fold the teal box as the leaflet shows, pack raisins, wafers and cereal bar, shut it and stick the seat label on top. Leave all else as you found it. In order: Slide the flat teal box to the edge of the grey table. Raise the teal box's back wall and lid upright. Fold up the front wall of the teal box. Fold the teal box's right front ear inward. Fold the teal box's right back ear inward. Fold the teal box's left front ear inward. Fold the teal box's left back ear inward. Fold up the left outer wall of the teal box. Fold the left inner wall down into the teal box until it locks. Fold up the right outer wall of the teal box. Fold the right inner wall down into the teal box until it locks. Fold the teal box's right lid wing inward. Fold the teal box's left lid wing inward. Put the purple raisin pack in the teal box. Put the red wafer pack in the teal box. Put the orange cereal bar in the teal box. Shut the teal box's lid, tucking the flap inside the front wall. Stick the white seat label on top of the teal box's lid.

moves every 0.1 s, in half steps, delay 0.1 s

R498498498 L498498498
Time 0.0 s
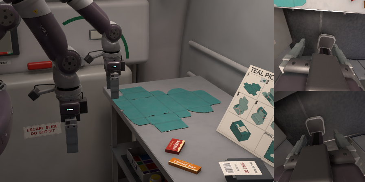C521 R452625479499600500521500402094e416510463 L474629581500600500520500402094e424527563

B501502500
B503508502
B506517503
B510526505
B513533506
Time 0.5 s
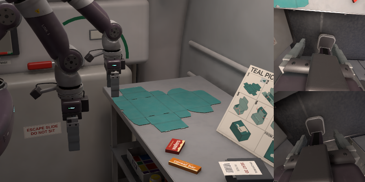C521 R453625483499600500521500402094e417510467 L475629585500600500521501402094e425527567

B516540508
B518547509
B520553510
B522558510
R496498504 B523560511
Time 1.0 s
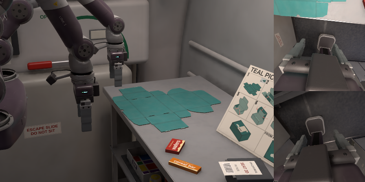C521 R458625512499600500524500403094e422510493 L476629615500600500524500403094e426527593

B524563512
B525565512
B525567512
B524565512
B524563512
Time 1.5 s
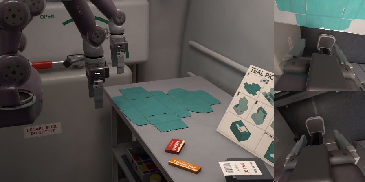C521 R462625554499600499529500404094e427510531 L476629657500600500528500404094e427527632

B524561512
B522556511
B520551509
B517545508
B514538507
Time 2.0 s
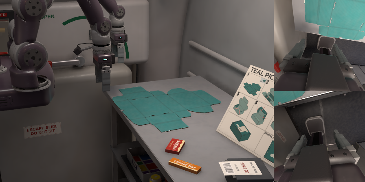C521 R465624590499600499532499405094e430509567 L474630695500600500532500405094e427527668

B512532506
B509524505
B506516503
hold
hold
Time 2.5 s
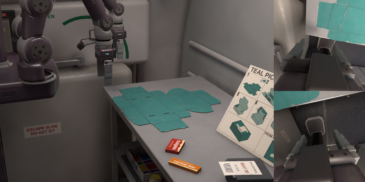C521 R465624606499600499534499406094e431509585 L473630711500600500534500406094e425527685

hold
hold
hold
hold
hold
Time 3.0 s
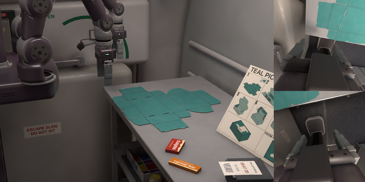C521 R465624605499600499534500406094e432510585 L473629710500600500533500406094e426527686

hold
hold
R498502498 L498500498
R498512498e502514500 L498512498e502514500
R500528500e500530500 L498528500e500532500
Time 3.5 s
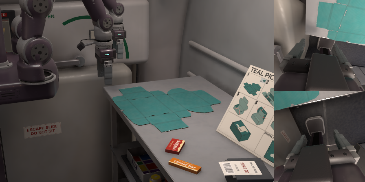C521 R465625606499600499534500406094e432510585 L473630710500600500533500406094e426527686

R500542500e502544500 L498542500e502544500
R498550498e506548504 L500550498e504548502
R498550498e506546504 L500550498e504548502
R498544498e502544502 L498542498e502544500
R498538498e500542500 L498536498e500540500
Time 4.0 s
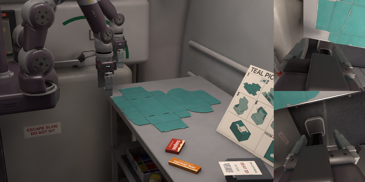C521 R465638606499600499534500406094e433520586 L473643710500600500533500406094e426538686

R498532498e496538498 L498532498e498538498
R498522498e492530495 L498522498e496532498
hold
hold
hold
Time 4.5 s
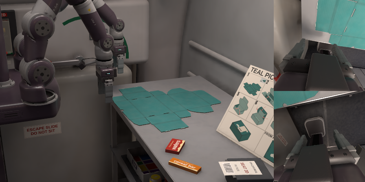C521 R465643606499600500534500406094e431529585 L473648710500600500533500406094e425546686

hold
hold
R523496514507500487460 L542514503497498486460
R546494529514500475460 L585528508494496474460
R557492534516500473460 L603536510492494469460
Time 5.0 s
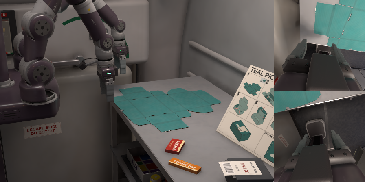C521 R470643609508600504534501406054e431529585 L482651711508600498535495406056e429550688

R555488532518502473460 L605536510491494467460
R550484530518502473464 L603534508491494467460
R548480528518502473500 L603530508491494467483
R548476528518502473500 L605530510491494465500
R548474528516502473500 L597528509493494466500
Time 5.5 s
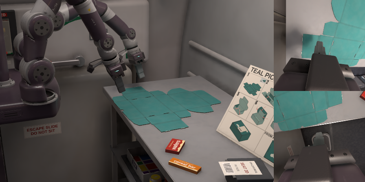C521 R483640617530594518534508406000e431529585 L507660713533594492536479409000e437563692

R546470529518502473500 L561518505496496478500
R544466529518504473500 L522504502
R542462525518504475500
R540460523520504474500
R540458523520506474500 L498498498500500498500
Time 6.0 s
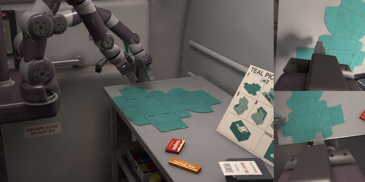C521 R496631624551580531534515407000e431529585 L517664714545589490536472411000e441572694

R542464521520506478500
R553498514516500493500
R569536505513494509500
R576558498509492517500
R576562494509494519500
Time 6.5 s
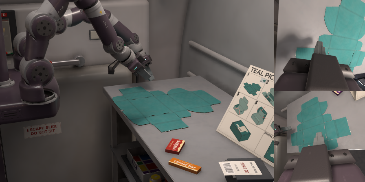C521 R511631629556571542534527410000e439533586 L517664715545589490535472411000e441572694

R574560494509494519500
R574558494509494519500
R574558494509492517500
R576558496509492517500
R576558496509494519500
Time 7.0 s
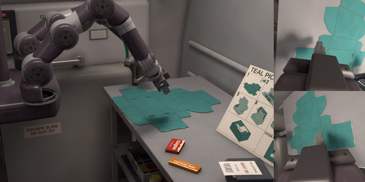C521 R531648629539576552534541415000e465547587 L517664714545589490535472411000e441572694

R578558496509494519500
R576556496509494517500
R570554495507494516500
R544534495505498510500
hold
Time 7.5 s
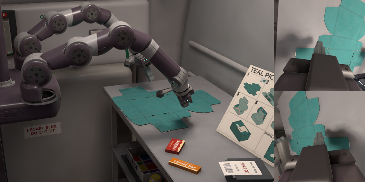C521 R551663628522577560531553421000e482574584 L518664714545589490535472411000e441572694

hold
hold
R498498500500500498500
hold
R496518500 L498520498
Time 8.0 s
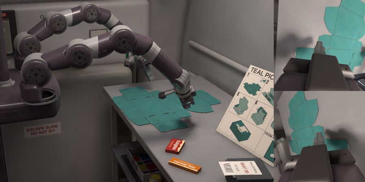C521 R551663628522577560531553421000e484577583 L518664714545589490535472411000e441572694

R492554503500498500500 L496556494
R490572505 L495572492
R494560502 L498560496
R494538500 L496538496
R494516498 L496514498
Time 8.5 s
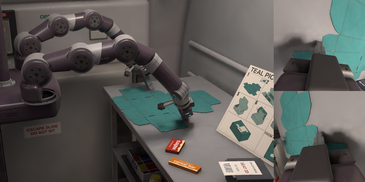C521 R550675629522576561532553422000e486586584 L517676713545589490535472411000e443580695

L496516498
hold
hold
R459512487501496512500 L466512478495504508500
R422508476504492522500 L439508461489508517500
R401508465504490528500 L422506454488510521500
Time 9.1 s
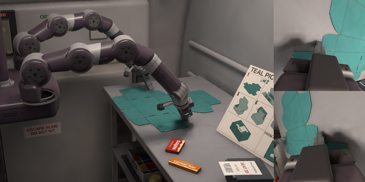C521 R549675628521575562532555423000e486585583 L516676713545589490535472411000e443580695

R403508463504488528500 L421506458487510519500
R411508465504486526500 L427508463487512519500
R419508466506488524500 L435508469487512519500
R423508468508488523500 L437508469489510519500
R425508468506488522500 L437508469489510519500
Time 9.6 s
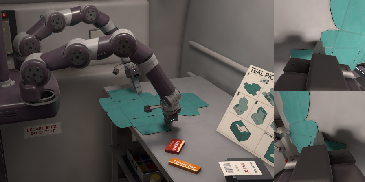C521 R528676620501573568526566429000e485579576 L499677703530593477531468410000e439573695

R446508478501492516500 L456506479
R469508490 L479506490
hold
hold
hold
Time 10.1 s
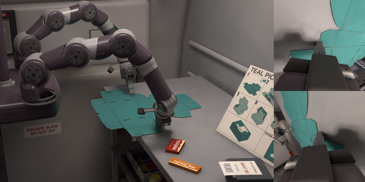C521 R519676615491570571523571433000e485578573 L491677699521593471529466411000e438570695

R512474493504498504500 L485476483502500504540
R531446488510500505500 L475450464504500506540
R542440493520504504500 L465454440509500507540
R532462504529506506500 L452484421511500509540
R533474510533506506500 L447498416513502509540
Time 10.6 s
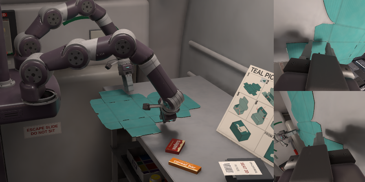C521 R525668614490564576520576439000e485579570 L487670692518595475531470410046e436562689

R531478512535506505500 L447500416513502511519
R529478514535506505500 L447500416513500511500
R527478510533506506500 L447500414513500511500
R514484505522504502500 L447500416513500511500
L445500416513500509500
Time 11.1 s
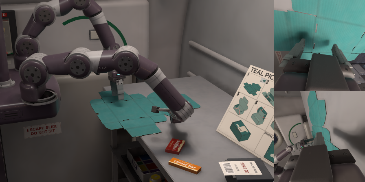C521 R534662617491538592513592463000e488593566 L473670670509599487532485407094e434553671

R498496502502502500500 L445498416513500509500
L450502422513500509500
L459520439509500509500
L473538460504500506500
L487546481502500504500
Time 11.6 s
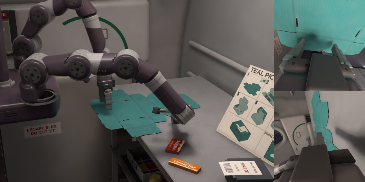C521 R534661617492534594512594467000e488595566 L460672649501600499533499406094e433550653

R496500506 L496544494
R494504529 L504540502
R494510553 L506534504
R493514563 L504520504
R493512563
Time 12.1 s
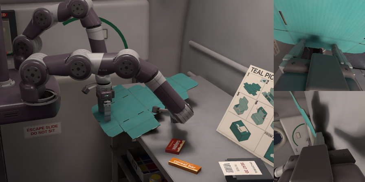C521 R534663623492534594512594467000e488595569 L460683646499600500533500406094e439559650

R493512563
R493512563
R493512563
R492512559 L498498502
R495506538 L494484500
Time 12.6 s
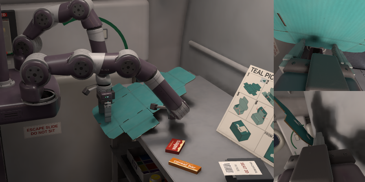C521 R533667640492534594512594467000e488598580 L460684646500600500533500406094e440560650

L492468499
L498456500500500498500
R496498498 L506450506
L525444518502500496500
L546444531503500492500
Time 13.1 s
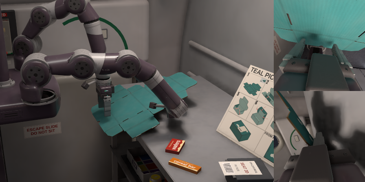C521 R532668644492534594512594467000e488599582 L460676647501600500533500406094e435553651

L567458537505500490500
L581476540505500490500
L587496538505500492500
L583512532506500494500
L564532525506500496500
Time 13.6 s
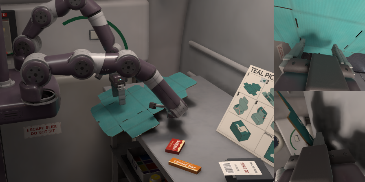C521 R532668644492534594512594467000e488599582 L479667656508600503533500406094e436552657

L543544517504500496500
L519540509
L504528502
L500524500
L498524500
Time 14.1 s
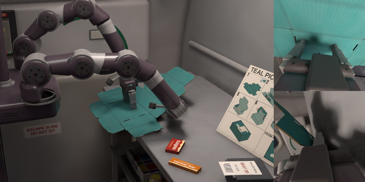C521 R532668644492534594512594467000e488600583 L489675659511599505533501405093e443561658

L498522500
R502496502
hold
hold
hold
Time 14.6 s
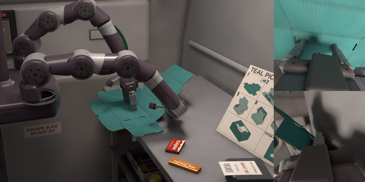C521 R532668645492534594512594467000e488600583 L489677660511599504533500405093e443562659

hold
R495476510504486506500
R485456519509472509500
R465442509509468513500
R443434490507470514500
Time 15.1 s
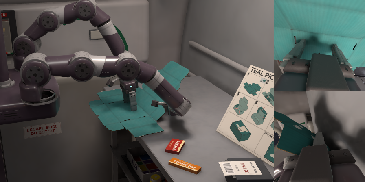C521 R530662646479530593512595472000e488604583 L490676660511599504533500406093e443562659

R430436477501476508500
R430450477496482504500
R478472498
R532494520500500502500
R558514530500510500500
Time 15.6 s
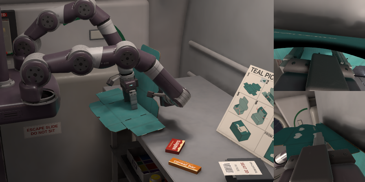C521 R519651642465526590510596476000e487592582 L490675660512599504533500406093e443561659

R560528530500516496500
R552540524495520492500
R544550519491522491500
R527536510493516492500
R510514503
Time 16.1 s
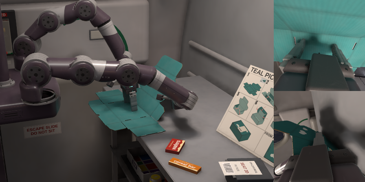C521 R534659649478529593511596473000e487609584 L490677660512599504533500406094e443562658

hold
hold
hold
hold
hold
R496498500
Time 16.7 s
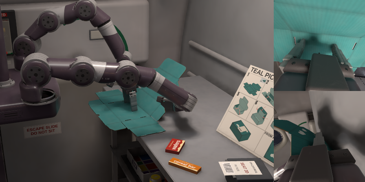C521 R536661649481530593512595472000e487610584 L490677660512599504533500406094e443562658

hold
hold
hold
L485476515502498502473
L474448534502496504500
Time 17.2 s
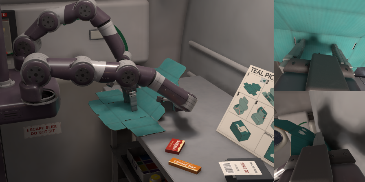C521 R536661649481530593512595472000e487610584 L489677660511599504533501406091e443562658

L467454563500496504500
L456480584
L460496579500514500500
L468500561500530498500
L476500548500536496500
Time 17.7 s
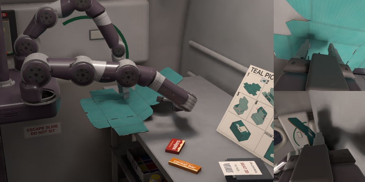C521 R536661649481530593512595471000e487609584 L481669677510599503528500404067e437554668

L477498544500536494500
L477498544499536492500
L477498544500538494500
L479498544500538494500
L479498542500538494500
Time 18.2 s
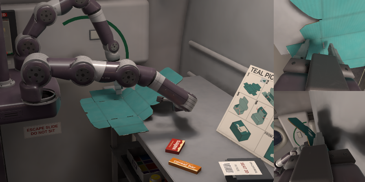C521 R536661649481530593512595471000e487609584 L475669689516599498495499400067e432552678

L477498542499538492500e485502537
L477498542499538492500e485502535
L477498542500538494500e485506537
L477502540500536494500
L481518536502532494500
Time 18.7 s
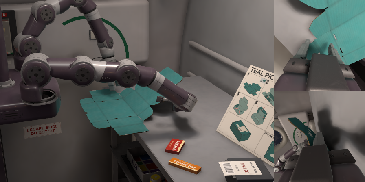C521 R536661649481530593512595471000e487609584 L470669701520598490461499408067e427552688

L486534527502524496500
L491534515500512498500
L496526504500504500500
L498522498
L498522496
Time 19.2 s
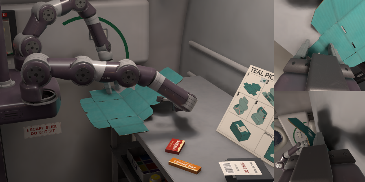C521 R536661649481530593512595471000e487609584 L468676705520597487448500415067e427559695

L496518498
hold
hold
hold
hold
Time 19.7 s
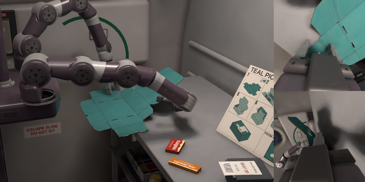C521 R536661649481530593512595472000e487610584 L468677705520597486448498415066e428560695

hold
L498496498
L494478498504502498500
L477466510504506496500
L455466519502510498500
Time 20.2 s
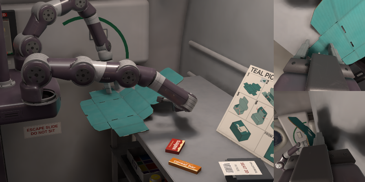C521 R536661649481530593511595471000e487610584 L467674706520597487447499415067e427558694

L457492519500510500500
L475518514500508500500
L490528507
L496524500
L496520498
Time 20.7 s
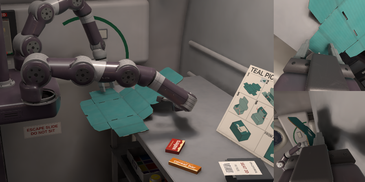C521 R536661649481530593512595471000e487609584 L460676709520597485442499419067e422557698

L496516498
L496516498
hold
hold
R466488507502498502500
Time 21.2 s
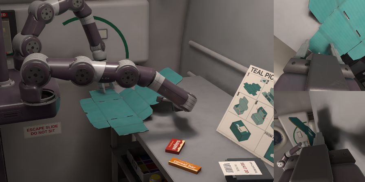C521 R536661649481530593512595472000e487610584 L460676709520597486442501419067e423559698

R432474507504496504500
R416462506504494506500
R418460502502490506500
R423452496500486506500
R427448487498482506500
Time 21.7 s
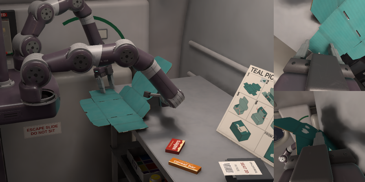C521 R518653649476526593509596475000e486590586 L460676709520597486442501419067e423559698

R428452481496484504500
R424462478494488500500
R422480476492494499500
R420496476492496499500
R422516476488498497500
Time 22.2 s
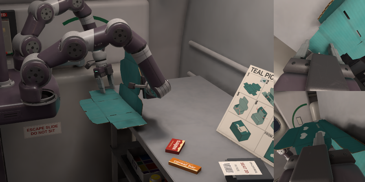C521 R497645642468531590510595471000e479569584 L460676709520597487441501419067e423559698

R426536478481498493500
R441560484477498494500
R459572491477498494500
R478576496477498494500
R488566499479498494500
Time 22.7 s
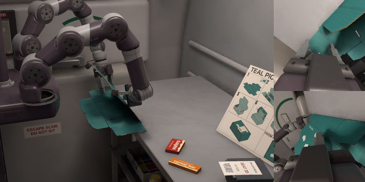C521 R484658638470546583516589457000e477566584 L460676709520597486441501420067e423559698

R496538500488500495500
hold
hold
R500510502
hold
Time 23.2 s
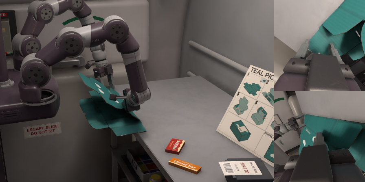C521 R483664638470552580518586451000e478569586 L460676709520597486441501419067e423559698

R504502502498500500500
R517474507510500503500
R533446514523500506500
R552436520527500508500
R564444523527500508500
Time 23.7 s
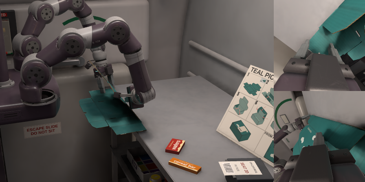C521 R488657640469542585514591461000e479569585 L460676709520597486441501420067e423559698

R570470525521500506500
R576490520514500505500
R576506500512504503500
R572516476510506501500
R558514443506506500500
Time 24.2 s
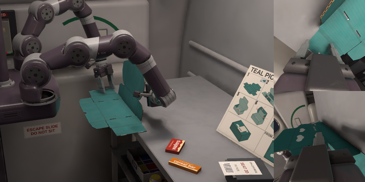C521 R507653642467527591509596474000e484581584 L460676709520597486441500419067e423559698

R540508419504506500500
R529504408504506500500
R523504412
R516502445
R505500482
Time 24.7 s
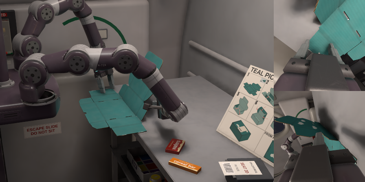C521 R517656621471524593508597477000e487591570 L460676709520597486441501419067e423559698

hold
hold
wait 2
R500498504
hold
R498498504
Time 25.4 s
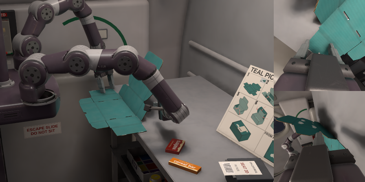C521 R518656620471524593508597477000e488592568 L460676709520597486441500419067e423559698

hold
hold
R516498497 L516512493
R533498491 L531510488
R541500487 L545510485
R541500487500502500500 L549510484
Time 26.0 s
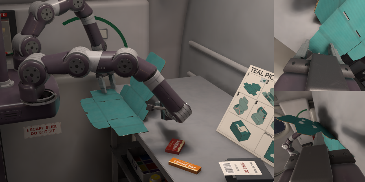C521 R522656620470524592508597477000e488597567 L463676708519597486441500419066e426560697

R500500500500500500500 L500500500500500500500
hold
hold
hold
hold
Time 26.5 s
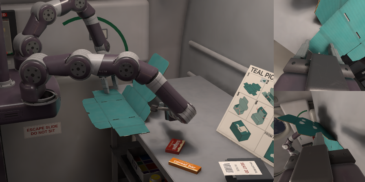C521 R524656619470525592508597477000e488597567 L465676708519597486441500419066e426559696

L498494498500498500528
L499466492500494500500
L503440484500488502500
L504454472500478504500
L507482463500468504500
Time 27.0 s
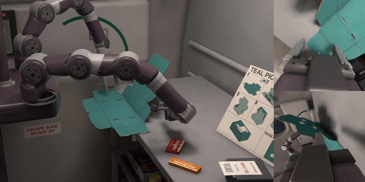C521 R523656619470524592508597477000e488597567 L465670706519597487445500416094e424554694

L509498459500466504500
L509502459500466506500
L507502459500466506500
L507500459500466504500
L507500459500466504500
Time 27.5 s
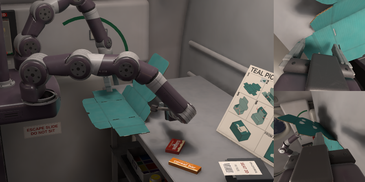C521 R524656619470524592508597477000e488597567 L468668696517598494473499404094e427550685

L505500460502466506500
L505502460502466506500
L507502461500466504500
L507500461500464504500
L509500459500464504500
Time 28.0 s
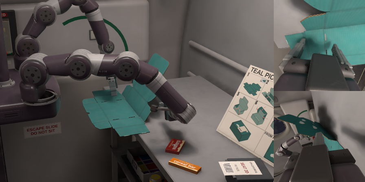C521 R524656619470524592508597477000e488597567 L470669685514599501504500400094e431549676

L514502447500466506500
R494498494 L523504434498470506500
R470502468502504500500 L534506423496482506500
R439506442504510500500 L544510420496492506500
R415510440506508502500 L549526434496498504500
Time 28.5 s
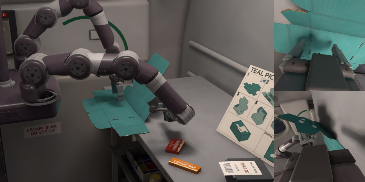C521 R521656616472524593508597477000e488595565 L476670669508600504531501405094e436552665

R402516451508504501500 L551540456496500502500
R399520464508500501500 L545532479
R397522468508500503500 L540512493496498498500
R395522466508500503500 L534500497
R395524466510500503500 L530498498
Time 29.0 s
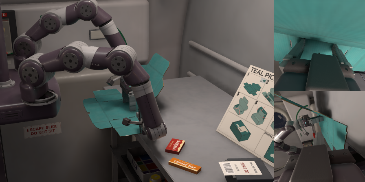C521 R497661604477517596505599484000e484588553 L489676659505600502532500405094e445562659

R401534469512500503500 L532498496
R406546473512500505500 L528496498
R412560481514500505500 L494482504502500498500
R423568492516500505500 L459468511504498494500
R451566518512500503500 L453484518506500494500
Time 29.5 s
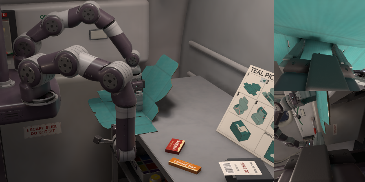C521 R472672596478504598501600496000e479601540 L495675658505600502532500405094e446564659

R481556546508500503500 L465510521504500496500
R488534575504500502500 L483516515502500498500
R477510596
R468496605 L498508502
R465494597 L496514502
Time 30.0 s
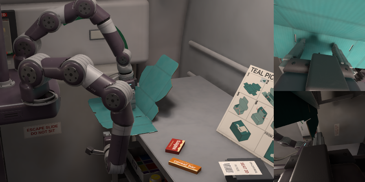C521 R464683610478496598499600504000e481617551 L488675662509599505532502405094e443560660

R477496562 L496518500
R492498521 L498518500
L498518500
hold
hold
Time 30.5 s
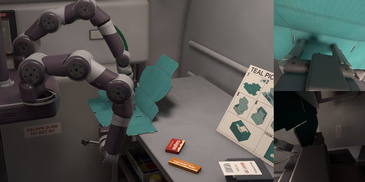C521 R459683623479497598499600503000e483617564 L488677662510599504532500405093e444562660

hold
hold
hold
R502498500
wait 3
L496500500
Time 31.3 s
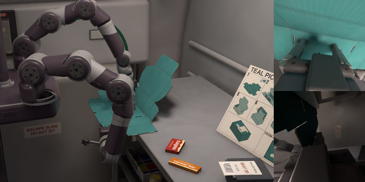C521 R460683623479497598499600503000e483617564 L488677662510599503532500405093e444562660

L494486502
L487482517
L478488530
L482502523
L493514509
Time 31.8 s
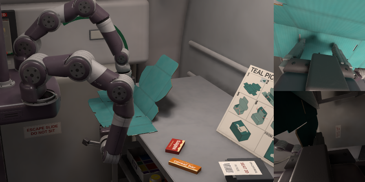C521 R460683623479497598499600503000e483617564 L485675665509599505533501405094e442559662

L498520502
L500518500
L498516500
hold
hold
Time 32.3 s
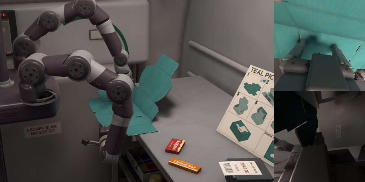C521 R459683623479497598499600503000e483617564 L485677666510599504532500405093e443560663

R493476511498502500500
R487452519496502498500
R493442515492506497500
R505438510490508497500
R519440511488506495500
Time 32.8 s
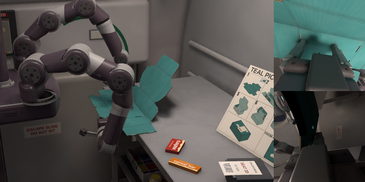C521 R458674625483502598500600498000e483608566 L485677666509599503532500405093e443560663

R531446514485502493500
R543458517481500493500
R552468518477498492500
R552480518473494492500
R550492518471492492500
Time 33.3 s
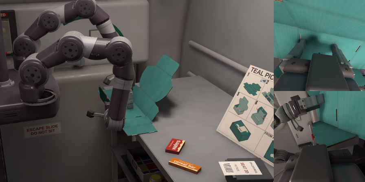C521 R468663629484520597506598480000e482585571 L485677666510599504533500406093e443560663

R547504516469492492500
R545512515469494492500
R545520515467494490500
R541524513469494490500 L494516502
R527516510481498493500
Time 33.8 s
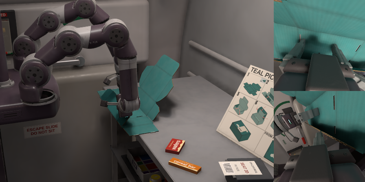C521 R479665632478548585515588454000e479571580 L485677666510599504533500406094e443561663

R516508505
R510506503
hold
hold
R504502502502502500500
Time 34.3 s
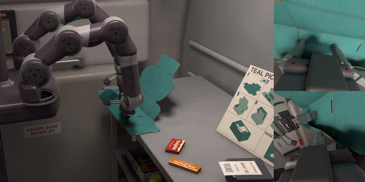C521 R481667633478553582517585450000e478569582 L486677666511599504534500406094e443561663

R490490497514504503500
R473480490526508504500
R461480487533510508500
R455486485535510507500
R448496482537510507500
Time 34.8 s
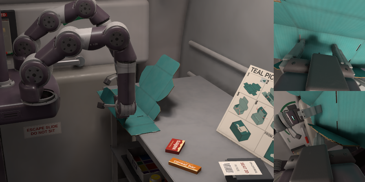C521 R475663631481535592511594467000e479573577 L486677666510599504534500406094e443561663

R448504474533508510500
R460512453521502506500
R473516434504498504500
R489510429486492499500
R499504430471488494500
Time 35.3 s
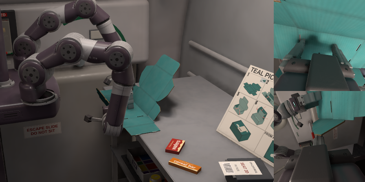C521 R465664619483517597505598483000e482586563 L486677666510599504534500406094e443560663

R503502432465486493500
R505502433463486493500
R504504452463488493500
R502506474463492491500
R498510502463496489500
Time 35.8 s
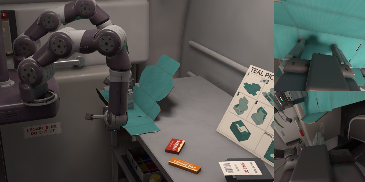C521 R466665603476547585515588455000e476571554 L486677666510599504534500406094e443561663

R498514522463498487500
R496516530463500487500
R500514532467502488500
R532508530479502494500
R560502526
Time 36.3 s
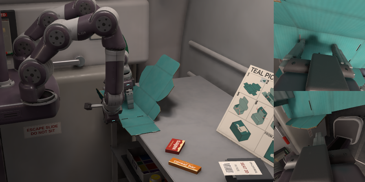C521 R466669609482573566523568431000e471559569 L486677666510599504534500406094e443561663

R549500516
hold
R502502502
hold
R504502506
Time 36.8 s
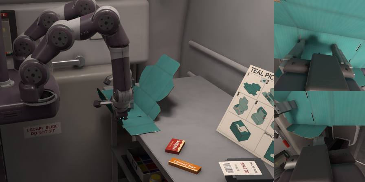C521 R474669612482574565524567430000e472558573 L486677666510599504534500406094e443561663

R530500524
R552500546
R547500569
R526500582
R498500584
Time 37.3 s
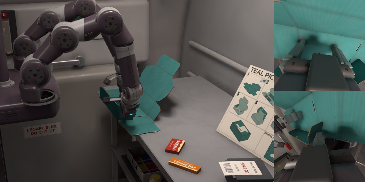C521 R483670623482574564524567429000e473560580 L486677666510599504534500406094e443560663

R474502580
R451506562
R444502534
R480472500
R524440474
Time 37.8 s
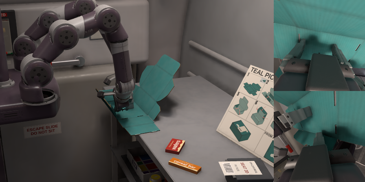C521 R474670638482575564524566429000e469560594 L486677666510599504533500406093e443560663

R547428458
R553434454502500500500
R564462449502502498500
R574494446504504496500
R582512442506506496500
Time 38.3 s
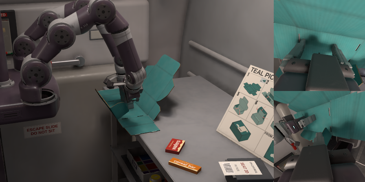C521 R489656626484574566524567430000e467551583 L486677666510599504533500406093e443561663

R582518444506506496500
R585524457504504496500
R586528475502504496500
R590532499
R588534517
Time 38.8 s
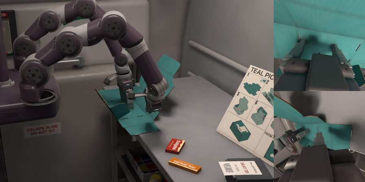C521 R512662616489571569523570432000e477563574 L486677666510599504533500406093e443560663

R588536525
R580534528
R540526545
R494516557
R456504533500502496500
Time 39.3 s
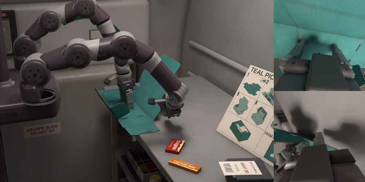C521 R529670625489571569523570432000e485581578 L486677666510599504533500406093e443560663

R432496499500504496500
R420492482500504496500
R416496482500504496500
R418500498500506494500
R423500514499506492500
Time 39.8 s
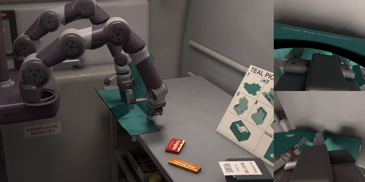C521 R508669625496572570523568431000e478567580 L486677666510599504533500406093e443560663

R432498535499506492500
R442500553500506494500
R461504567500502496500
R484504575
R507506572502500500500
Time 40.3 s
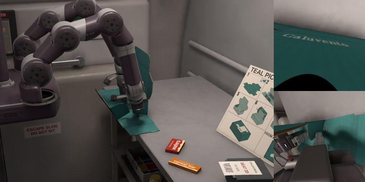C521 R496670637502572569524566429000e473563589 L486677666510599504533500406093e443561663

R522500554
R511470507496502496500
R495438462489502493500
R485422441489502491500
R484424441489504493500
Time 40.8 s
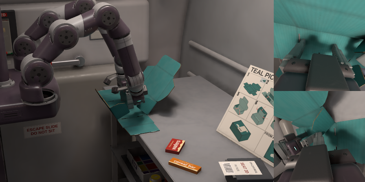C521 R497662640506575566525563426000e468558593 L486677666510599504533500406093e443560663

R489452463492502497500
hold
hold
hold
hold
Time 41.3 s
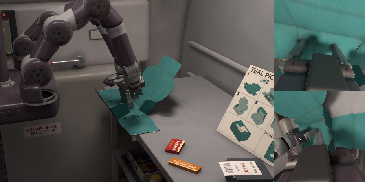C521 R496654634508578562526559423000e461547588 L486677666510599504533500406093e443560663

hold
R496496496493494488540 L488474505500502500460
R496496494486486479540 L479436512496502500460
R491492493482484475540 L468422525484500495460
R489492491482484475540 L449434538471498492460
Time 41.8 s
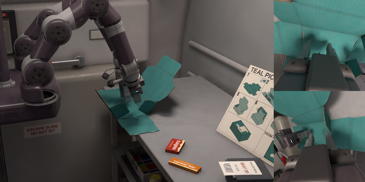C521 R496654633512581558537551422051e459546589 L483669667511599501533497405053e439555664

R491494493482484475540 L440450549467498490460
R493496492482484475515 L440462555465500491477
R494496494482484475500 L442478561465500491500
R495494492482484475500e475490508 L441490567467500490500
R495494492482484475500e472492504 L435498571467502492500e482508548
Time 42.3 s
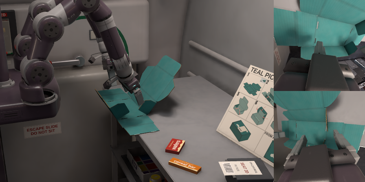C521 R494653631524585547558527423094e452542590 L468659682519594471532467411000e424545681

R493494492482484475500e468496500 L433504567467502492500e477524592
R493492492484484475500e482500501 L426514552467502492500e475530588
R493492492484484473500 L416522530471502492500
R493494490482484473500 L412530501475502494500
R493490488482484475500 L416532474479500494500
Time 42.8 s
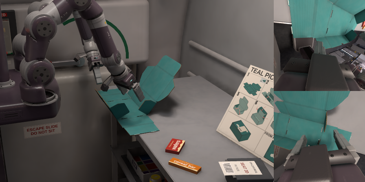C521 R493651630538584538572499431094e444541591 L448662695525580446528441424000e415551703

R495492490484488479500 L447532458488500497500
R496494494489490483500 L482528449494500498500
R498496496491490487500 L502524448
R498498498485484493500 L503516462
R494500506478478502500 L501506484500500500500
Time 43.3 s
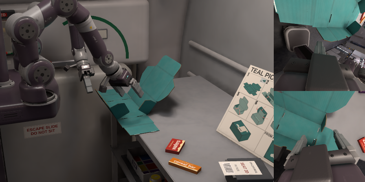C521 R492650628547582533578479441094e432546587 L440670684527574439526433430000e414558709

R491500515476474506500
R491500519477472508500
R493502517477472510500
R493504517479472512500
R493502517481470511500
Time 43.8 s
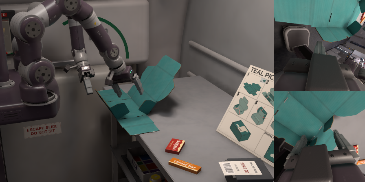C521 R491650632534591525591475467094e434545590 L440670683527574439526433430000e415559708

R491500515481470509500
R491500515481472509500
R491500517481472511500
R493500517483470513500
R493502517483470513500
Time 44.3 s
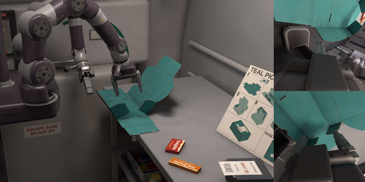C521 R489651637519597515598482498094e439546596 L440670683527574439526433430000e415559708

R493502515483472513500
R493502515485472513500
R493500517485470513500
R491502517487470513490
R491524517495480510500
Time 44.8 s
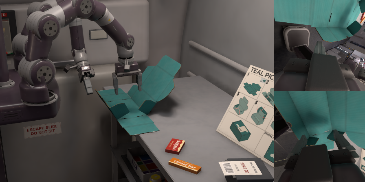C521 R487651642503600503596496528094e444550603 L440670683527574439526433430000e415559708

R492554521505492508500
R492570523510500505500e532526530 Le500500498
R492572521514502503500
R493568515512500501500
R496560506
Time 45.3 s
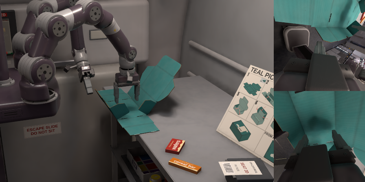C521 R485667648497600508594501533084e451557611 L440670683527574439526433430000e415559708

R498544502
R498530498502502500500
R498524496
R500520498
R500514498
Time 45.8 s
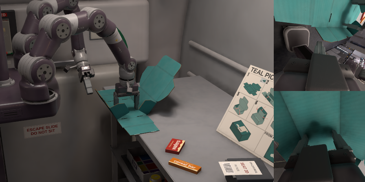C521 R485677649496600509594501533084e454565613 L440670683527574439526433430000e415559708

hold
hold
hold
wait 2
L502496496
hold
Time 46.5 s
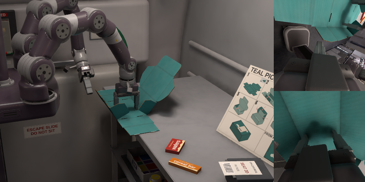C521 R485677649496600509594501533084e455566614 L439670683527574439526433430000e415559708

hold
hold
L533500518500502500500
L567500533
L582498526
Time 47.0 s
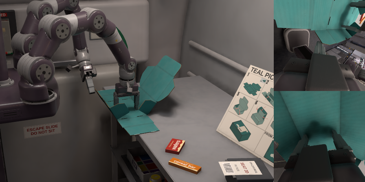C521 R485677649496600509594501533084e455566614 L444670685526574439525433430000e416560708

L585496506500500500500
L581498478
L573500452
L551502430
L526504420500500498500
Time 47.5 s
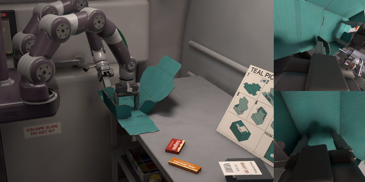C521 R485677649496600509594501533084e455566614 L465670681526575439525433430000e427563702

L498506422
L479502439
L487472485
L503440534
L513428559
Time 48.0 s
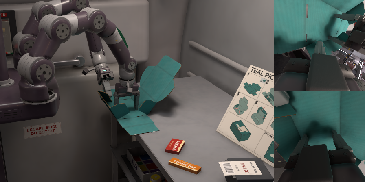C521 R485677649496600509594501533084e455566614 L464667669526574439525433430000e430560693

L515434569500498500500
L522462583504494496500
L527492594507490491500
L529512596507488489500
L533520594507488487500
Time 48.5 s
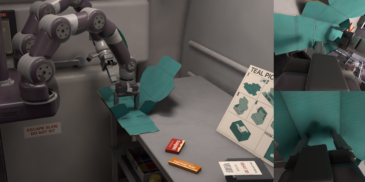C521 R485677649496600509594501533084e455566614 L470657691533575442525434429000e423554699

L547526587509488487500
L564528573509486485500
L578532554507486485500
L588534544507488487500
L591534537507488487500
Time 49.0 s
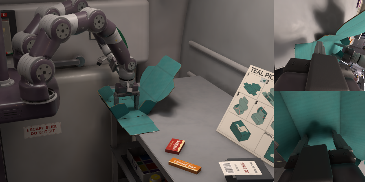C521 R485677649496600509594501533084e455566614 L486665710547573451526435428000e426567709

L586532526505488488500
L563524489503492490500
L533514453
L486502447
L445496458500500500500
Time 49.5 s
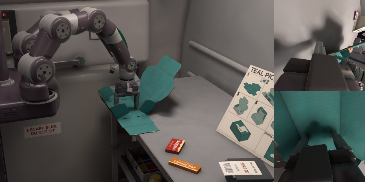C521 R485677649496600509594501533084e455566614 L501671708555571456525435428000e434578707

L425494468498502502500
L419498464496504504500
L424504450495508508500
L435498441493510511500
L460500427493510511500
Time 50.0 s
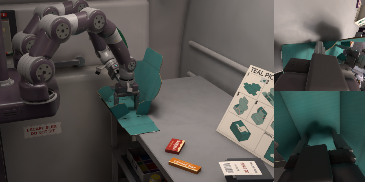C521 R485677649496600509594501533084e455566614 L482670697551571452525434429000e428568704

L484502417495508508500
L512504417496506504500
L533504427
L550506446498502500500
L550502468
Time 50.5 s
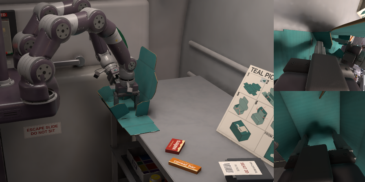C521 R485677649496600509594501533084e455566614 L483671678545572448525433430000e431566695

L514472501504500502500
L474438526512498501500
L453422536514496501500
L446422534514496501540
L437436521516498501540
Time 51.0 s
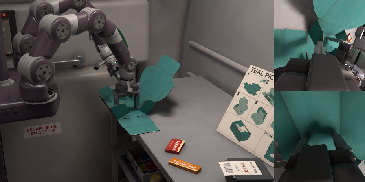C521 R485677649496600509594501533084e455566614 L481659681546576454527439425000e427556691

L424454506516498501540
L418468502516496499531
L414476506516496499500
L413488515514496501500
L413498521512498501500
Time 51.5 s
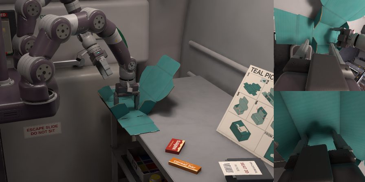C521 R485677649496600509594501533084e455566614 L460648684548581467529450418070e409540684

L412504525512498501500
L417506522512498501500
L449504514508498501500
hold
L498502500
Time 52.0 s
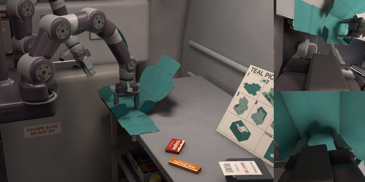C521 R485677649496600509594501533084e455566614 L442649689549584475530457415070e396537682

hold
hold
hold
L498500500
hold
hold
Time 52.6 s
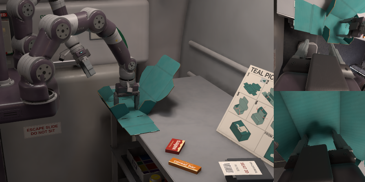C521 R485677649496600509594501533084e455566614 L442649689549584475530457415070e396537683

hold
L502542506502496496500
L503584512505494490500
L503600514505492488500
L501600512505492490500
L499600508505494492500
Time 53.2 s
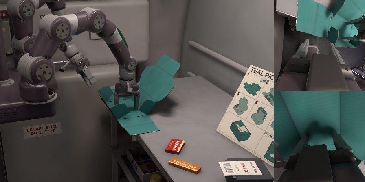C521 R485677649496600509594501533084e455566614 L442663691554581478531457415070e399549689

L498600506505494492500
L501598508505494492500
Re502506502 L509590509506494494500e521592533
L529566512504496496500
L547530514
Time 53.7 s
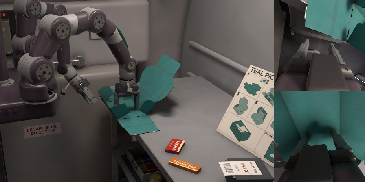C521 R485677649496600509594501533084e455566614 L443689693561577483531457415070e404576698

L539484509500500500500
L520450498498500500500
L511438483492500499500
L514436469484502497500
L515434465480506502500
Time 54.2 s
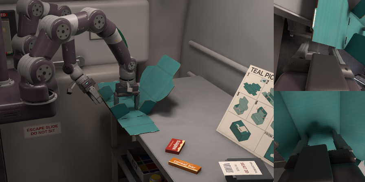C521 R485677649496600509595501533084e455566614 L450685693561577482531455416069e408573696

L516432467478510506500
L514424479477514512500
L517418489475516516500
L525422488475518518500
L533430483475520520500
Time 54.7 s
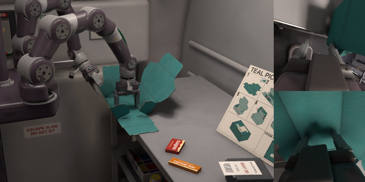C521 R485676649496600509595501532084e455566614 L454667688553576463528443423069e409557695

L538440467479520520500
Re502510502 L535452463485516515500e531476488
L511470509
L481488570502500500465
L463508599514494497500
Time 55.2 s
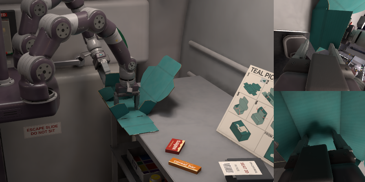C521 R485677649496600509595501532083e455566614 L462653684536576446526436428070e415548694

L457526600524492498500
L456548588532490498500
L461560573532492498500
L475544544522494500500
L489516515
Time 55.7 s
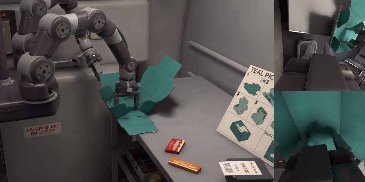C521 R485677649496600509595501532083e455566614 L451661708541584464530451418035e408552703

L498502502
L500500498502500500500
hold
hold
R500480496502498498510 L508498497
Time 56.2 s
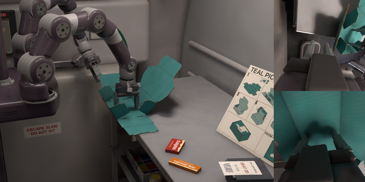C521 R485677649496600509595501532083e455566614 L450664710541586468531454416035e407552703

R499446492500498498500 L514498497
R505422486496500496500
R504416478490502497500
R506418473488502497500 L498498498
R508424473488502497500
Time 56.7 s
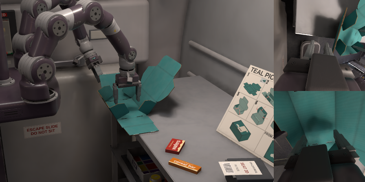C521 R486663646498600506595500532093e451556610 L452664710541586468531455416035e408552703

R507452481
hold
R500498496498500500500
hold
hold
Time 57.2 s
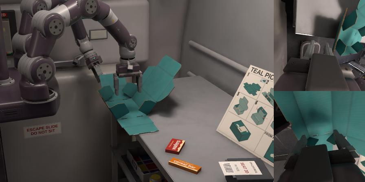C521 R487653643500600500595500532093e448551607 L452664710541586469531455416035e408553703

hold
R498498496
L498498496
hold
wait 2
R520502470
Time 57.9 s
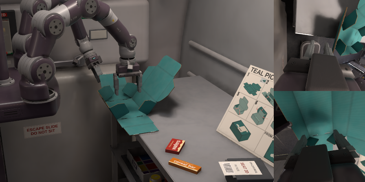C521 R487653643500600500595500532093e448551607 L452664710541586469531454416035e408553703

R540506443502498498500
R547508430
R545508432500498498500
R529512458
R509516485 L500494496498500500511
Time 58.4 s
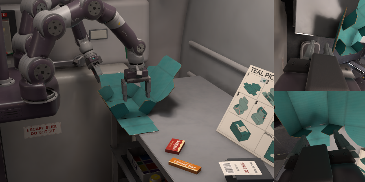C521 R497655629500600501594499533093e453551601 L452664710541586469531455416035e408553703

R500510498496500506500 L508476479492502501500
R498502500495500512500 L517458461484506501513
R498500498495500516500 L524452448480506502500
R496500494493500517500 L526456442478506502512
R485504491495500514500 L529468436476508502500
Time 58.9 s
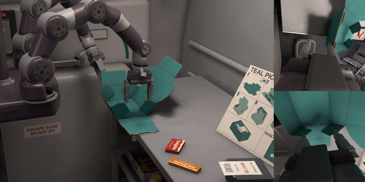C521 R498657629492600497594509533093e457554602 L456655702539582458529445421069e409549700

R473508490497500510500 L529480438476508500500
R467510488497500508500 L519490460
R465512489497500510500 L505496486
R465514489495500514500 L500498496498500500500
R469516488495498514500
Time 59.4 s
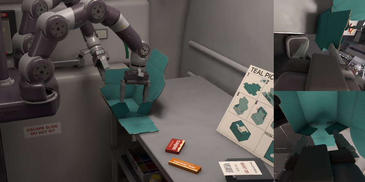C521 R492657626485599495593516532093e457554602 L461652692537576446526436428069e413549697

R479518494500498504500
R490518497503500492500
R496512498507500483500
R496510498507498481500
R498508500
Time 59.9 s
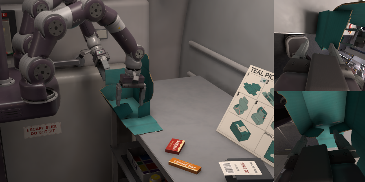C521 R489660626491600497594509533093e454553601 L461652692537576446526436428069e413550698

R502508504500500498490
R505508512
R503510516502500500479
R502512520502500498500
R500514524502500494491
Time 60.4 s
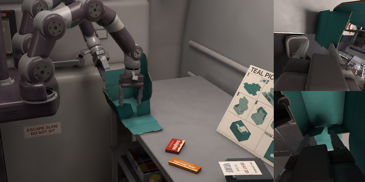C521 R489660628493600498594508533071e454553602 L461652692537576446526436428069e413550698

R498516520502500496500
R495516512500500500497
R494518506
R496520502
R496520502502502500500
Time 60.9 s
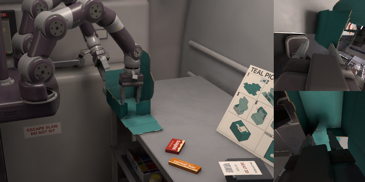C521 R489661632494600497594507534058e454554605 L461652691537576446526436428069e414550698

hold
R498520500
hold
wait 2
L502498500
L504500502
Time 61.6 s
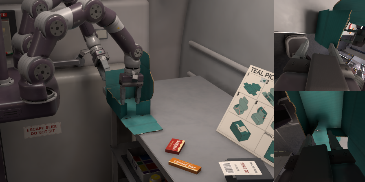C521 R489661632493600497594508534058e454555605 L461652692537576446526436428069e413550698

hold
hold
L500498498
hold
L515496491
L544490475500502502500
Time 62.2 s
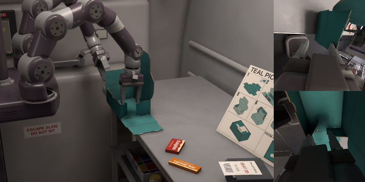C521 R489661632493600497594508534058e454555605 L461652692537576446526436428069e414550698

L561494459
L558508447498502502500
L550522444500502504500
L542536445506502506500
L531538456515502507500
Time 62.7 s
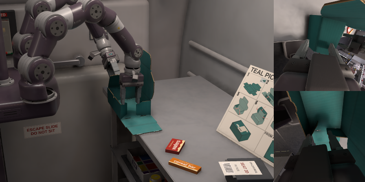C521 R489661632493600497594508533058e454555605 L474653681533577445526437427069e422552692

L520532472525502512500
L511526487531502516500
L508526493533500518500
L504530500535500517490
L504532504535500515500
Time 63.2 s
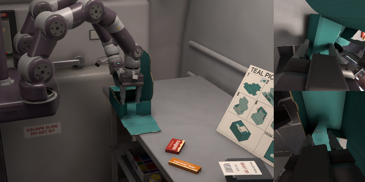C521 R489661633493600497594508533058e454555605 L479662675522590463531458415070e430553682

L503532508537500515493
L503528510537500513500
L503522512537500509496
L501514514538498505500
L501510516540498499496
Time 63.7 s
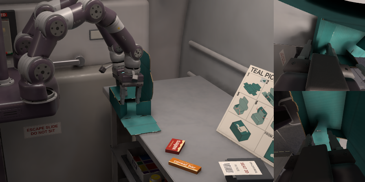C521 R489661632492600497594508533058e454555605 L480669677511599495533491406052e436554673

L503506514539500491500
L505500512535502481497
L507498510530504476500
L507498508526504470500
L507500508522506466497
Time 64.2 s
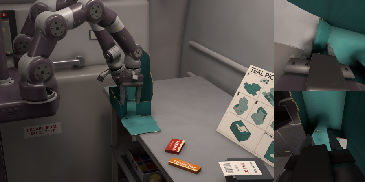C521 R489661632492600498594508533058e454555605 L481671680522594525533517407045e434556664

L503502510516506467500
Re500506502 L501502514512504471500e436542499
Re500504502 L499500516510504477500e456530501
Le480514502
hold
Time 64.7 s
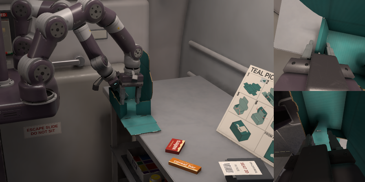C521 R489661632492600498594508533058e454555605 L481671682547581535533520408042e417566661

hold
hold
hold
L502500502500500500460
L502500502500500500460
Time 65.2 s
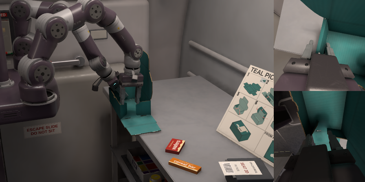C521 R489661632492600498594508533058e454555605 L481671683548581535533521408042e416566661

L500500504500498500471
L500502502
L502502502506496502500
L502504504
hold
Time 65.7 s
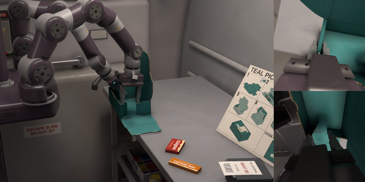C521 R489661632493600497594508533058e454555605 L481671682549581531531517407020e415566662

hold
hold
L500502504510494503507
L500504504
L502510504
L502518502506496502507
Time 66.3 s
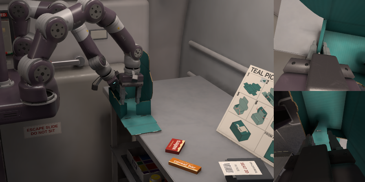C521 R489661632493600497594508533058e454555605 L481671682549581532532518407022e415566662

L502526502
L502532502504498502507e522522496
L500534502e524522496
L500534500504496500507e522522494
Le516524495
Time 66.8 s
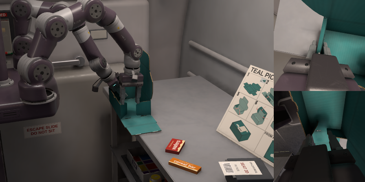C521 R489661632493600498594507533058e455554605 L481673683548581533532519407025e418567662

hold
hold
L504526500
L504528500
hold
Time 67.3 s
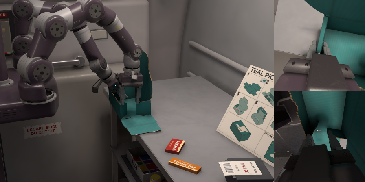C521 R489661632493600498594507533058e454554605 L481674683547582533532519407025e420567662

hold
L504526500506498498528
hold
L504528498
hold
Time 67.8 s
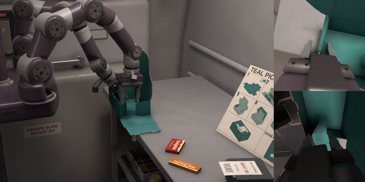C521 R488661632493600497594507533058e454554605 L481674683547581534533520408050e420567662

hold
hold
L502510498502500498506
L500474504502498500500
L496452502499498508500
L496448496495496516500
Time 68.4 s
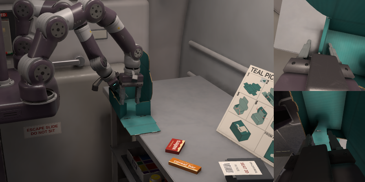C521 R489661632492600497594509533058e454554605 L480671684545582535533521408056e420565662

L489466491492494525500
L489472489488494529500
L489472489486494529500
L489468491482494527500
L487464491480494528500
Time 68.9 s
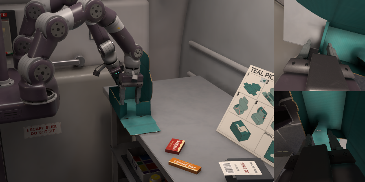C521 R489661632492600497594508533058e454554605 L477660682523593528534519408056e428548663

L489462491478496526500
L493468488481498519500
hold
L500496496496500502500
hold
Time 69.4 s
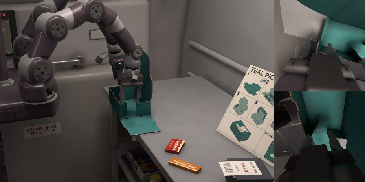C521 R489661632492600497594509533058e454554605 L476653680508598516534513407056e429542666

hold
hold
R500488496504508496460 L522502468494504498509
R499460492508516497460 L543506437486510495500
R501454488510526499460 L551520432486510495500
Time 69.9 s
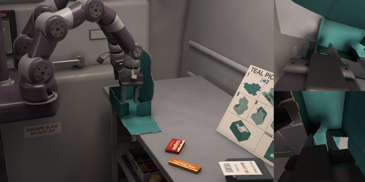C521 R489659632492600499595508529028e454553604 L479654676509599512532509406065e429542666

R497470486512532501481 L546538446490508495500
R495484486512534503500 L540560469
R497486488512534503500 L533574489498502496500
R499486488512536505500 L522574498
R497486486512536505500 L512562501500500496500
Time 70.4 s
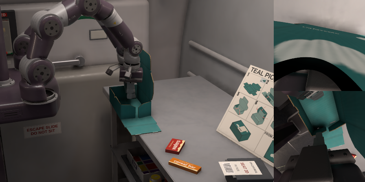C521 R489652629492599512600508500000e451547597 L490668667512599506527502404065e440553662

R497486486510534503500 L504536500
R497486486510534503500
R499486488512534503500
R501486490512536503500
R505488492510536501500 L498500500
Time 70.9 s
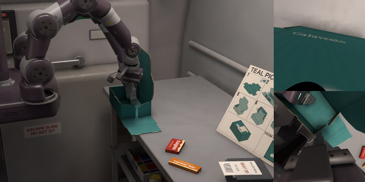C521 R489649625495597525594513469000e448543590 L491674667513599506528502404065e444559663

R510488493510536499500
R514488493510536497500
R516488495508534497500
R516488497508536497500
R518488497508536495500
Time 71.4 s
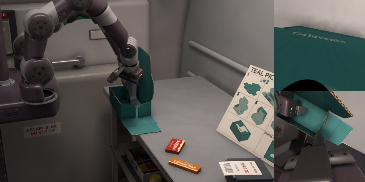C521 R493646623506594533579516441000e445541586 L491674667513599506528502404065e444560663

R516490495508536495500
R516490495508536497500
R518488495508536497500
R518488497508536495500
R516488497508536495500
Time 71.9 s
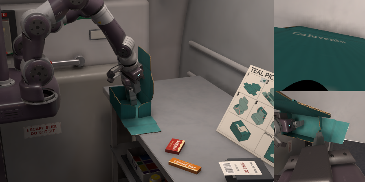C521 R498643622521591535555519419000e442539584 L491674667513599506528502404065e444560663

R516488495508536495500 L498500500
R516488493508534497500 L498508500
R516488495508532497500 L498516500
R510492497506522498500 L498520500
L498518500
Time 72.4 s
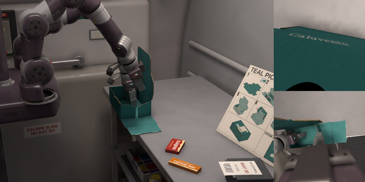C521 R503640621535588533527524407000e439538584 L491677667513599505527502404065e445561663

L498516500
hold
hold
hold
R529500508
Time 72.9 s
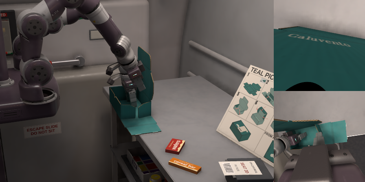C521 R502640621535588533527524407000e439538584 L491677667514599504527500404064e445562663

R555500516
R566500519
R568498521
R566498521
R555498516
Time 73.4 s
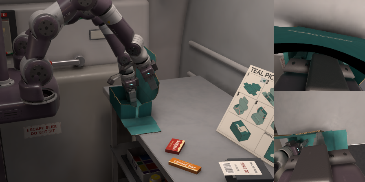C521 R517640625534588533527524407000e450541588 L491677667514599504527500404064e445562663

R498498500
R439496483
R404498475
R398500472500498500540
R403508465504498504540
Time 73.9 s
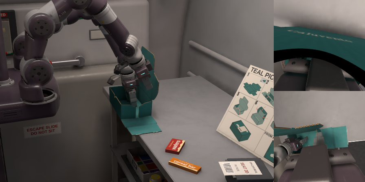C521 R508640623535587533527524407000e445539586 L491677667514599504527500404064e445562663

R407518461509498507540e435498465
R410526457513498509533e445506466 Le506512498
R412532452515498511500e461504467
R412534451517498513500e480498473
R420532456515498513500e496498478
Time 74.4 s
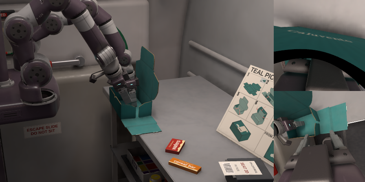C521 R484645612529586543526536410070e429539577 L491677667514599504527500404064e445562663

R450520472509498507500e501500486
R481508489e504500496
R496502498500500502500e504500500
Re502500500
R500500500
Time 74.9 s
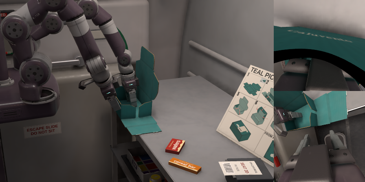C521 R475649607525584548525542413070e428539574 L491677667514599504527500404064e445562663

hold
hold
R508542497502502496500
R516584495503504490500e550566502 Le506510496
R515602491503504488500e564582503 Le506508498
R513600489501504488500e564584501 Le508510497
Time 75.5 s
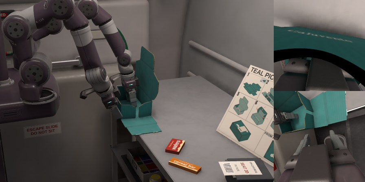C521 R477660606529582549526543413070e434546574 L491677667514599504527500404064e445562663

R507600491501506490500e564588503 Le508510495
R503602492501506490500e564594503 Le508512497
R506598494501506490500e554598502 Le506510500
R510592495501504492500e550596502 Le506510500
R529566506502504494500e543570509 Le506510500
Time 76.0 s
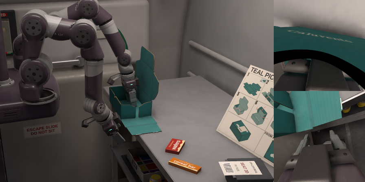C521 R479687605538578550526542413070e451570575 L491677667514599504527500404064e446561663

R545532515e527536514
R537486513500500500500e501490508
R517450511502500502500
R500436520508500503500
R492436533515498507500
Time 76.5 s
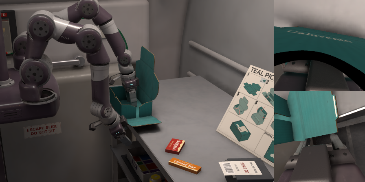C521 R485685608539577551525545414069e454572577 L492677667514599505528501404064e446561663

R493432537515494513500
R495428535513490519500
R500424524512486525500
R507422514508484525500
R504450506505490516500
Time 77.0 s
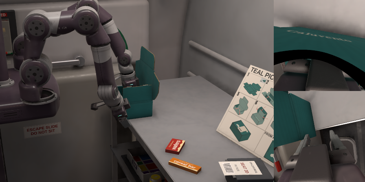C521 R485668615523576561524556421069e454559577 L492677667514599504528500404065e446561663

hold
hold
hold
R517472511501492510500
R532446522502486520500
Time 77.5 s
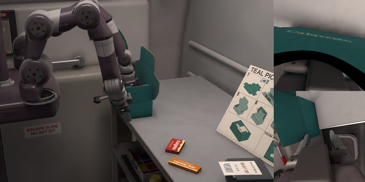C521 R485664616516576563523559423069e455554576 L492677667514599504528500404065e446561663

R538438529504482522500
R535444535504482520500
R524472550501488516500
R511504565499494508500
R501526570494496502500
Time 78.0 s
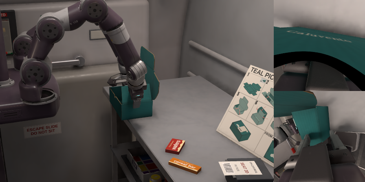C521 R494652626494576564523564427070e460549580 L492677667514599504528500404065e446561663

R499536562488498499500
R499536542478500496500
R500530522467500492497
R503528514465498493500
R503530514467498492492
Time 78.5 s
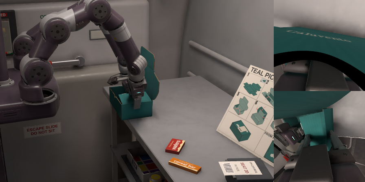C521 R494661636495590544527543414067e461552595 L492677667514599505528501404064e446561663

R507536510467500492500
R507536510467500490493
R508534505469500488500
R508528503471502486495
R510522497471502482500
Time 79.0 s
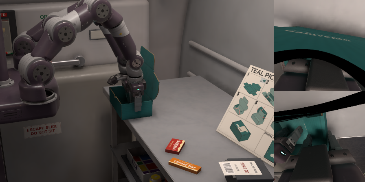C521 R496667636502599515530513406052e461554604 L491677667514599504528500404064e446561663

R510518497472500478493
R508512495478500472500
R508508499481498467500
R504506502489496465500
R504504502495496464496
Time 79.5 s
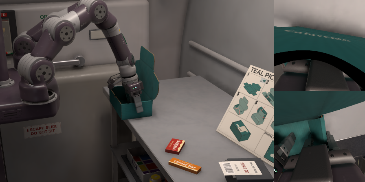C521 R499670634526596493530485406047e456556613 L491677667514599504527501404064e446561663

R502504502501494464500
R502504502505494463500e462524495 Le508512495
R502504496507494465500
R501504490506496471500
R499504490503498484500
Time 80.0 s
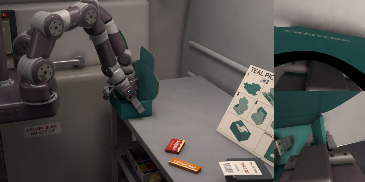C521 R501671633555583499530480407043e447560611 L491677667514599504527500404064e446561663

hold
hold
R502502494498500500500
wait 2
R500500500500500500500 L500500500500500500500
hold
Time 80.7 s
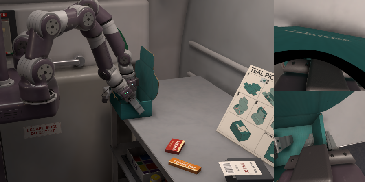C521 R501671633559581501529480407043e445563610 L491677667514599504527500404064e446561663

hold
hold
hold
L498508500
L498514500
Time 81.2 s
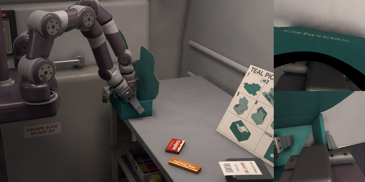C521 R501671633559581501529480407043e444563610 L492677667514599504527500404065e446561663

L498516500
hold
hold
R503502490498500500500
R505502484
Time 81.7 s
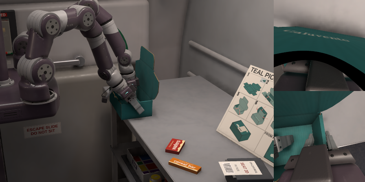C521 R500671633559581501529480407043e445563610 L492677667514599504527500404065e446561663

R505502486
R503502490498502500460
R503504490496502500460
R503504490496500498460
R502506496496500498490
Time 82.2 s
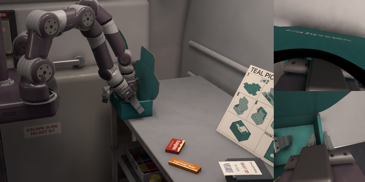C521 R501670631559581502529481406023e445562608 L492677667514599504527500404065e446561663

R500508502494502498490
R500504502494502498490
R500502502494500498490
R500502502492500499490
R500502502492502499491
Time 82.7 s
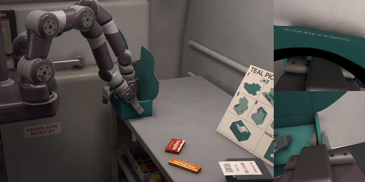C521 R501671631559581503530482406019e445562607 L492677667514599504527500404064e446561663

hold
hold
hold
hold
R500502502490500497507
R500504502
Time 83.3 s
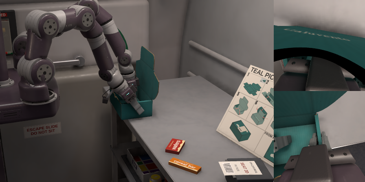C521 R501671631558581503530482406019e445562607 L492677667514599504527500404064e446561663

R500510504494500498507
R500518504
R500526504
R500532504496500500507
R498534504
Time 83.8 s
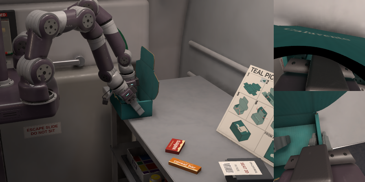C521 R501672631559581502529481406022e445564608 L492677667514599504527500404064e446562663

R498534504
R500532504496500496507
hold
hold
R500526504496500494529
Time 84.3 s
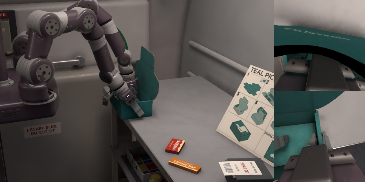C521 R501674630557582501530481406023e446565609 L492677667515599504527500404064e446562663

hold
hold
hold
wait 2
R502520504500502494505
R502490500498502496500
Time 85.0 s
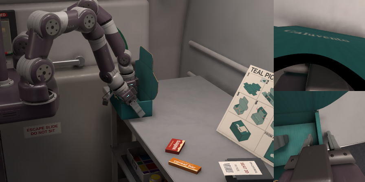C521 R501674630557582501530480407051e446564609 L492677667515599504527500404064e446562663

R502460496496502500500
R498446496495504508500
R490458499494506521500
R486468503492508527500
R486470503492506529500
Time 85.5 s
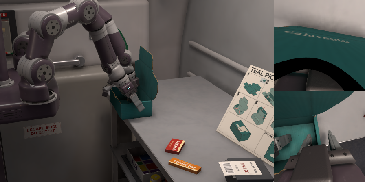C521 R500665629550587496530479407056e447555609 L492677667514599504527500404064e446562663

R486468501494506531500
R488464499498506532500
R488462499502506532500
R488462501502504530500
R492476503501502518500
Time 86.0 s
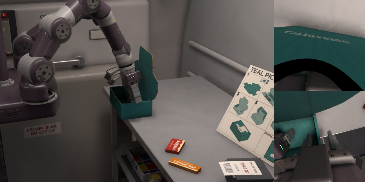C521 R496656629524597491529484406056e451545607 L492677667514599504527500404064e446561663

R498490502
R500498502500500502500
hold
hold
hold
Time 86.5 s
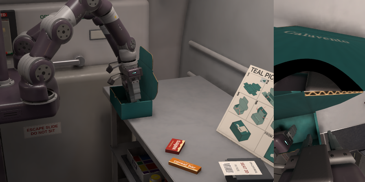C521 R495653630515598491530487406056e451544606 L492677667514599504527500404064e446561663

hold
R498502500
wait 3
R505490486515500507460
R510480471531502512460
R515476463537502511460
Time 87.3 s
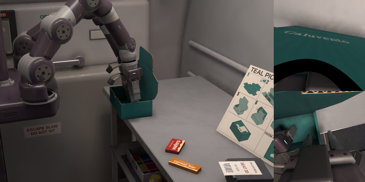C521 R495653629513599495530491405056e451543604 L492677667514599504527500404064e446561663

R519478462537502509500
R523482464536502503500
R529488464538504499465
R535492463538504497500
R544494469536504495500
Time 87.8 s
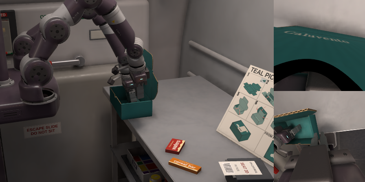C521 R501648619508595529527526407000e455539587 L492677667514599504527500404064e446561663

R557498482536506495500
R570502495538506497500
R581504508538504501500
R578504520536502503500
R537506541522502502500
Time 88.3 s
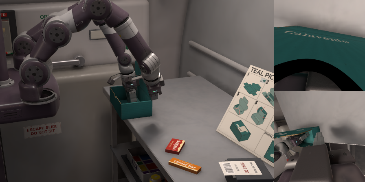C521 R517647615511580559523556420000e466549576 L492677667514599504527500404064e446561663

R490506559
R454502554
R436500533
R424502526502498500500
R424502528
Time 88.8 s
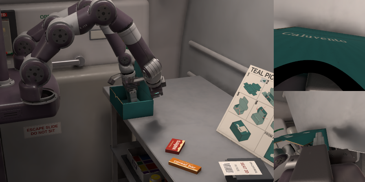C521 R515649624512574566521563426000e467551580 L492677667514599504527500404064e446561664

R437502545
R459500561e487490537 Le506512500
R483498573e495498544
R507498572e503508538
R525498560e509516533
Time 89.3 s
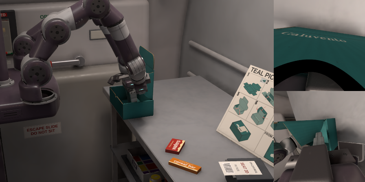C521 R502649637511574566522563426000e461547588 L492677667514599504527500404064e446562663

R532498546e514518523 L494516498
R520498525e509512511
Re504506502
R500498502
hold
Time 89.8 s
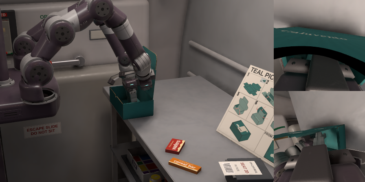C521 R507649647511574567522563426000e463550593 L492677667514599504527500404064e446561663

hold
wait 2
R496498498
R477498488494500500500
R454496477488498501500
R442496472486496499500
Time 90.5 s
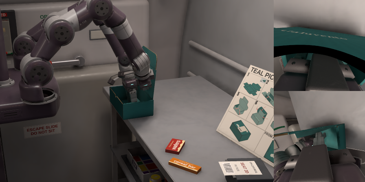C521 R505649646511575566522563425000e462549593 L492677667514599504527500404064e446561663

R444496474486496499500
R465498485
R485500493
hold
hold
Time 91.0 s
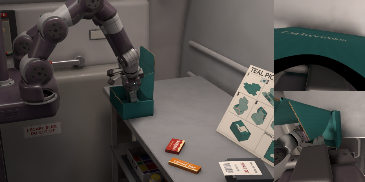C521 R495648641510580559524556420000e455543592 L492677667514599504527500404064e446562663

hold
R498498500
R488498497492500501500 L492496499500500500460
R469500488480498500500 L490458501500500500460
R457502485470496498540 L486418507496500496460
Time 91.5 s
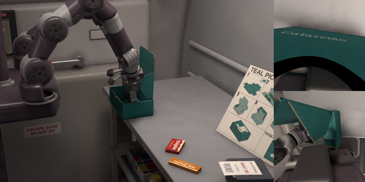C521 R494648641509581557524554419000e454543592 L492677667514599504527500404046e445561663

R459504493466498497540 L473402514490498495476
R474508506465498495540 L464412529485498491500
R489514517465498495526 L468426549481498489500
R500516526466498497500 L475444566477498488500
R502516528468500496500 L482462582475498486500
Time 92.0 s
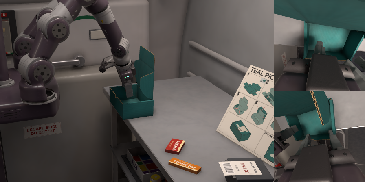C521 R487650640511594531528527408065e448538599 L485655673520598495528489405000e431544670

R506520526467500494500 L487474589475498484500
R514530523469500494500 L487478591475500484500
R526548522476502496500 L499482590477498484500
R536568521486502499500 L524488582481496481500
R535578517 L551494570484494477500
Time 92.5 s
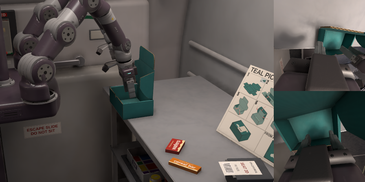C521 R490658648515599504529499404065e450548614 L482648697534590473527463411000e424543689

R527576508 L576500552488490475500
R514562501502500500500 L573500533492490479500
R504540498 L539498511
R498524496 L508496499502498496500
R498516496 L498498496
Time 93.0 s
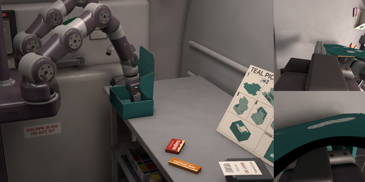C521 R497676651514599501529497404065e458563621 L498648710550580467525450417000e427554699

R498514496
hold
R498514496
hold
hold
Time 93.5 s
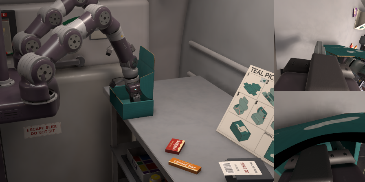C521 R496677651514599503528499404064e459563621 L497648709551580467525450417000e428554699

L503500466500498500500
L505504435500494500500
L485504433
L462502445500498500500
L453500439
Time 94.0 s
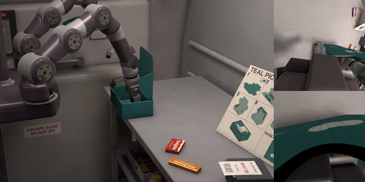C521 R497676651514599503528499404063e459563620 L496649701552580470528451417000e428550694

L457500433498500500500
L478500427
L502500426
L529498434
L546498448
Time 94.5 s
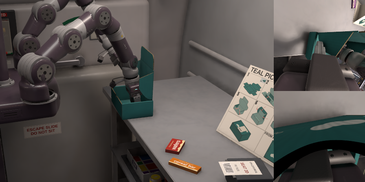C521 R497677651514599503528499404064e459564620 L489649684552580470528451418000e425544685

L556498466
L550498478
L531498490
hold
hold
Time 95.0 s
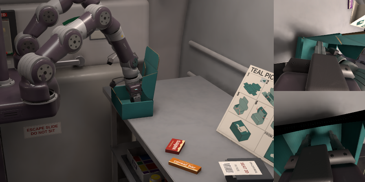C521 R497677651514599503528499404064e459563621 L501649675551580469528451418000e431547680

hold
hold
hold
L500498500
L496498498498500500500
L470498496492504505500
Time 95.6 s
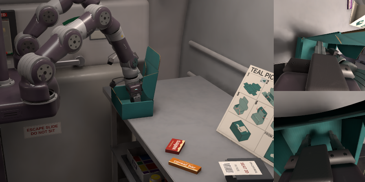C521 R497677651514599503528499404064e459564621 L501649675551580469528450418000e431548680

L441496492489510511500
L423496488493510515500
L421498486499510518500
L427500485511508519500
L441500488519504517500
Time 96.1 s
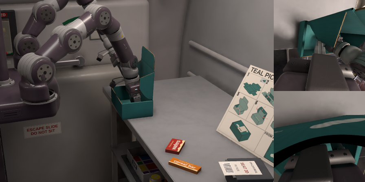C521 R497677651514599503528499404064e459564621 L484648673540584463528450418000e426543681

L465500493515502511500
hold
L498500500502502502500
hold
hold
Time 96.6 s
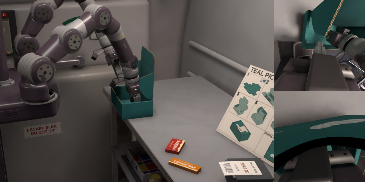C521 R497677651514599503528499404064e459564621 L479648672534589470529459413000e422539677

hold
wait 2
L496498500
hold
L498500500
hold
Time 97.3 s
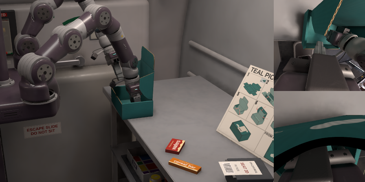C521 R497677651514599503528499404064e459564621 L478648672534589470529460413000e422539677

hold
R496496496 L473498514492500499500
R496482498496500498521 L446498528486500497500
R507474512497500486500 L432498535482500495500
R516476525500500472500 L430498533482500495500
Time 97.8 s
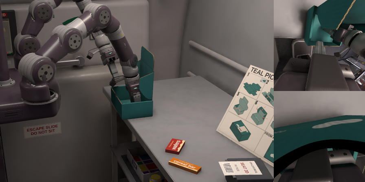C521 R497674651515599502528497404082e458562620 L471648676535586464528453416000e419538680

R524482530502502468500 L430498533482500495500
R530486532502500472500 L436500531484502497500
R540492527503498484500 L461502519490502499500
R548496520502496494500 L486500505
R555498516500496498500
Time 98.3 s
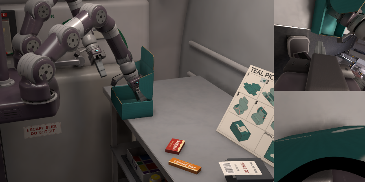C521 R505671660536593503528492404085e455563624 L457648683538579452526441424000e413539691

R553498516500496498500
R552496518502494498500
R541492515502494502500
R502470496499498512500
R456446475498500524500
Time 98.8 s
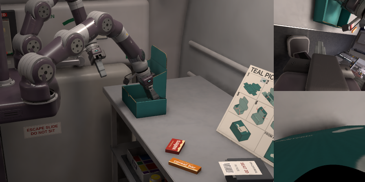C521 R517669664532595504532493405085e460569623 L457648683537579452526441424000e412539692

R431432467498500526500
R423432466500502524500
R421436464500502522500
R425442460500502520509
R441460438499514516500
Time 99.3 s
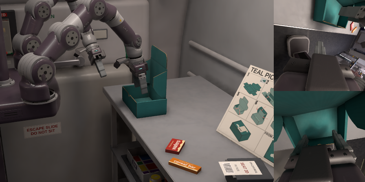C521 R500653656514599503532499405090e454554617 L457648683537579452526441424000e412539692

R457480411499526510500
R464490396499532508500
R466490396501532508500
R466490396501534508500
R466490398498534506500
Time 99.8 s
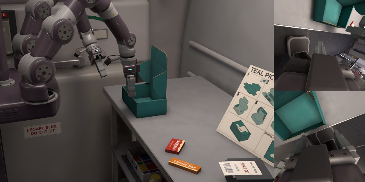C521 R489648630506600502505502400094e448539601 L457648683537579452526441424000e413539692

R466490396496534506500
R466492398497534508500
R464492398497534508500
R467490402498532506500
R477494438498520504500
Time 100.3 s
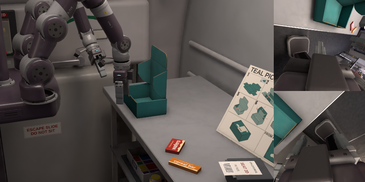C521 R482646607501600500478501403094e445533590 L457648683537579452526441424000e413539692

hold
hold
hold
B500499503
B501497512
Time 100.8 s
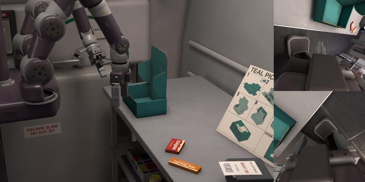C521 R480646602499600500472499404094e443531586 L457648683538579452527441424000e412539692

R498498496 B503494524
B505492536
B506489548
L500500498 B507486558
B508484566
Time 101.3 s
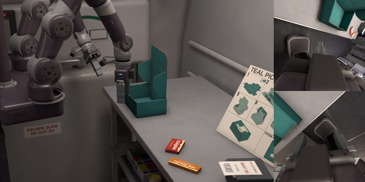C521 R484645611499600499484499401094e448531590 L451648689543579457536441427000e407539692

B509483572
B509482575
B510482577
B510482577
B509483574
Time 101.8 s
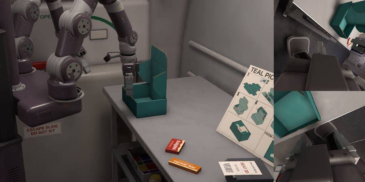C521 R488645633500600499512499401094e459531603 L435648699553579471554441440000e392539690

B508484568
B508485562
B507487553
B505490543
B504493531
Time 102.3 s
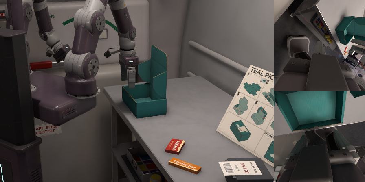C521 R487645652500600499535499406094e466531617 L420648704559579484567441454000e380539685

B502496519
hold
hold
hold
hold
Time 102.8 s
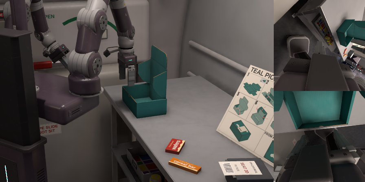C521 R486645656500600499539499408094e467531621 L417648705559579486569441457000e377539684

hold
R517502455
R531506411
R540508393
R540510391
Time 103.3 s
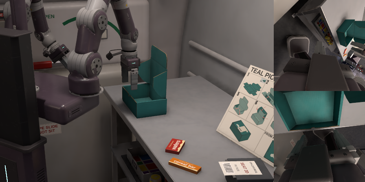C521 R490646645499600500539500408094e469530617 L417648705559579486569441457000e377539684

R540510393498504496500e512500449 Le500500502
R540510395496508494500e506504447 Le500500504
R540508393493514490500
R544506396493520488500
R563508411493524486500
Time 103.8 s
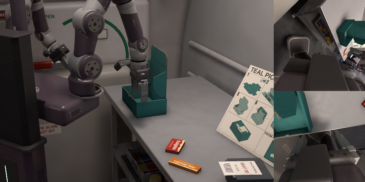C521 R501649617503600498532497405094e472529603 L417648705559579486569441457000e377539684

R587506433493526484500
R602504464493528484500
R609502488493526483500
R615502503495524482500
R613502509497524484500
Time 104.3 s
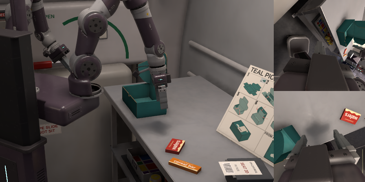C521 R526651607515599492508490401094e483533600 L417648705559579486569441457000e377539684

R611502516497524484500
R612504522497522482500
R609508530499522482500
R607510536499522482500
R605510540501522482500
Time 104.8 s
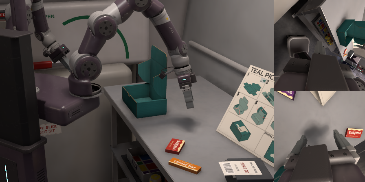C521 R555654613525596485485489402094e497544605 L417648705559579487569441457000e377539684

R603510542501522482500
R602510546501522482500
R602508546503520482500
R604506544502520480500
R603506536502520480500
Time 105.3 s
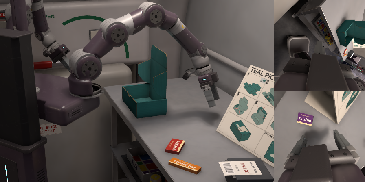C521 R583657624534592479465492407094e510560614 L417648705559579487569441457000e377539684

R608506526502522480500
R603504514503520482500
R565502505503512486500
R522498500
hold
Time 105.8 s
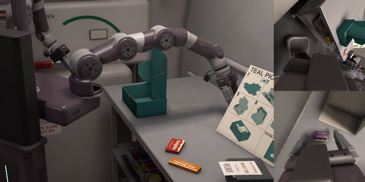C521 R605659630542587475450499413094e521584618 L417648705559579487569441457000e377539684

hold
R498498500
hold
R496514498
R488538497500502500500
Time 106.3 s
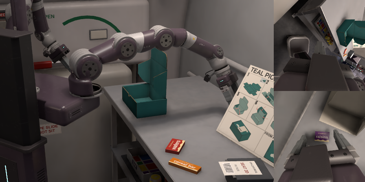C521 R606659630544587475450500413094e521584618 L417648705559579486569441457000e377539684

R484552497
R488550499
R494546500
R498544498
R498532498
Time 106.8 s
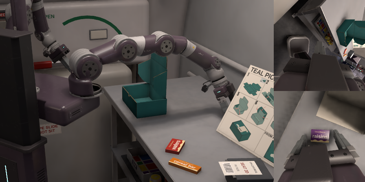C521 R603672629543587474450500414094e521590619 L417648705559579486569441457000e377539684

hold
hold
hold
hold
R498498500500500500497
hold
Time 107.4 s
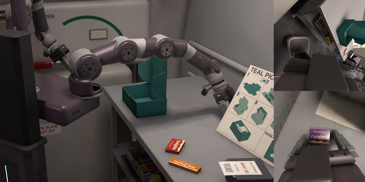C521 R603676629543587475450500414094e522593619 L417648705559579486569441457000e377539684

hold
R498496498500500500497
hold
R498498498500500500497
hold
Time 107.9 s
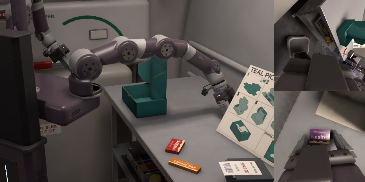C521 R603676629543587474450499414088e522594619 L417648705559579486569441457000e377539684

R498498498500500498497
hold
R496496500500500500497
hold
R498496500500500500497
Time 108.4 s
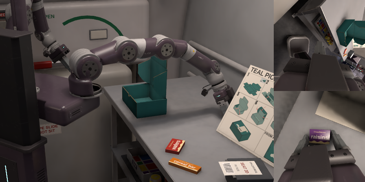C521 R603676629543586474450500414079e522594619 L417648705559579486569441457000e377539684

R498498498
R498498498502500500497
hold
R498496498500500500497
hold
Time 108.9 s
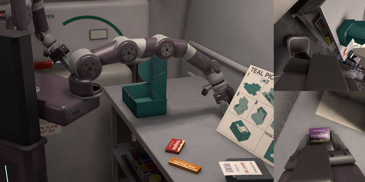C521 R603676629543587475450500414073e522593619 L417648705559579486569441457000e377539684

R498498500500500500497
hold
hold
hold
hold
R496486498
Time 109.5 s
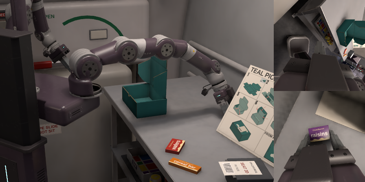C521 R603676629543587475450500414069e522594619 L417648705559579486569441457000e377539684

R496468498
R498452498
R498446498
R498456500
R498478500
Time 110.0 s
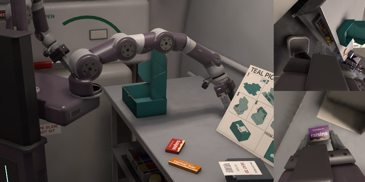C521 R603666629543587475450500414069e521587619 L417648705559579486569441457000e377539684

hold
hold
hold
hold
R496496498
R496494498
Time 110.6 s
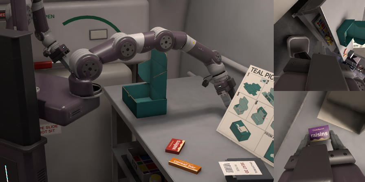C521 R603665629543587475450500414069e521586619 L417648705559579486569441457000e377539684

R496494498
R496496498
hold
hold
R494472498494486504500
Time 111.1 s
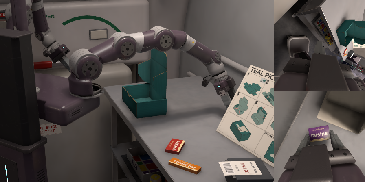C521 R603665629543587475450500414069e520585619 L417648705559579486569441457000e377539684

R492448497491474511500
R488440495491470515500
R484444495489468515500
R478452496489468515500
R471462494491468515500
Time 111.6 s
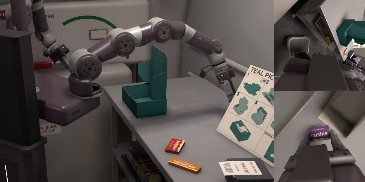C521 R600652628540589478473488404069e519576617 L417648705559579486569441457000e377539684

R461470493491468515500
R453478492491468513500
R447488492493468513500
R441494490493466515500
R441498488493468515500
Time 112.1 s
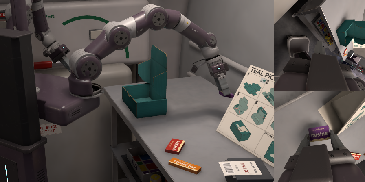C521 R588647626534593483509479403069e512560613 L417648705559579486569441457000e377539684

R441498488493468513500
R439500491493468513500
R439498491493466513500
R439498489491466515500
R439498489493468515500
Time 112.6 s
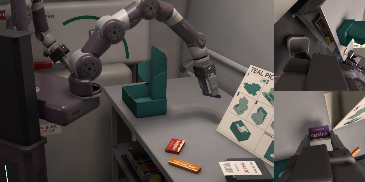C521 R574647624529595486538475411069e506552611 L417648705559579486569441457000e377539684

R439500491495468512500
R439500491495466510500
R439498491495466510500
R439498489495466512500
R441498490497466510500
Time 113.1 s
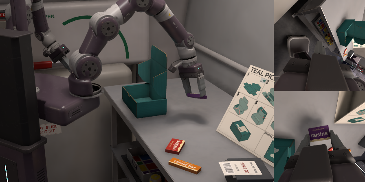C521 R558647621523597489566477429069e498545608 L417648705559579486569441457000e377539684

R441500490499464510500
R439500491499464510500
R439498489499466508500
R441498490499466508500
R441500490501466510500
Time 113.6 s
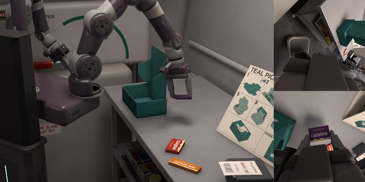C521 R542647619518598494587482455069e490538605 L417648705559579486569441457000e377539684

R439500489499464510500
R441498488499464508500
R441498490499464508500
R439498491501466510500
R439500489499464510500
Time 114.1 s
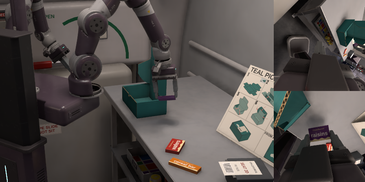C521 R526647616511599498598489487069e483534602 L417648705559579486569441457000e377539684

R441500488499464510500
R441498488499464510500
R439498489501466508500
R439498489501466508500
R441498494499468508500
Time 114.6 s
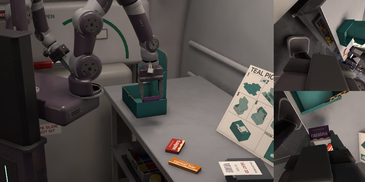C521 R510647614503600500598497520069e475530599 L417648705559579486569441457000e377539684

R450500532498482506500
R459502573500500504500
R465502595500510502500
R467502593502510502500
R478500558
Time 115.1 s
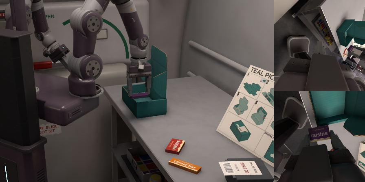C521 R498648628500600499596500527069e471530604 L417648705559579487569441457000e377539684

R491498519502504500500
hold
hold
R505502540502504502500
R512508577502506502500
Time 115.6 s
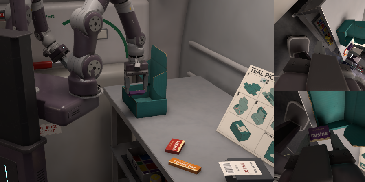C521 R496648633500600500597500524069e470531608 L417648705559579487569441457000e377539684

R536518578
R558532556
R548558528
R523582508
R504584500
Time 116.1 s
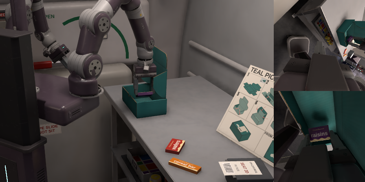C521 R506658648499600500597501522069e480539621 L417648705559579486569441457000e377539684

R500574500
R500562498
R500550498
R500528498
R498510498500502498510
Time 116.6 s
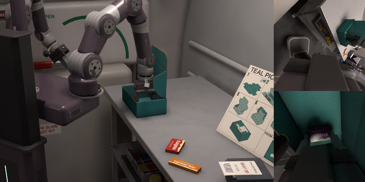C521 R506675648499600500597501522069e489552629 L417648705559579486569441457000e377539684

hold
hold
hold
R500494498
R500468498
R498440498
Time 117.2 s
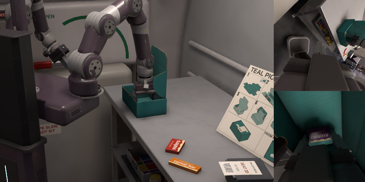C521 R506676648500600500598500521079e489553630 L417648705559579486569441457000e377539684

R498420498
R496414496
R481420485
R464434471
R445456458
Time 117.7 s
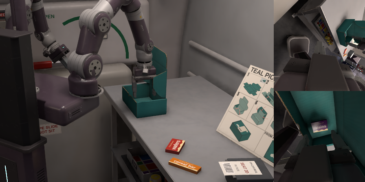C521 R505656647500600500598500521079e480539620 L417648705559579486569441457000e377539684

R438474445500500502503
R458488425500506502500
R487496405498514500500e490480453
R516500398498520500500
R535502401498520502500
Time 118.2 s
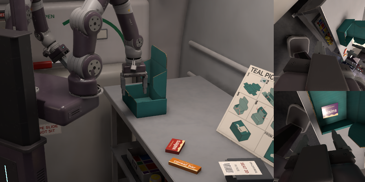C521 R494650631500600501599499517082e470531607 L417648705559579486569441457000e377539684

R547504404498520500500
R553502408498520498500
R555502410498518498500
R557502409498518500500
R557502409496520500500
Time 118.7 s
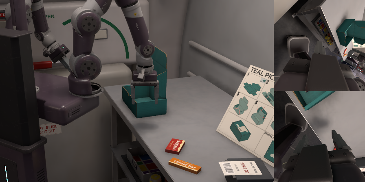C521 R506651606500600502600500499082e477531596 L417648705559579486569441457000e377539685

R557502409496520498500
R557502409496518498500
R557500411498518498500
R557500411498520498500
R557502409498520498500
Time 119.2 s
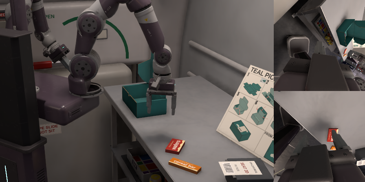C521 R522651584499600501598501482082e486534585 L417648705559579486569441457000e377539685

R555502412498518500500
R552502416498518500500
R534500445
hold
R500498496
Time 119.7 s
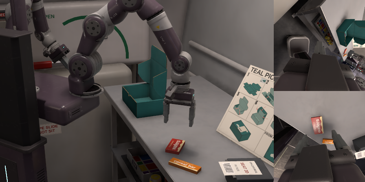C521 R535652564499600501594501467082e494540575 L417648705559579486569441457000e377539685

hold
R498506498498502498500
R492540499500504498500
R486576501500506500500
R486586501500506500500
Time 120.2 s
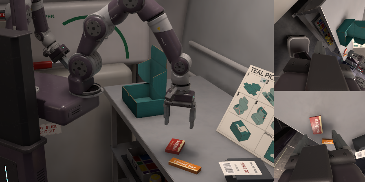C521 R534658563500600500594500465082e498544573 L417648705559579486569441457000e377539685

R490578501
R494568498
R496556498
R498532500
R498510500
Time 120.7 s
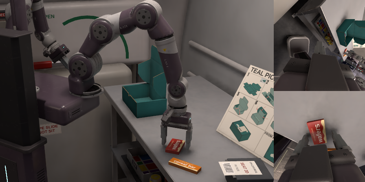C521 R533676563500600500593500463082e506554571 L417648705559579486569441457000e377539685

hold
R496496500500502500500
R498496500500502500497
hold
R498498498500500500497
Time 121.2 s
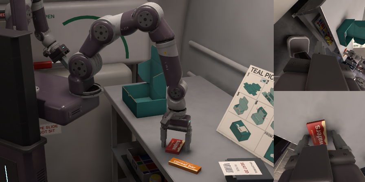C521 R533677564500600500593500462079e507555571 L417648705559579486569441457000e377539685

hold
R498498500500500500497
hold
R498498500500500500497
hold
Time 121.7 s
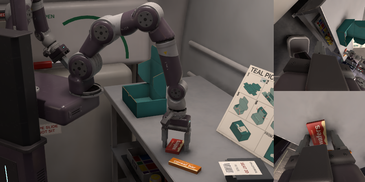C521 R533677563500600500593500462073e507555571 L417648705559579486569441457000e377539685

R498498500500500500497
hold
R500498498500500500497
hold
R498500500500500498497
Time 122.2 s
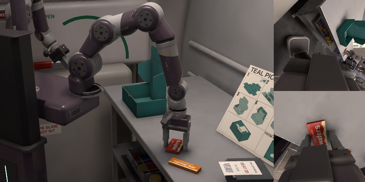C521 R533677563499600500593501462064e507555571 L417648705559579486569441457000e377539685

hold
R498498500500500500497
hold
R498498498500500500497
hold
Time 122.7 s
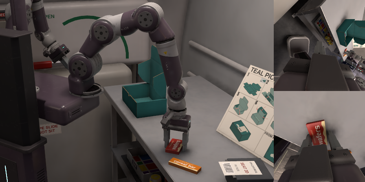C521 R533677563500600500593500462058e507555571 L417648705559579486569441457000e377539685

R498498500500500500497
hold
R498498500500500500497
hold
hold
R498498500500500500497
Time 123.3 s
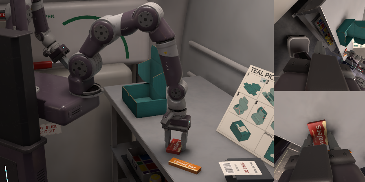C521 R533677563500600500593500462050e507555571 L417648705559579486569441457000e377539685

R498494500
R498478498
R498458498
R498450500
R496452500
R498470500
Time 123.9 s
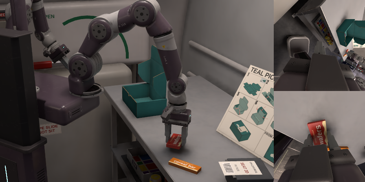C521 R533669563500600500593500462050e502548572 L417648705559579486569441457000e377539685

hold
hold
R498498498
R496490498500496500500
R490452501500486500500
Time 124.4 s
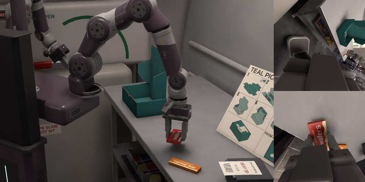C521 R533666563500600500593500462050e501547573 L417648705559579486569441457000e377539685

R482418505500476500500
R468420530500468500500
R456444559500464500500
R450470584500466500500
R449490594502468502500
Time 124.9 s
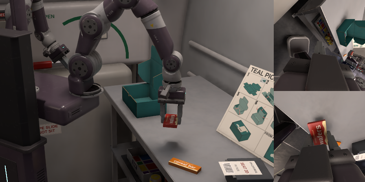C521 R527651570500600500599500484050e489536579 L417648705559579487569441457000e377539685

R449498596502470502500
R449500598502470500500
R447500600502468500500
R445498598502468502500
R447498598502470502500
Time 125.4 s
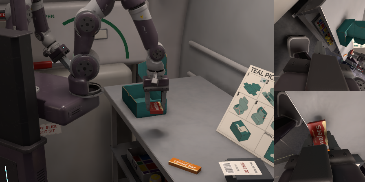C521 R514650595501600499599500513050e480532591 L417648705559579487569441457000e377539685

R447500600502472502500
R453500600504482502500
R458500603
R462500603
R462502603
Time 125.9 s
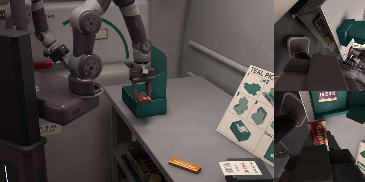C521 R501650621500600499595500532050e474531604 L417648705559579487569441457000e377539685

R464502603
R464500601
R462500603
R466502603
R489504597
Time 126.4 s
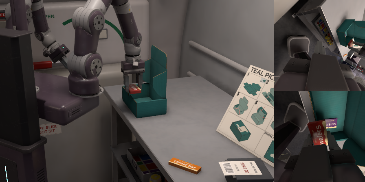C521 R492651649500600499595500531050e470534618 L417648705559579487569441457000e377539685

R515510591
R537532567
R547556543
R534578520
R515590507
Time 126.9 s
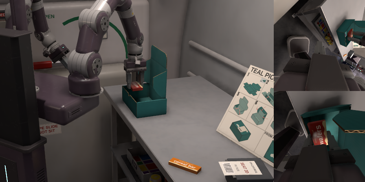C521 R498660669500600499595501532050e478548635 L417648705559579486569441457000e377539685

R502580500
R498562498
R498534496
R500510498502500500511
hold
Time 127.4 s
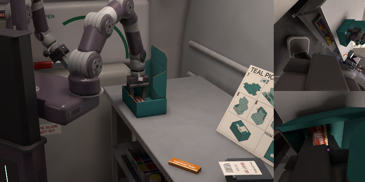C521 R498676670500600500595500532050e481557641 L417648705559579486569441457000e377539684

hold
hold
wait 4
R502500498
hold
hold
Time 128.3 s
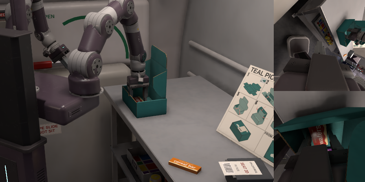C521 R499676670500600500595500532061e481557641 L417648705559579486569441457000e377539685

hold
R500470498
R500440498
R498420498
R496416494
R485422485
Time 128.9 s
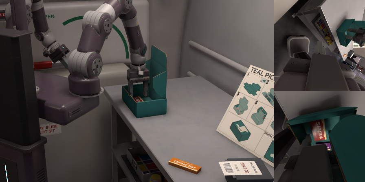C521 R499666670500600501595500532061e479550636 L417648705559579486569441457000e377539685

R470432474
R449452460
R442472446498500500510
R472488424498496500500
R513496405498492500500
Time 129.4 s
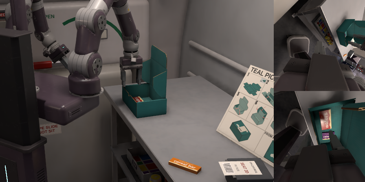C521 R489651662500600500595499532071e469537625 L417648705559579486569441457000e377539685

R532500391496490500500
R536500391496490498500
R534500391496490498500
R532500391496490498500
R534500393496492496500
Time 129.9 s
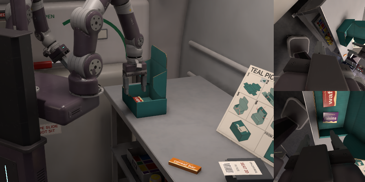C521 R496650635501600499592500540071e471532610 L417648705559579486569441457000e377539685

R536500393496492496500
R538500393496490498500
R538500395496490498500
R538500395494490496500
R540500393494490496500
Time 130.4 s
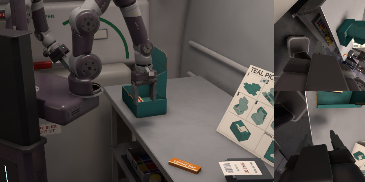C521 R506650608502600499588499548071e475531597 L417648705559579486569441457000e377539685

R542500395496490498500
R542502395496490498500
R544500392494490496500
R542500393494490496500
R540500395494490498500
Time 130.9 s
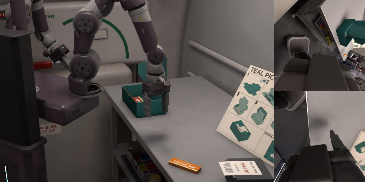C521 R517651581504600497583499556071e481532585 L417648705559579486569441457000e377539685

R540500395494492498500
R540502397494492498500
R542502395496490498500
R542500395496490498500
R540500397494490498500
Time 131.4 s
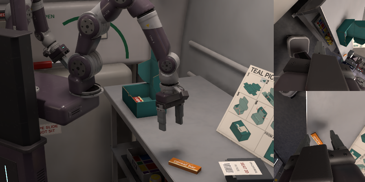C521 R528651554505600495578499563071e488537572 L417648705559579486569441457000e377539685

R540500397494490498500
R539500403496492498500
R523500438498494498500
R506500477
R498498496498500498500
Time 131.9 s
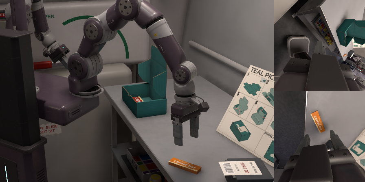C521 R538652530506600494572500569071e494544560 L417648705559579486569441457000e377539685

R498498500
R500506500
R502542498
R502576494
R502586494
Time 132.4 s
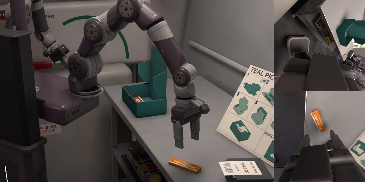C521 R539655530507600493572500569071e496546559 L417648705559579486569441457000e377539685

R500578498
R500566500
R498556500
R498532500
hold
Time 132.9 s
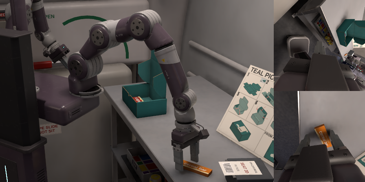C521 R539675529506600493572500569071e504559553 L417648705559579486569441457000e377539685

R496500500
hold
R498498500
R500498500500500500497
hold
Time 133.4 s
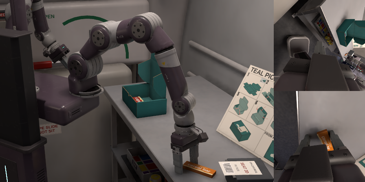C521 R539677529507599493572500569071e504560553 L417648705559579487569441457000e377539685

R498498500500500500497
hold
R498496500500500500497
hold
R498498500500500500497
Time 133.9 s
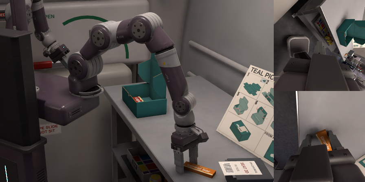C521 R539677529507600493572500569062e504560553 L417648705559579487569441457000e377539685

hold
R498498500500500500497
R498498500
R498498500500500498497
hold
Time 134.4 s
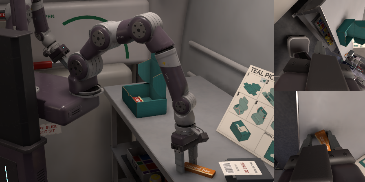C521 R539677529507600493572500569056e504560553 L417648705559579487569441457000e377539685

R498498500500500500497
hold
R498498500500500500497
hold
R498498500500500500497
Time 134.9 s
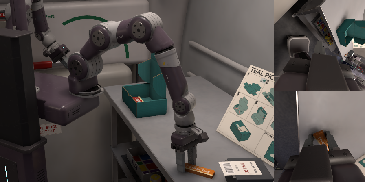C521 R539677529507599493572500569047e504560553 L417648705559579487569441457000e377539685

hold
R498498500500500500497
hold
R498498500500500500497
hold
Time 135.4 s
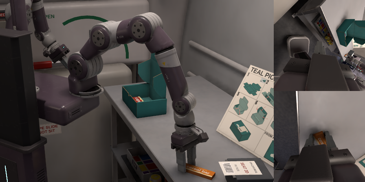C521 R539677529507600493572500569041e504560553 L417648705559579487569441457000e377539685

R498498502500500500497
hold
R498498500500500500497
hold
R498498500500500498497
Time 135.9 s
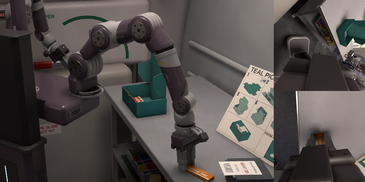C521 R539677529507600493572500569033e504560553 L417648705559579487569441457000e377539685

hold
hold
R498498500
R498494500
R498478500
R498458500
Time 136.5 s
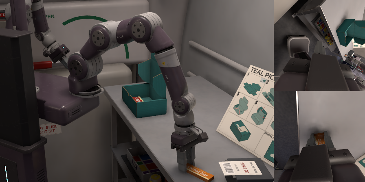C521 R539677529507599493572500569033e504560553 L417648705559579487569441457000e377539685

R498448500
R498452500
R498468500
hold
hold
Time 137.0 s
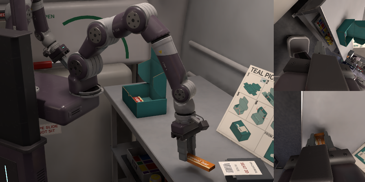C521 R539666529508599493572500569033e500553555 L417648705559579487569441457000e377539685

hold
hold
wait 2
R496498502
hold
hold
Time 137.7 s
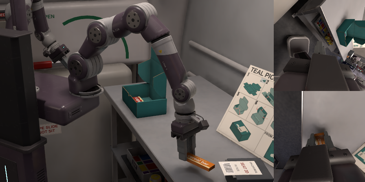C521 R539666529507599493572500569033e500553555 L417648705559579487569441457000e377539685

hold
R483478537500502500500
R466460577500506500500
R457454596500508500500
R455460600502510502500
R457470600504512502500
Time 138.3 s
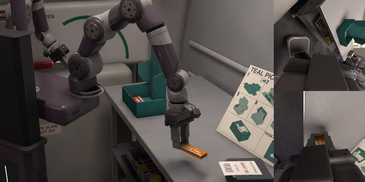C521 R533660542507599492575500567033e495545564 L417648705559579487569441457000e377539685

R458478601504514502500
R456484604504516502500
R454486604504518502500
R456486604504518502500
R456486606504518502500
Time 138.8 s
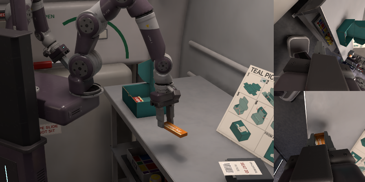C521 R522654569505600493583500556033e486536580 L417648705559579487569441457000e377539685

R456486604504516502500
R456488604504516502500
R456488606504518502500
R456488606506518504500
R456488604506516504500
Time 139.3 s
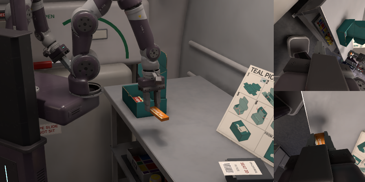C521 R511651596504600493591500542033e477532594 L417648705559579487569441457000e377539685

R458488603504514502500
R460492605504510502500
R462496607
R464500609504502502500
R464500607
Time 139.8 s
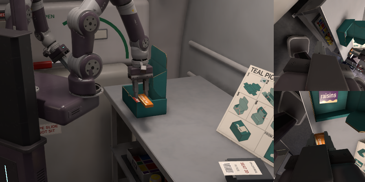C521 R499649627502600494595500532033e471532608 L417648705559579487569441457000e377539685

R464500607
R466502607
R482504606
R502510602
R525526590
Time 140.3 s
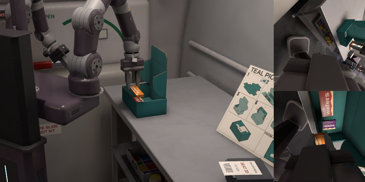C521 R493650652502600494595500532033e470536620 L417648705559579487569441457000e377539685

R541544571
R531568540
R513584513
R502578500
R500560498
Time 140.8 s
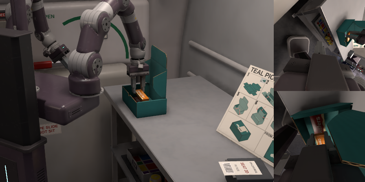C521 R499664668501600494595501532033e478550636 L417648705559579486569441457000e377539684

R500532498502500500500
R500510498502500500511
R500500498
hold
hold
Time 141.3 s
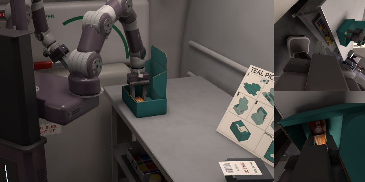C521 R499672668502600495595500532044e480555639 L417648705559579486569441457000e377539685

R500492498
R500462498
R500430494502500502516
R497410486506500502500
R490408475508500503500
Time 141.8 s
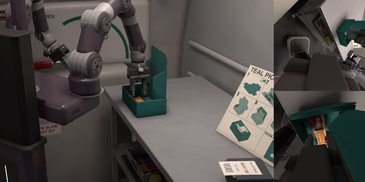C521 R499663667501600497595500532059e478550635 L417648705559579486569441457000e377539685

R470428452
R459452437502500502500
R468476454
R489492483
R498500496
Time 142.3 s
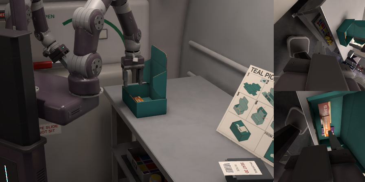C521 R492649657500600501595500532060e470536620 L417648705559579486569441457000e377539685

hold
R498496494
R485480481
R473464466
R469458458
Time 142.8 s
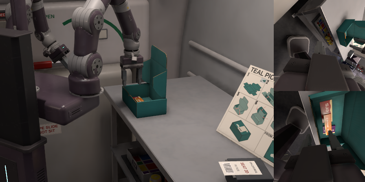C521 R491647654500600500595500532060e469535618 L417648705559579486569441457000e377539685

R469460460
R480476475
hold
hold
hold
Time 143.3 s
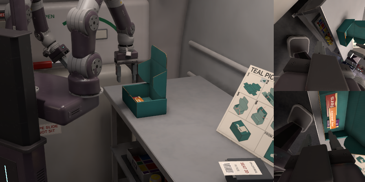C521 R486640648500600500595500532060e462530609 L417648705559579486569441457000e377539685

hold
hold
R500498494
R500498494
hold
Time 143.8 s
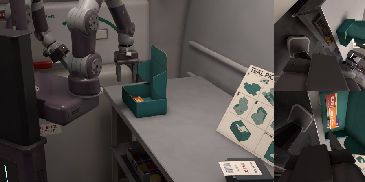C521 R486640648500600500595500532060e462530609 L417648705559579486569441457000e377539685

hold
B500500497
B501502489
B502504476
B503505464
B504507452
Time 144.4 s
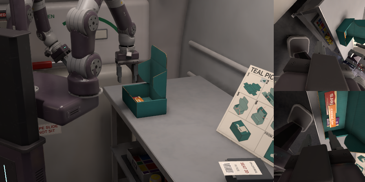C521 R487640645500600500596500529060e462530608 L420648705559579484567441455000e379539686

B505508442
B505509434
B506510429
B506511425
B507511423
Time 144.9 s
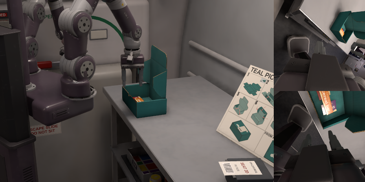C521 R493640630500600500600500507060e460530599 L441648703554579472556441441000e397539693

B507510424
B506510426
B506510430
B505509437
B504507447
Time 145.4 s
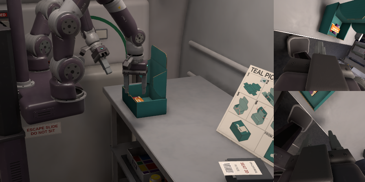C521 R495640610500600500598500479060e455530588 L465648694544579458537441428000e420539697

B503506458
B503505469
B502503481
hold
hold
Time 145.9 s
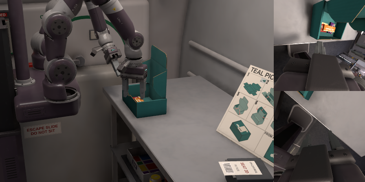C521 R494640599500600500594500465060e451530584 L477648687537579452526441423000e433539696

hold
hold
hold
R500498526500486498500
R498494552500470498500
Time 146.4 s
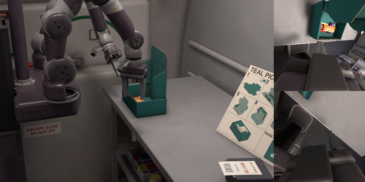C521 R494640599500600500594500465060e452530584 L477648687537579452526441423000e433539696

R499494562500464498500
R499494564500464496500
R499494562502466496500
R499494562502464498500
R499494564502464498500
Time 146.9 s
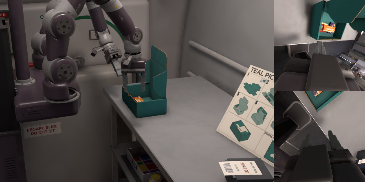C521 R494639614502600500600498494060e452531590 L477648687537579452526441423000e433539696

R499494566502464496500
R500490574502466494500
R500484584503470492500
R503474592505478490500
R505468596505488488500
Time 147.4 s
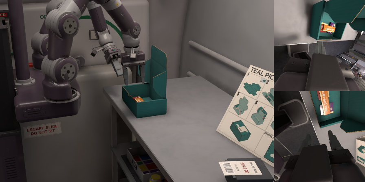C521 R494637634507600501596493526060e453533598 L477648687537579452526441423000e433539696

R509460598507494483500
R515452593509498481500 L499500492
R530442578510500477500 L507510465
R547432565510500473500 L515522437500502500500
R560424548512500469500 L520534426
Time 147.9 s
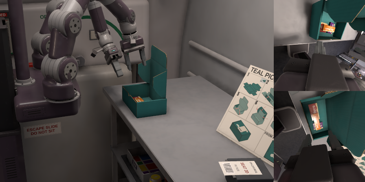C521 R499626659522597507592477531060e451534606 L477649684537579452527441424000e434539695

R567424533512500467500 L517540435
R568434527512500467500 L509526459
R560454524510500471500
R533500514507500481500
R508540503 L498500498
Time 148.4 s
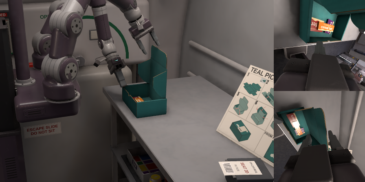C521 R516609669547587516582450527060e451534607 L481656672536580452526442423000e442544691

R498536498 L500506498
R498514496502500498492 L500512498
L500514498
R498500496500500500492 L498514498
L498510498
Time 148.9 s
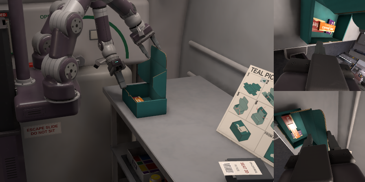C521 R517615670551585517580447526052e451536609 L481658672537579452526441423000e444545692

R500498498500500500492 L498508498500500500500
hold
R498498498500500500492
hold
R498500498500500500492
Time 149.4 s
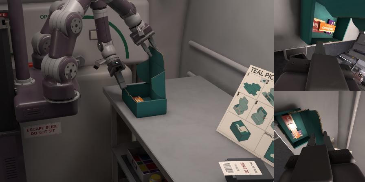C521 R517615669550585517580447527028e452536609 L481659672538579451525441423000e444546692

hold
R500498498500500500492
hold
R500498498500500500494
hold
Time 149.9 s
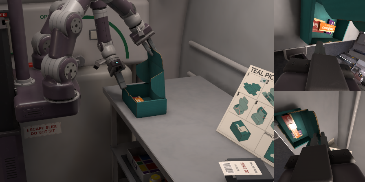C521 R517615669550585517580447527013e452536609 L481659672538579451525441424000e444546692

R500498500500500500496
hold
R502496500
hold
R502496498502502496500
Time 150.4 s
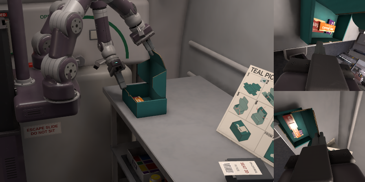C521 R516615669549586516581449527005e452536609 L481659672538579451525441424000e444546692

R502496498502502496490
hold
R502496500
R502500498503500488500
R500508498508502473500
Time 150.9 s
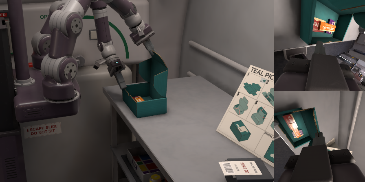C521 R516615669549586516581448527002e452536609 L481659672538579451525441424000e444546692

R502516498511502465500
R510518503511500463500
R525520508511500461500
R537526511511500463500
R545536515511500465500
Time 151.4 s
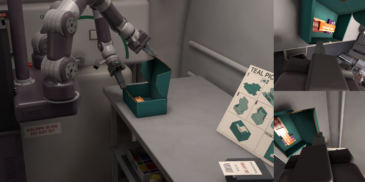C521 R519619670572566524562425521002e448540609 L481659672538579451525441423000e444546692

R551546514510502467500
R551552512508502471500
R547556510506502479500
R524534502502504496500
R489496491493504517500
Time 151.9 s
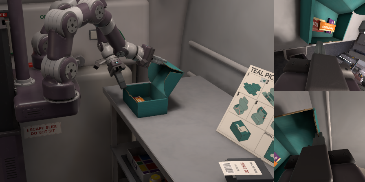C521 R532629675588537531535407512002e454559616 L481659672538579451525441423000e444546692

R462466481488504531500
R454460479488502533500
R454462481490502531500
R452466482490502531500
R450460482492500529518
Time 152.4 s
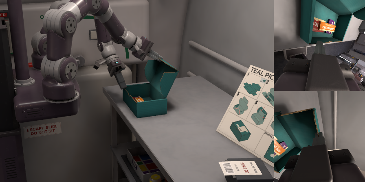C521 R523621671576560525557420519002e449542610 L481659672538579451525441423000e444546692

R448448482494500525500
R463442485494500523500
R489448493492500525500
R518462505490500527535
R543476515490500529500
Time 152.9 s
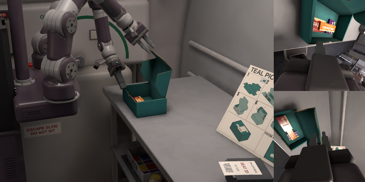C521 R514609668562576520572435524020e446533605 L481659672538579451525441423000e444546692

R560492522492498527500
R570506523494498523500
R555510516497498514500
R527506506498500506500
R504498500500500500500
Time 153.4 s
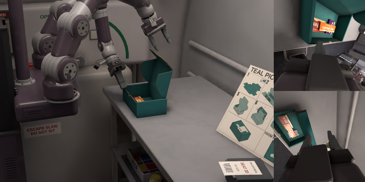C521 R529608674543589514584455528055e460540614 L481659672538579451525441424000e444546692

hold
hold
hold
R485526493498502504500 L498508496
R467550486498502506500 L498510496
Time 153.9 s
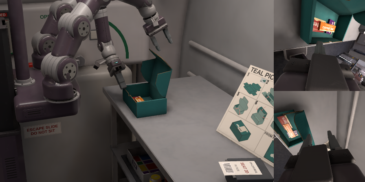C521 R530608674543589514585455528055e461541614 L481659672538579451525441423000e444546692

R450546482
R438532479500500502500
R434530479
R438536481
R444544482498500502500
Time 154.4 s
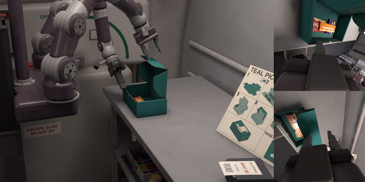C521 R516619669541590514586457528055e455537611 L481659672538579451525441423000e444546692

R446550482498500504500
R453556484498500506500
R459562485497500508500
R469568488497500510500
R475570492495500510500
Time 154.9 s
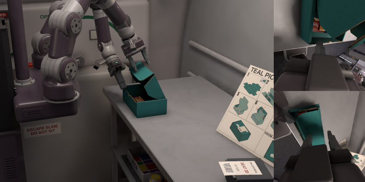C521 R502634665536592512588462528055e452539612 L481659672538579451525441423000e444546692

R483564493495500512500
R492558497497500514500
R494554496495500514500
R492550497495500516506 L496504500
R483544493495500518500 L493482517500502502500
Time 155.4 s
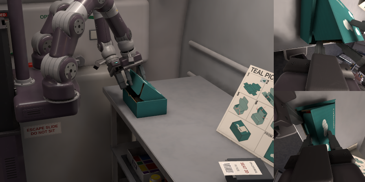C521 R498649663526596508592473529056e456544618 L481659672538579451525441423000e444546692

R475534490495500518516 L489458537502504502500
R471528490495500516500 L484442547502502502500
R473524490495500514505 L481440544
R477530490495500512500 L488462525
R485532493497500510500 L495486508
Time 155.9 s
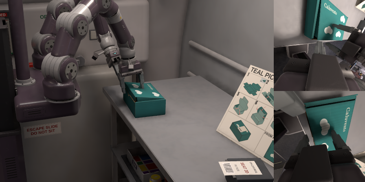C521 R492658662512599504595488530080e459548621 L478649681537579451525441423000e435539693

R492524495
hold
hold
hold
hold
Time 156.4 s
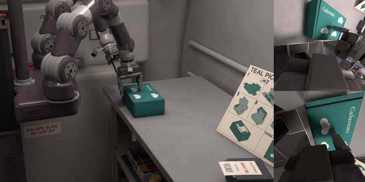C521 R491661661510600503595490530080e460550622 L478647682537579451525441423000e434538693

hold
L502498498
L504498498
hold
hold
hold
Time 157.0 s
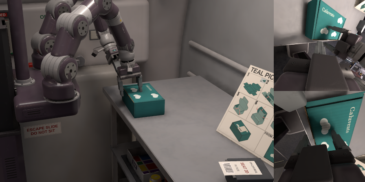C521 R491661661510599503595490530080e460550622 L478647682537579451525441423000e434538693

R492494495 L513496509514502505534
R491474491498500506460 L528492520529502510500
R506454471502500500460 L534488524537502511500
R520444446503502492465 L534488522537502509500
R525444434505502486500 L532488522537502509500
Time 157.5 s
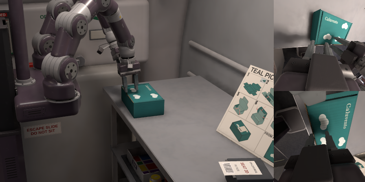C521 R491655657510599503595490530030e459546619 L484646687530590468526460412034e434536687

R527444434505502486500 L532488526537500511500
R529444434503504486500 L534488527537500511500
R531448433503506486500 L532490526535500509500
R536466421501510490500 L519494515523500506500
R541486407498514494500
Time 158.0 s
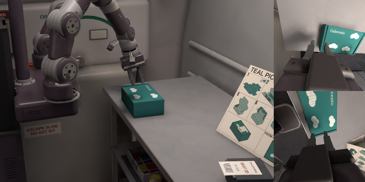C521 R499641640522597507594477526030e453535602 L494643693522597497527491404034e437534680

R544496398498516496500 L498500500502500500500
R544498396498516498500
R546498394498516498500
R546498396498516496500
R544498396496518496500
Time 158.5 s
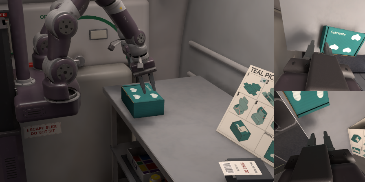C521 R511640613525597504596475512030e456532591 L494643694522598499527493404034e437535679

R544496396496518498500
R544496396498518498500
R546496396498516496500
R546496396496516496500
R544498394496518498500
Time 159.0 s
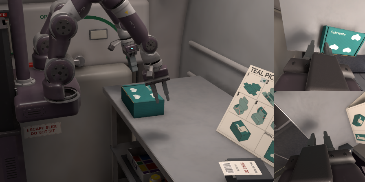C521 R523640586526597499597474498030e461533581 L494643694522598499527493404034e437535679

R544496396498518496500
R544496396498516496500
R544496396498516496500
R544498394498518496500
R544496396498518494500 L498498500
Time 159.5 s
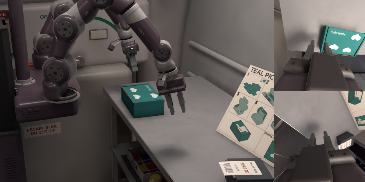C521 R535640560527596495595473484030e469536571 L494643694522598499527493404034e437535679

R544496396498516494500
R542496397496516496500
R542496397496518496500
R544496398498518494500
R544496396498516494500
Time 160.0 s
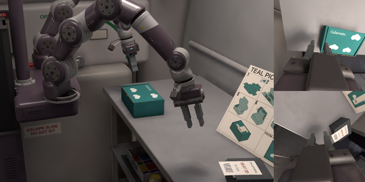C521 R548640533528595490590470470030e477543559 L494643693522598499527493404034e437535679

R542496399498516496500
R542496397498518496500
R544496396498518494500
R539496405498516494500
R524496440
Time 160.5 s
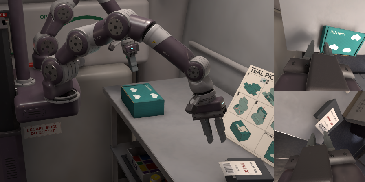C521 R560640506529595485584467457030e485556546 L494643693522598499527493404034e437535679

hold
R500494498
hold
hold
hold
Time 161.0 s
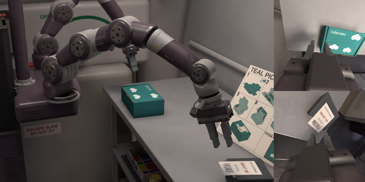C521 R562640501530594484582466455030e488561542 L494643694522598499527493404034e437535679

R500498500 L496498500
hold
R498496502
L496500502
hold
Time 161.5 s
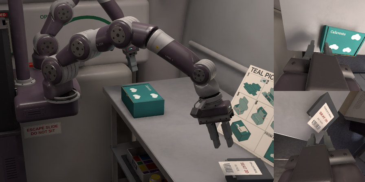C521 R562640501530594484582466455030e488562542 L494643694522598499527493404034e437534679

hold
R490508501493502486500
R480520500484502473500
R472522500481502467500
R472520500481502465500
R474522498479504465500
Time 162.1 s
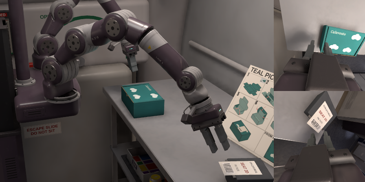C521 R559644500544586475575450458030e483556544 L494643694522598499527493404034e437534679

R476522498479502467500
R478520498482496469500
R482516497486490471500
R492510499490480475500
R500506500492470479500
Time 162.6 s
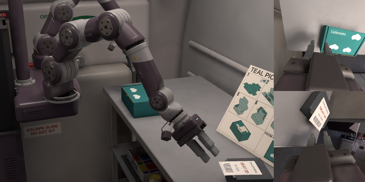C521 R553650500567565464557424469030e479556543 L494643694522598499527493404034e437535679

R502506502495466482500
R502506502497466484500
R502506500497466484500
R502504500495466482500
R502506500495466482500
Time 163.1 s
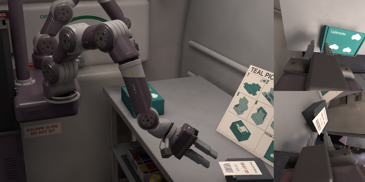C521 R554652500585551484550414488030e477564533 L494643694522598499527493404034e437535679

R504508502495468482500
R520516502497480482500
R538522503499492482500
R546520503499498488500
R542512503
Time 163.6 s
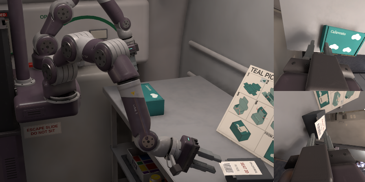C521 R559656500593536503536407501030e479577525 L494643693522598499527493404034e437535679

R524502502
R506498502
hold
hold
R498496500500500500470
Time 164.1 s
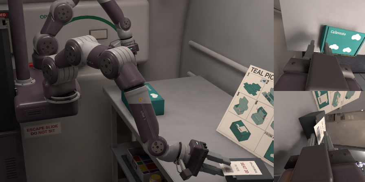C521 R565658501594534502534406501030e482581525 L494643694522598499527493404034e437534679

hold
hold
hold
hold
hold
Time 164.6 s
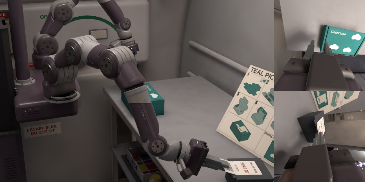C521 R566657500594534503534406501000e482581525 L493643694522598499527493404034e437535679

R494488500
R492468501
R490446501
R486438503
R486428501
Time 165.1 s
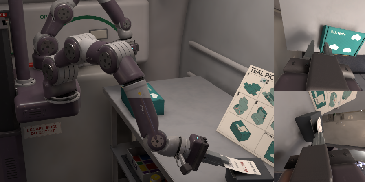C521 R565652500594534502534406501000e480576526 L494643693522598499527493404034e437535679

R485430509
R477452546500498500500
R470476584500494500500
R466488605
R464490609500494498500
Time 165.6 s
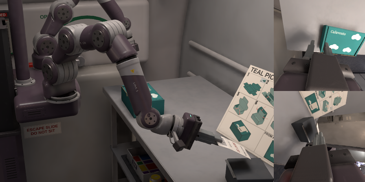C521 R560638509594535504535406502000e475561533 L494643693522598499527493404034e437535679

R464490609500494498500e499466544 Le500500500
R464490609502492500500
R464492609
R464492609500494500500
R464490609500492500500
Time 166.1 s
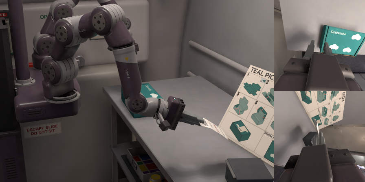C521 R550636538594534508534406503000e474552546 L494643693522598499527493404034e437535679

R462490609
R462492607500494500500
R462492607500492498500
R460494609502492498500
R458496607502494500500
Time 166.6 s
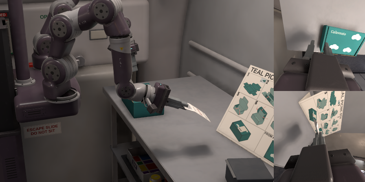C521 R540634566593534512534406505000e472546563 L494643694522598499527493404034e437535679

R456498608500494500500
R454500606500494500500
R452502604502494500500
R450502602502494500500
R447504600500494500500
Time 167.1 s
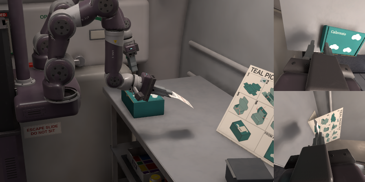C521 R529634594592535516534406506000e469545583 L494643694522598499527493404034e437535679

R447506600500494500500
R449506600502494500500
R448506602502492500500
R447506600
R447506600500494500500
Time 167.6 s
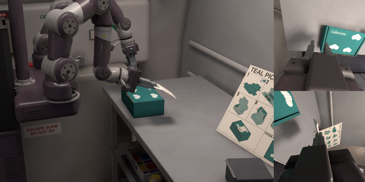C521 R515635621592534521533406507000e459547606 L494643694522598499527493404034e437535679

R447504600500494500500
R445504598500494502500
R447504598500494502500
R453504590500494500500
R470504556
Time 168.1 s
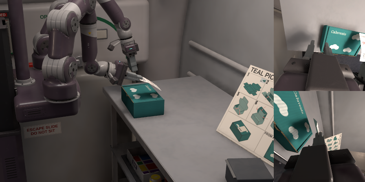C521 R501637647591534524533406509000e444549622 L493643694522598499527493404034e437535679

R489500519502496500500
R498498500
hold
R500500496 L501496492
R502518498 L516492469
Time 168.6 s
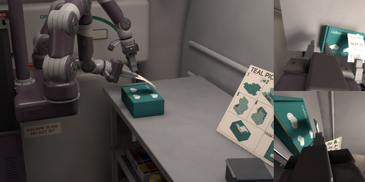C521 R497638655590534527533406510000e441551625 L494643694522598499527493404034e437535679

R504536500 L534488441
R500544498498498506500 L546494422
R494542496497498512500 L550504416
R487542493494500521500 L550508414
R483540493492500527500 L550508414
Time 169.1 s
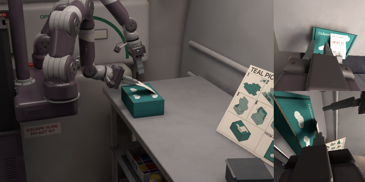C521 R497646655589538527536408511000e442556629 L503642679522598500527494404034e442536672

R484538495492500529500 L548508414
R488534497492500527500 L546514418498498498500
R494520496495498518500 L528544450
R498506498 L511574481
L500572498
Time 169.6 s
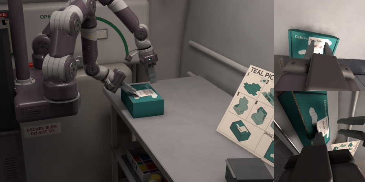C521 R494656654578558524556419517000e445554628 L515648660522598499528493404034e452544662

L498552500
L498526500
L498514500500500500500
hold
hold
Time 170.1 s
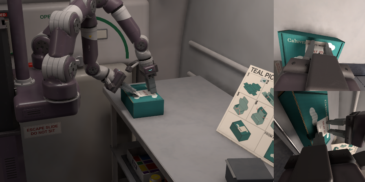C521 R494656654578558523556419517000e445554628 L515658659522598500528493404034e457550662

R498496498500500502516
R498490498
L498512500
R494492496
R481484493
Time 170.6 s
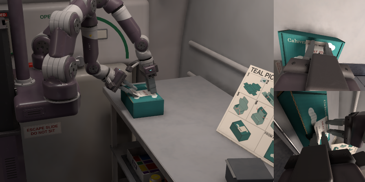C521 R495655654577559523556419518016e445553627 L515658659521598500528494404034e457550662

R477476486
R489472457
R509470427
R523472410
R531472405 L498510500
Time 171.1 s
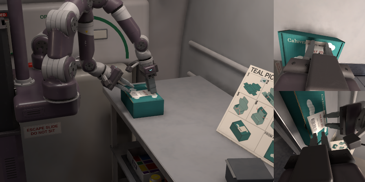C521 R492649645577559524556419518016e443547620 L515658659522598500528493404034e457550662

R539474405500502498500 L498498500
R543474408 L492484499
R543474408 L465480491
R543472406 L439488483
R541472407 L449512486
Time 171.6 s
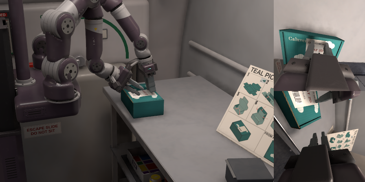C521 R502643620577559524557419517016e451540600 L512656659522598499528493404034e454547662

R540474413 L477530494
R528484446 L494526498
R513494483 L498510500
L496496500
L490482499
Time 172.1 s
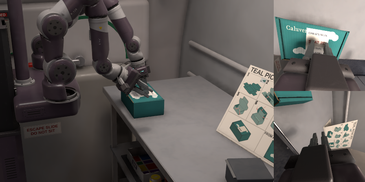C521 R510638604577559524557419517016e454536585 L506658657522598500528493404034e453546660

R498498500 L461478489
L432488481
L445514484
L475534494
L496530500
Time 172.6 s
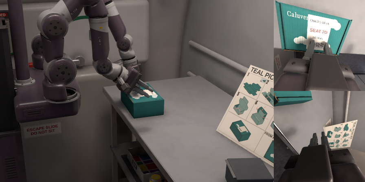C521 R510638604577559524556419517016e454536586 L496657654522597499528493404034e448541659

L498512500
L498494500
L496472504498500500526
L491442519
L481424538496500500500
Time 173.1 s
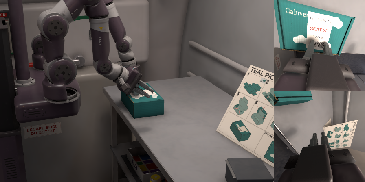C521 R511638604577559524557419517016e454536586 L496657654522598499528493404036e447541659

L469434563492502501500
L462452581488502499500
L461462591488500499500
L459464595490500501500
L459464593490500501500
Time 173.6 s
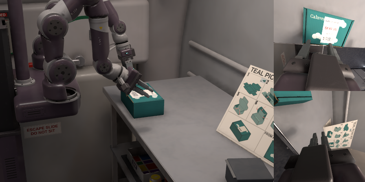C521 R510638604577559524556419517016e454536586 L488642671523597492527485405060e432531670

L460466587490500501500
L474478554
L488492521
hold
hold
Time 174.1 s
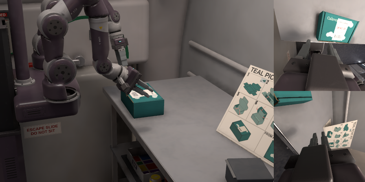C521 R510638604577559524556419517016e454536586 L481635688522596485527479406060e425529677

R479484494500500500540 L481484493500500500534
R461470489500500500540 L461470489
R453464486500500498540e426474472 L449462486
R465474489500500500540e436486475 L453466486
R484488495500500500538e465494487 L473480490
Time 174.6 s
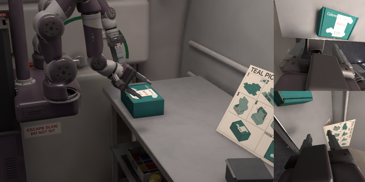C521 R504633602578559523556419517056e444532582 L475630686522596485527479406094e417526674

Re492498497 L494492496
R504502502
L502500502
hold
hold
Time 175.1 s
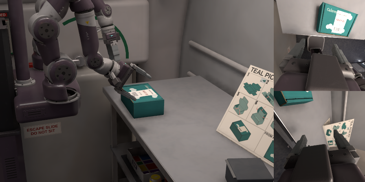C521 R503632602578559523556419517094e440531580 L472628685522596485527479406094e413525672

hold
hold
hold
hold
hold
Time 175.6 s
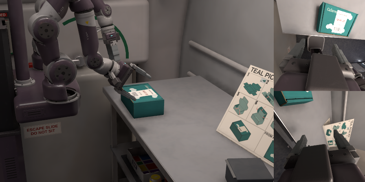C521 R502632602578559523556419517094e440531580 L471628685522596485527479406094e413525672

hold
hold
hold
hold
hold
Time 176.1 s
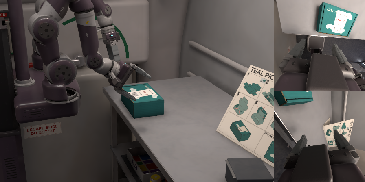C521 R502632602578559523556419517094e440531580 L471628685522596485527479406094e413525672

done
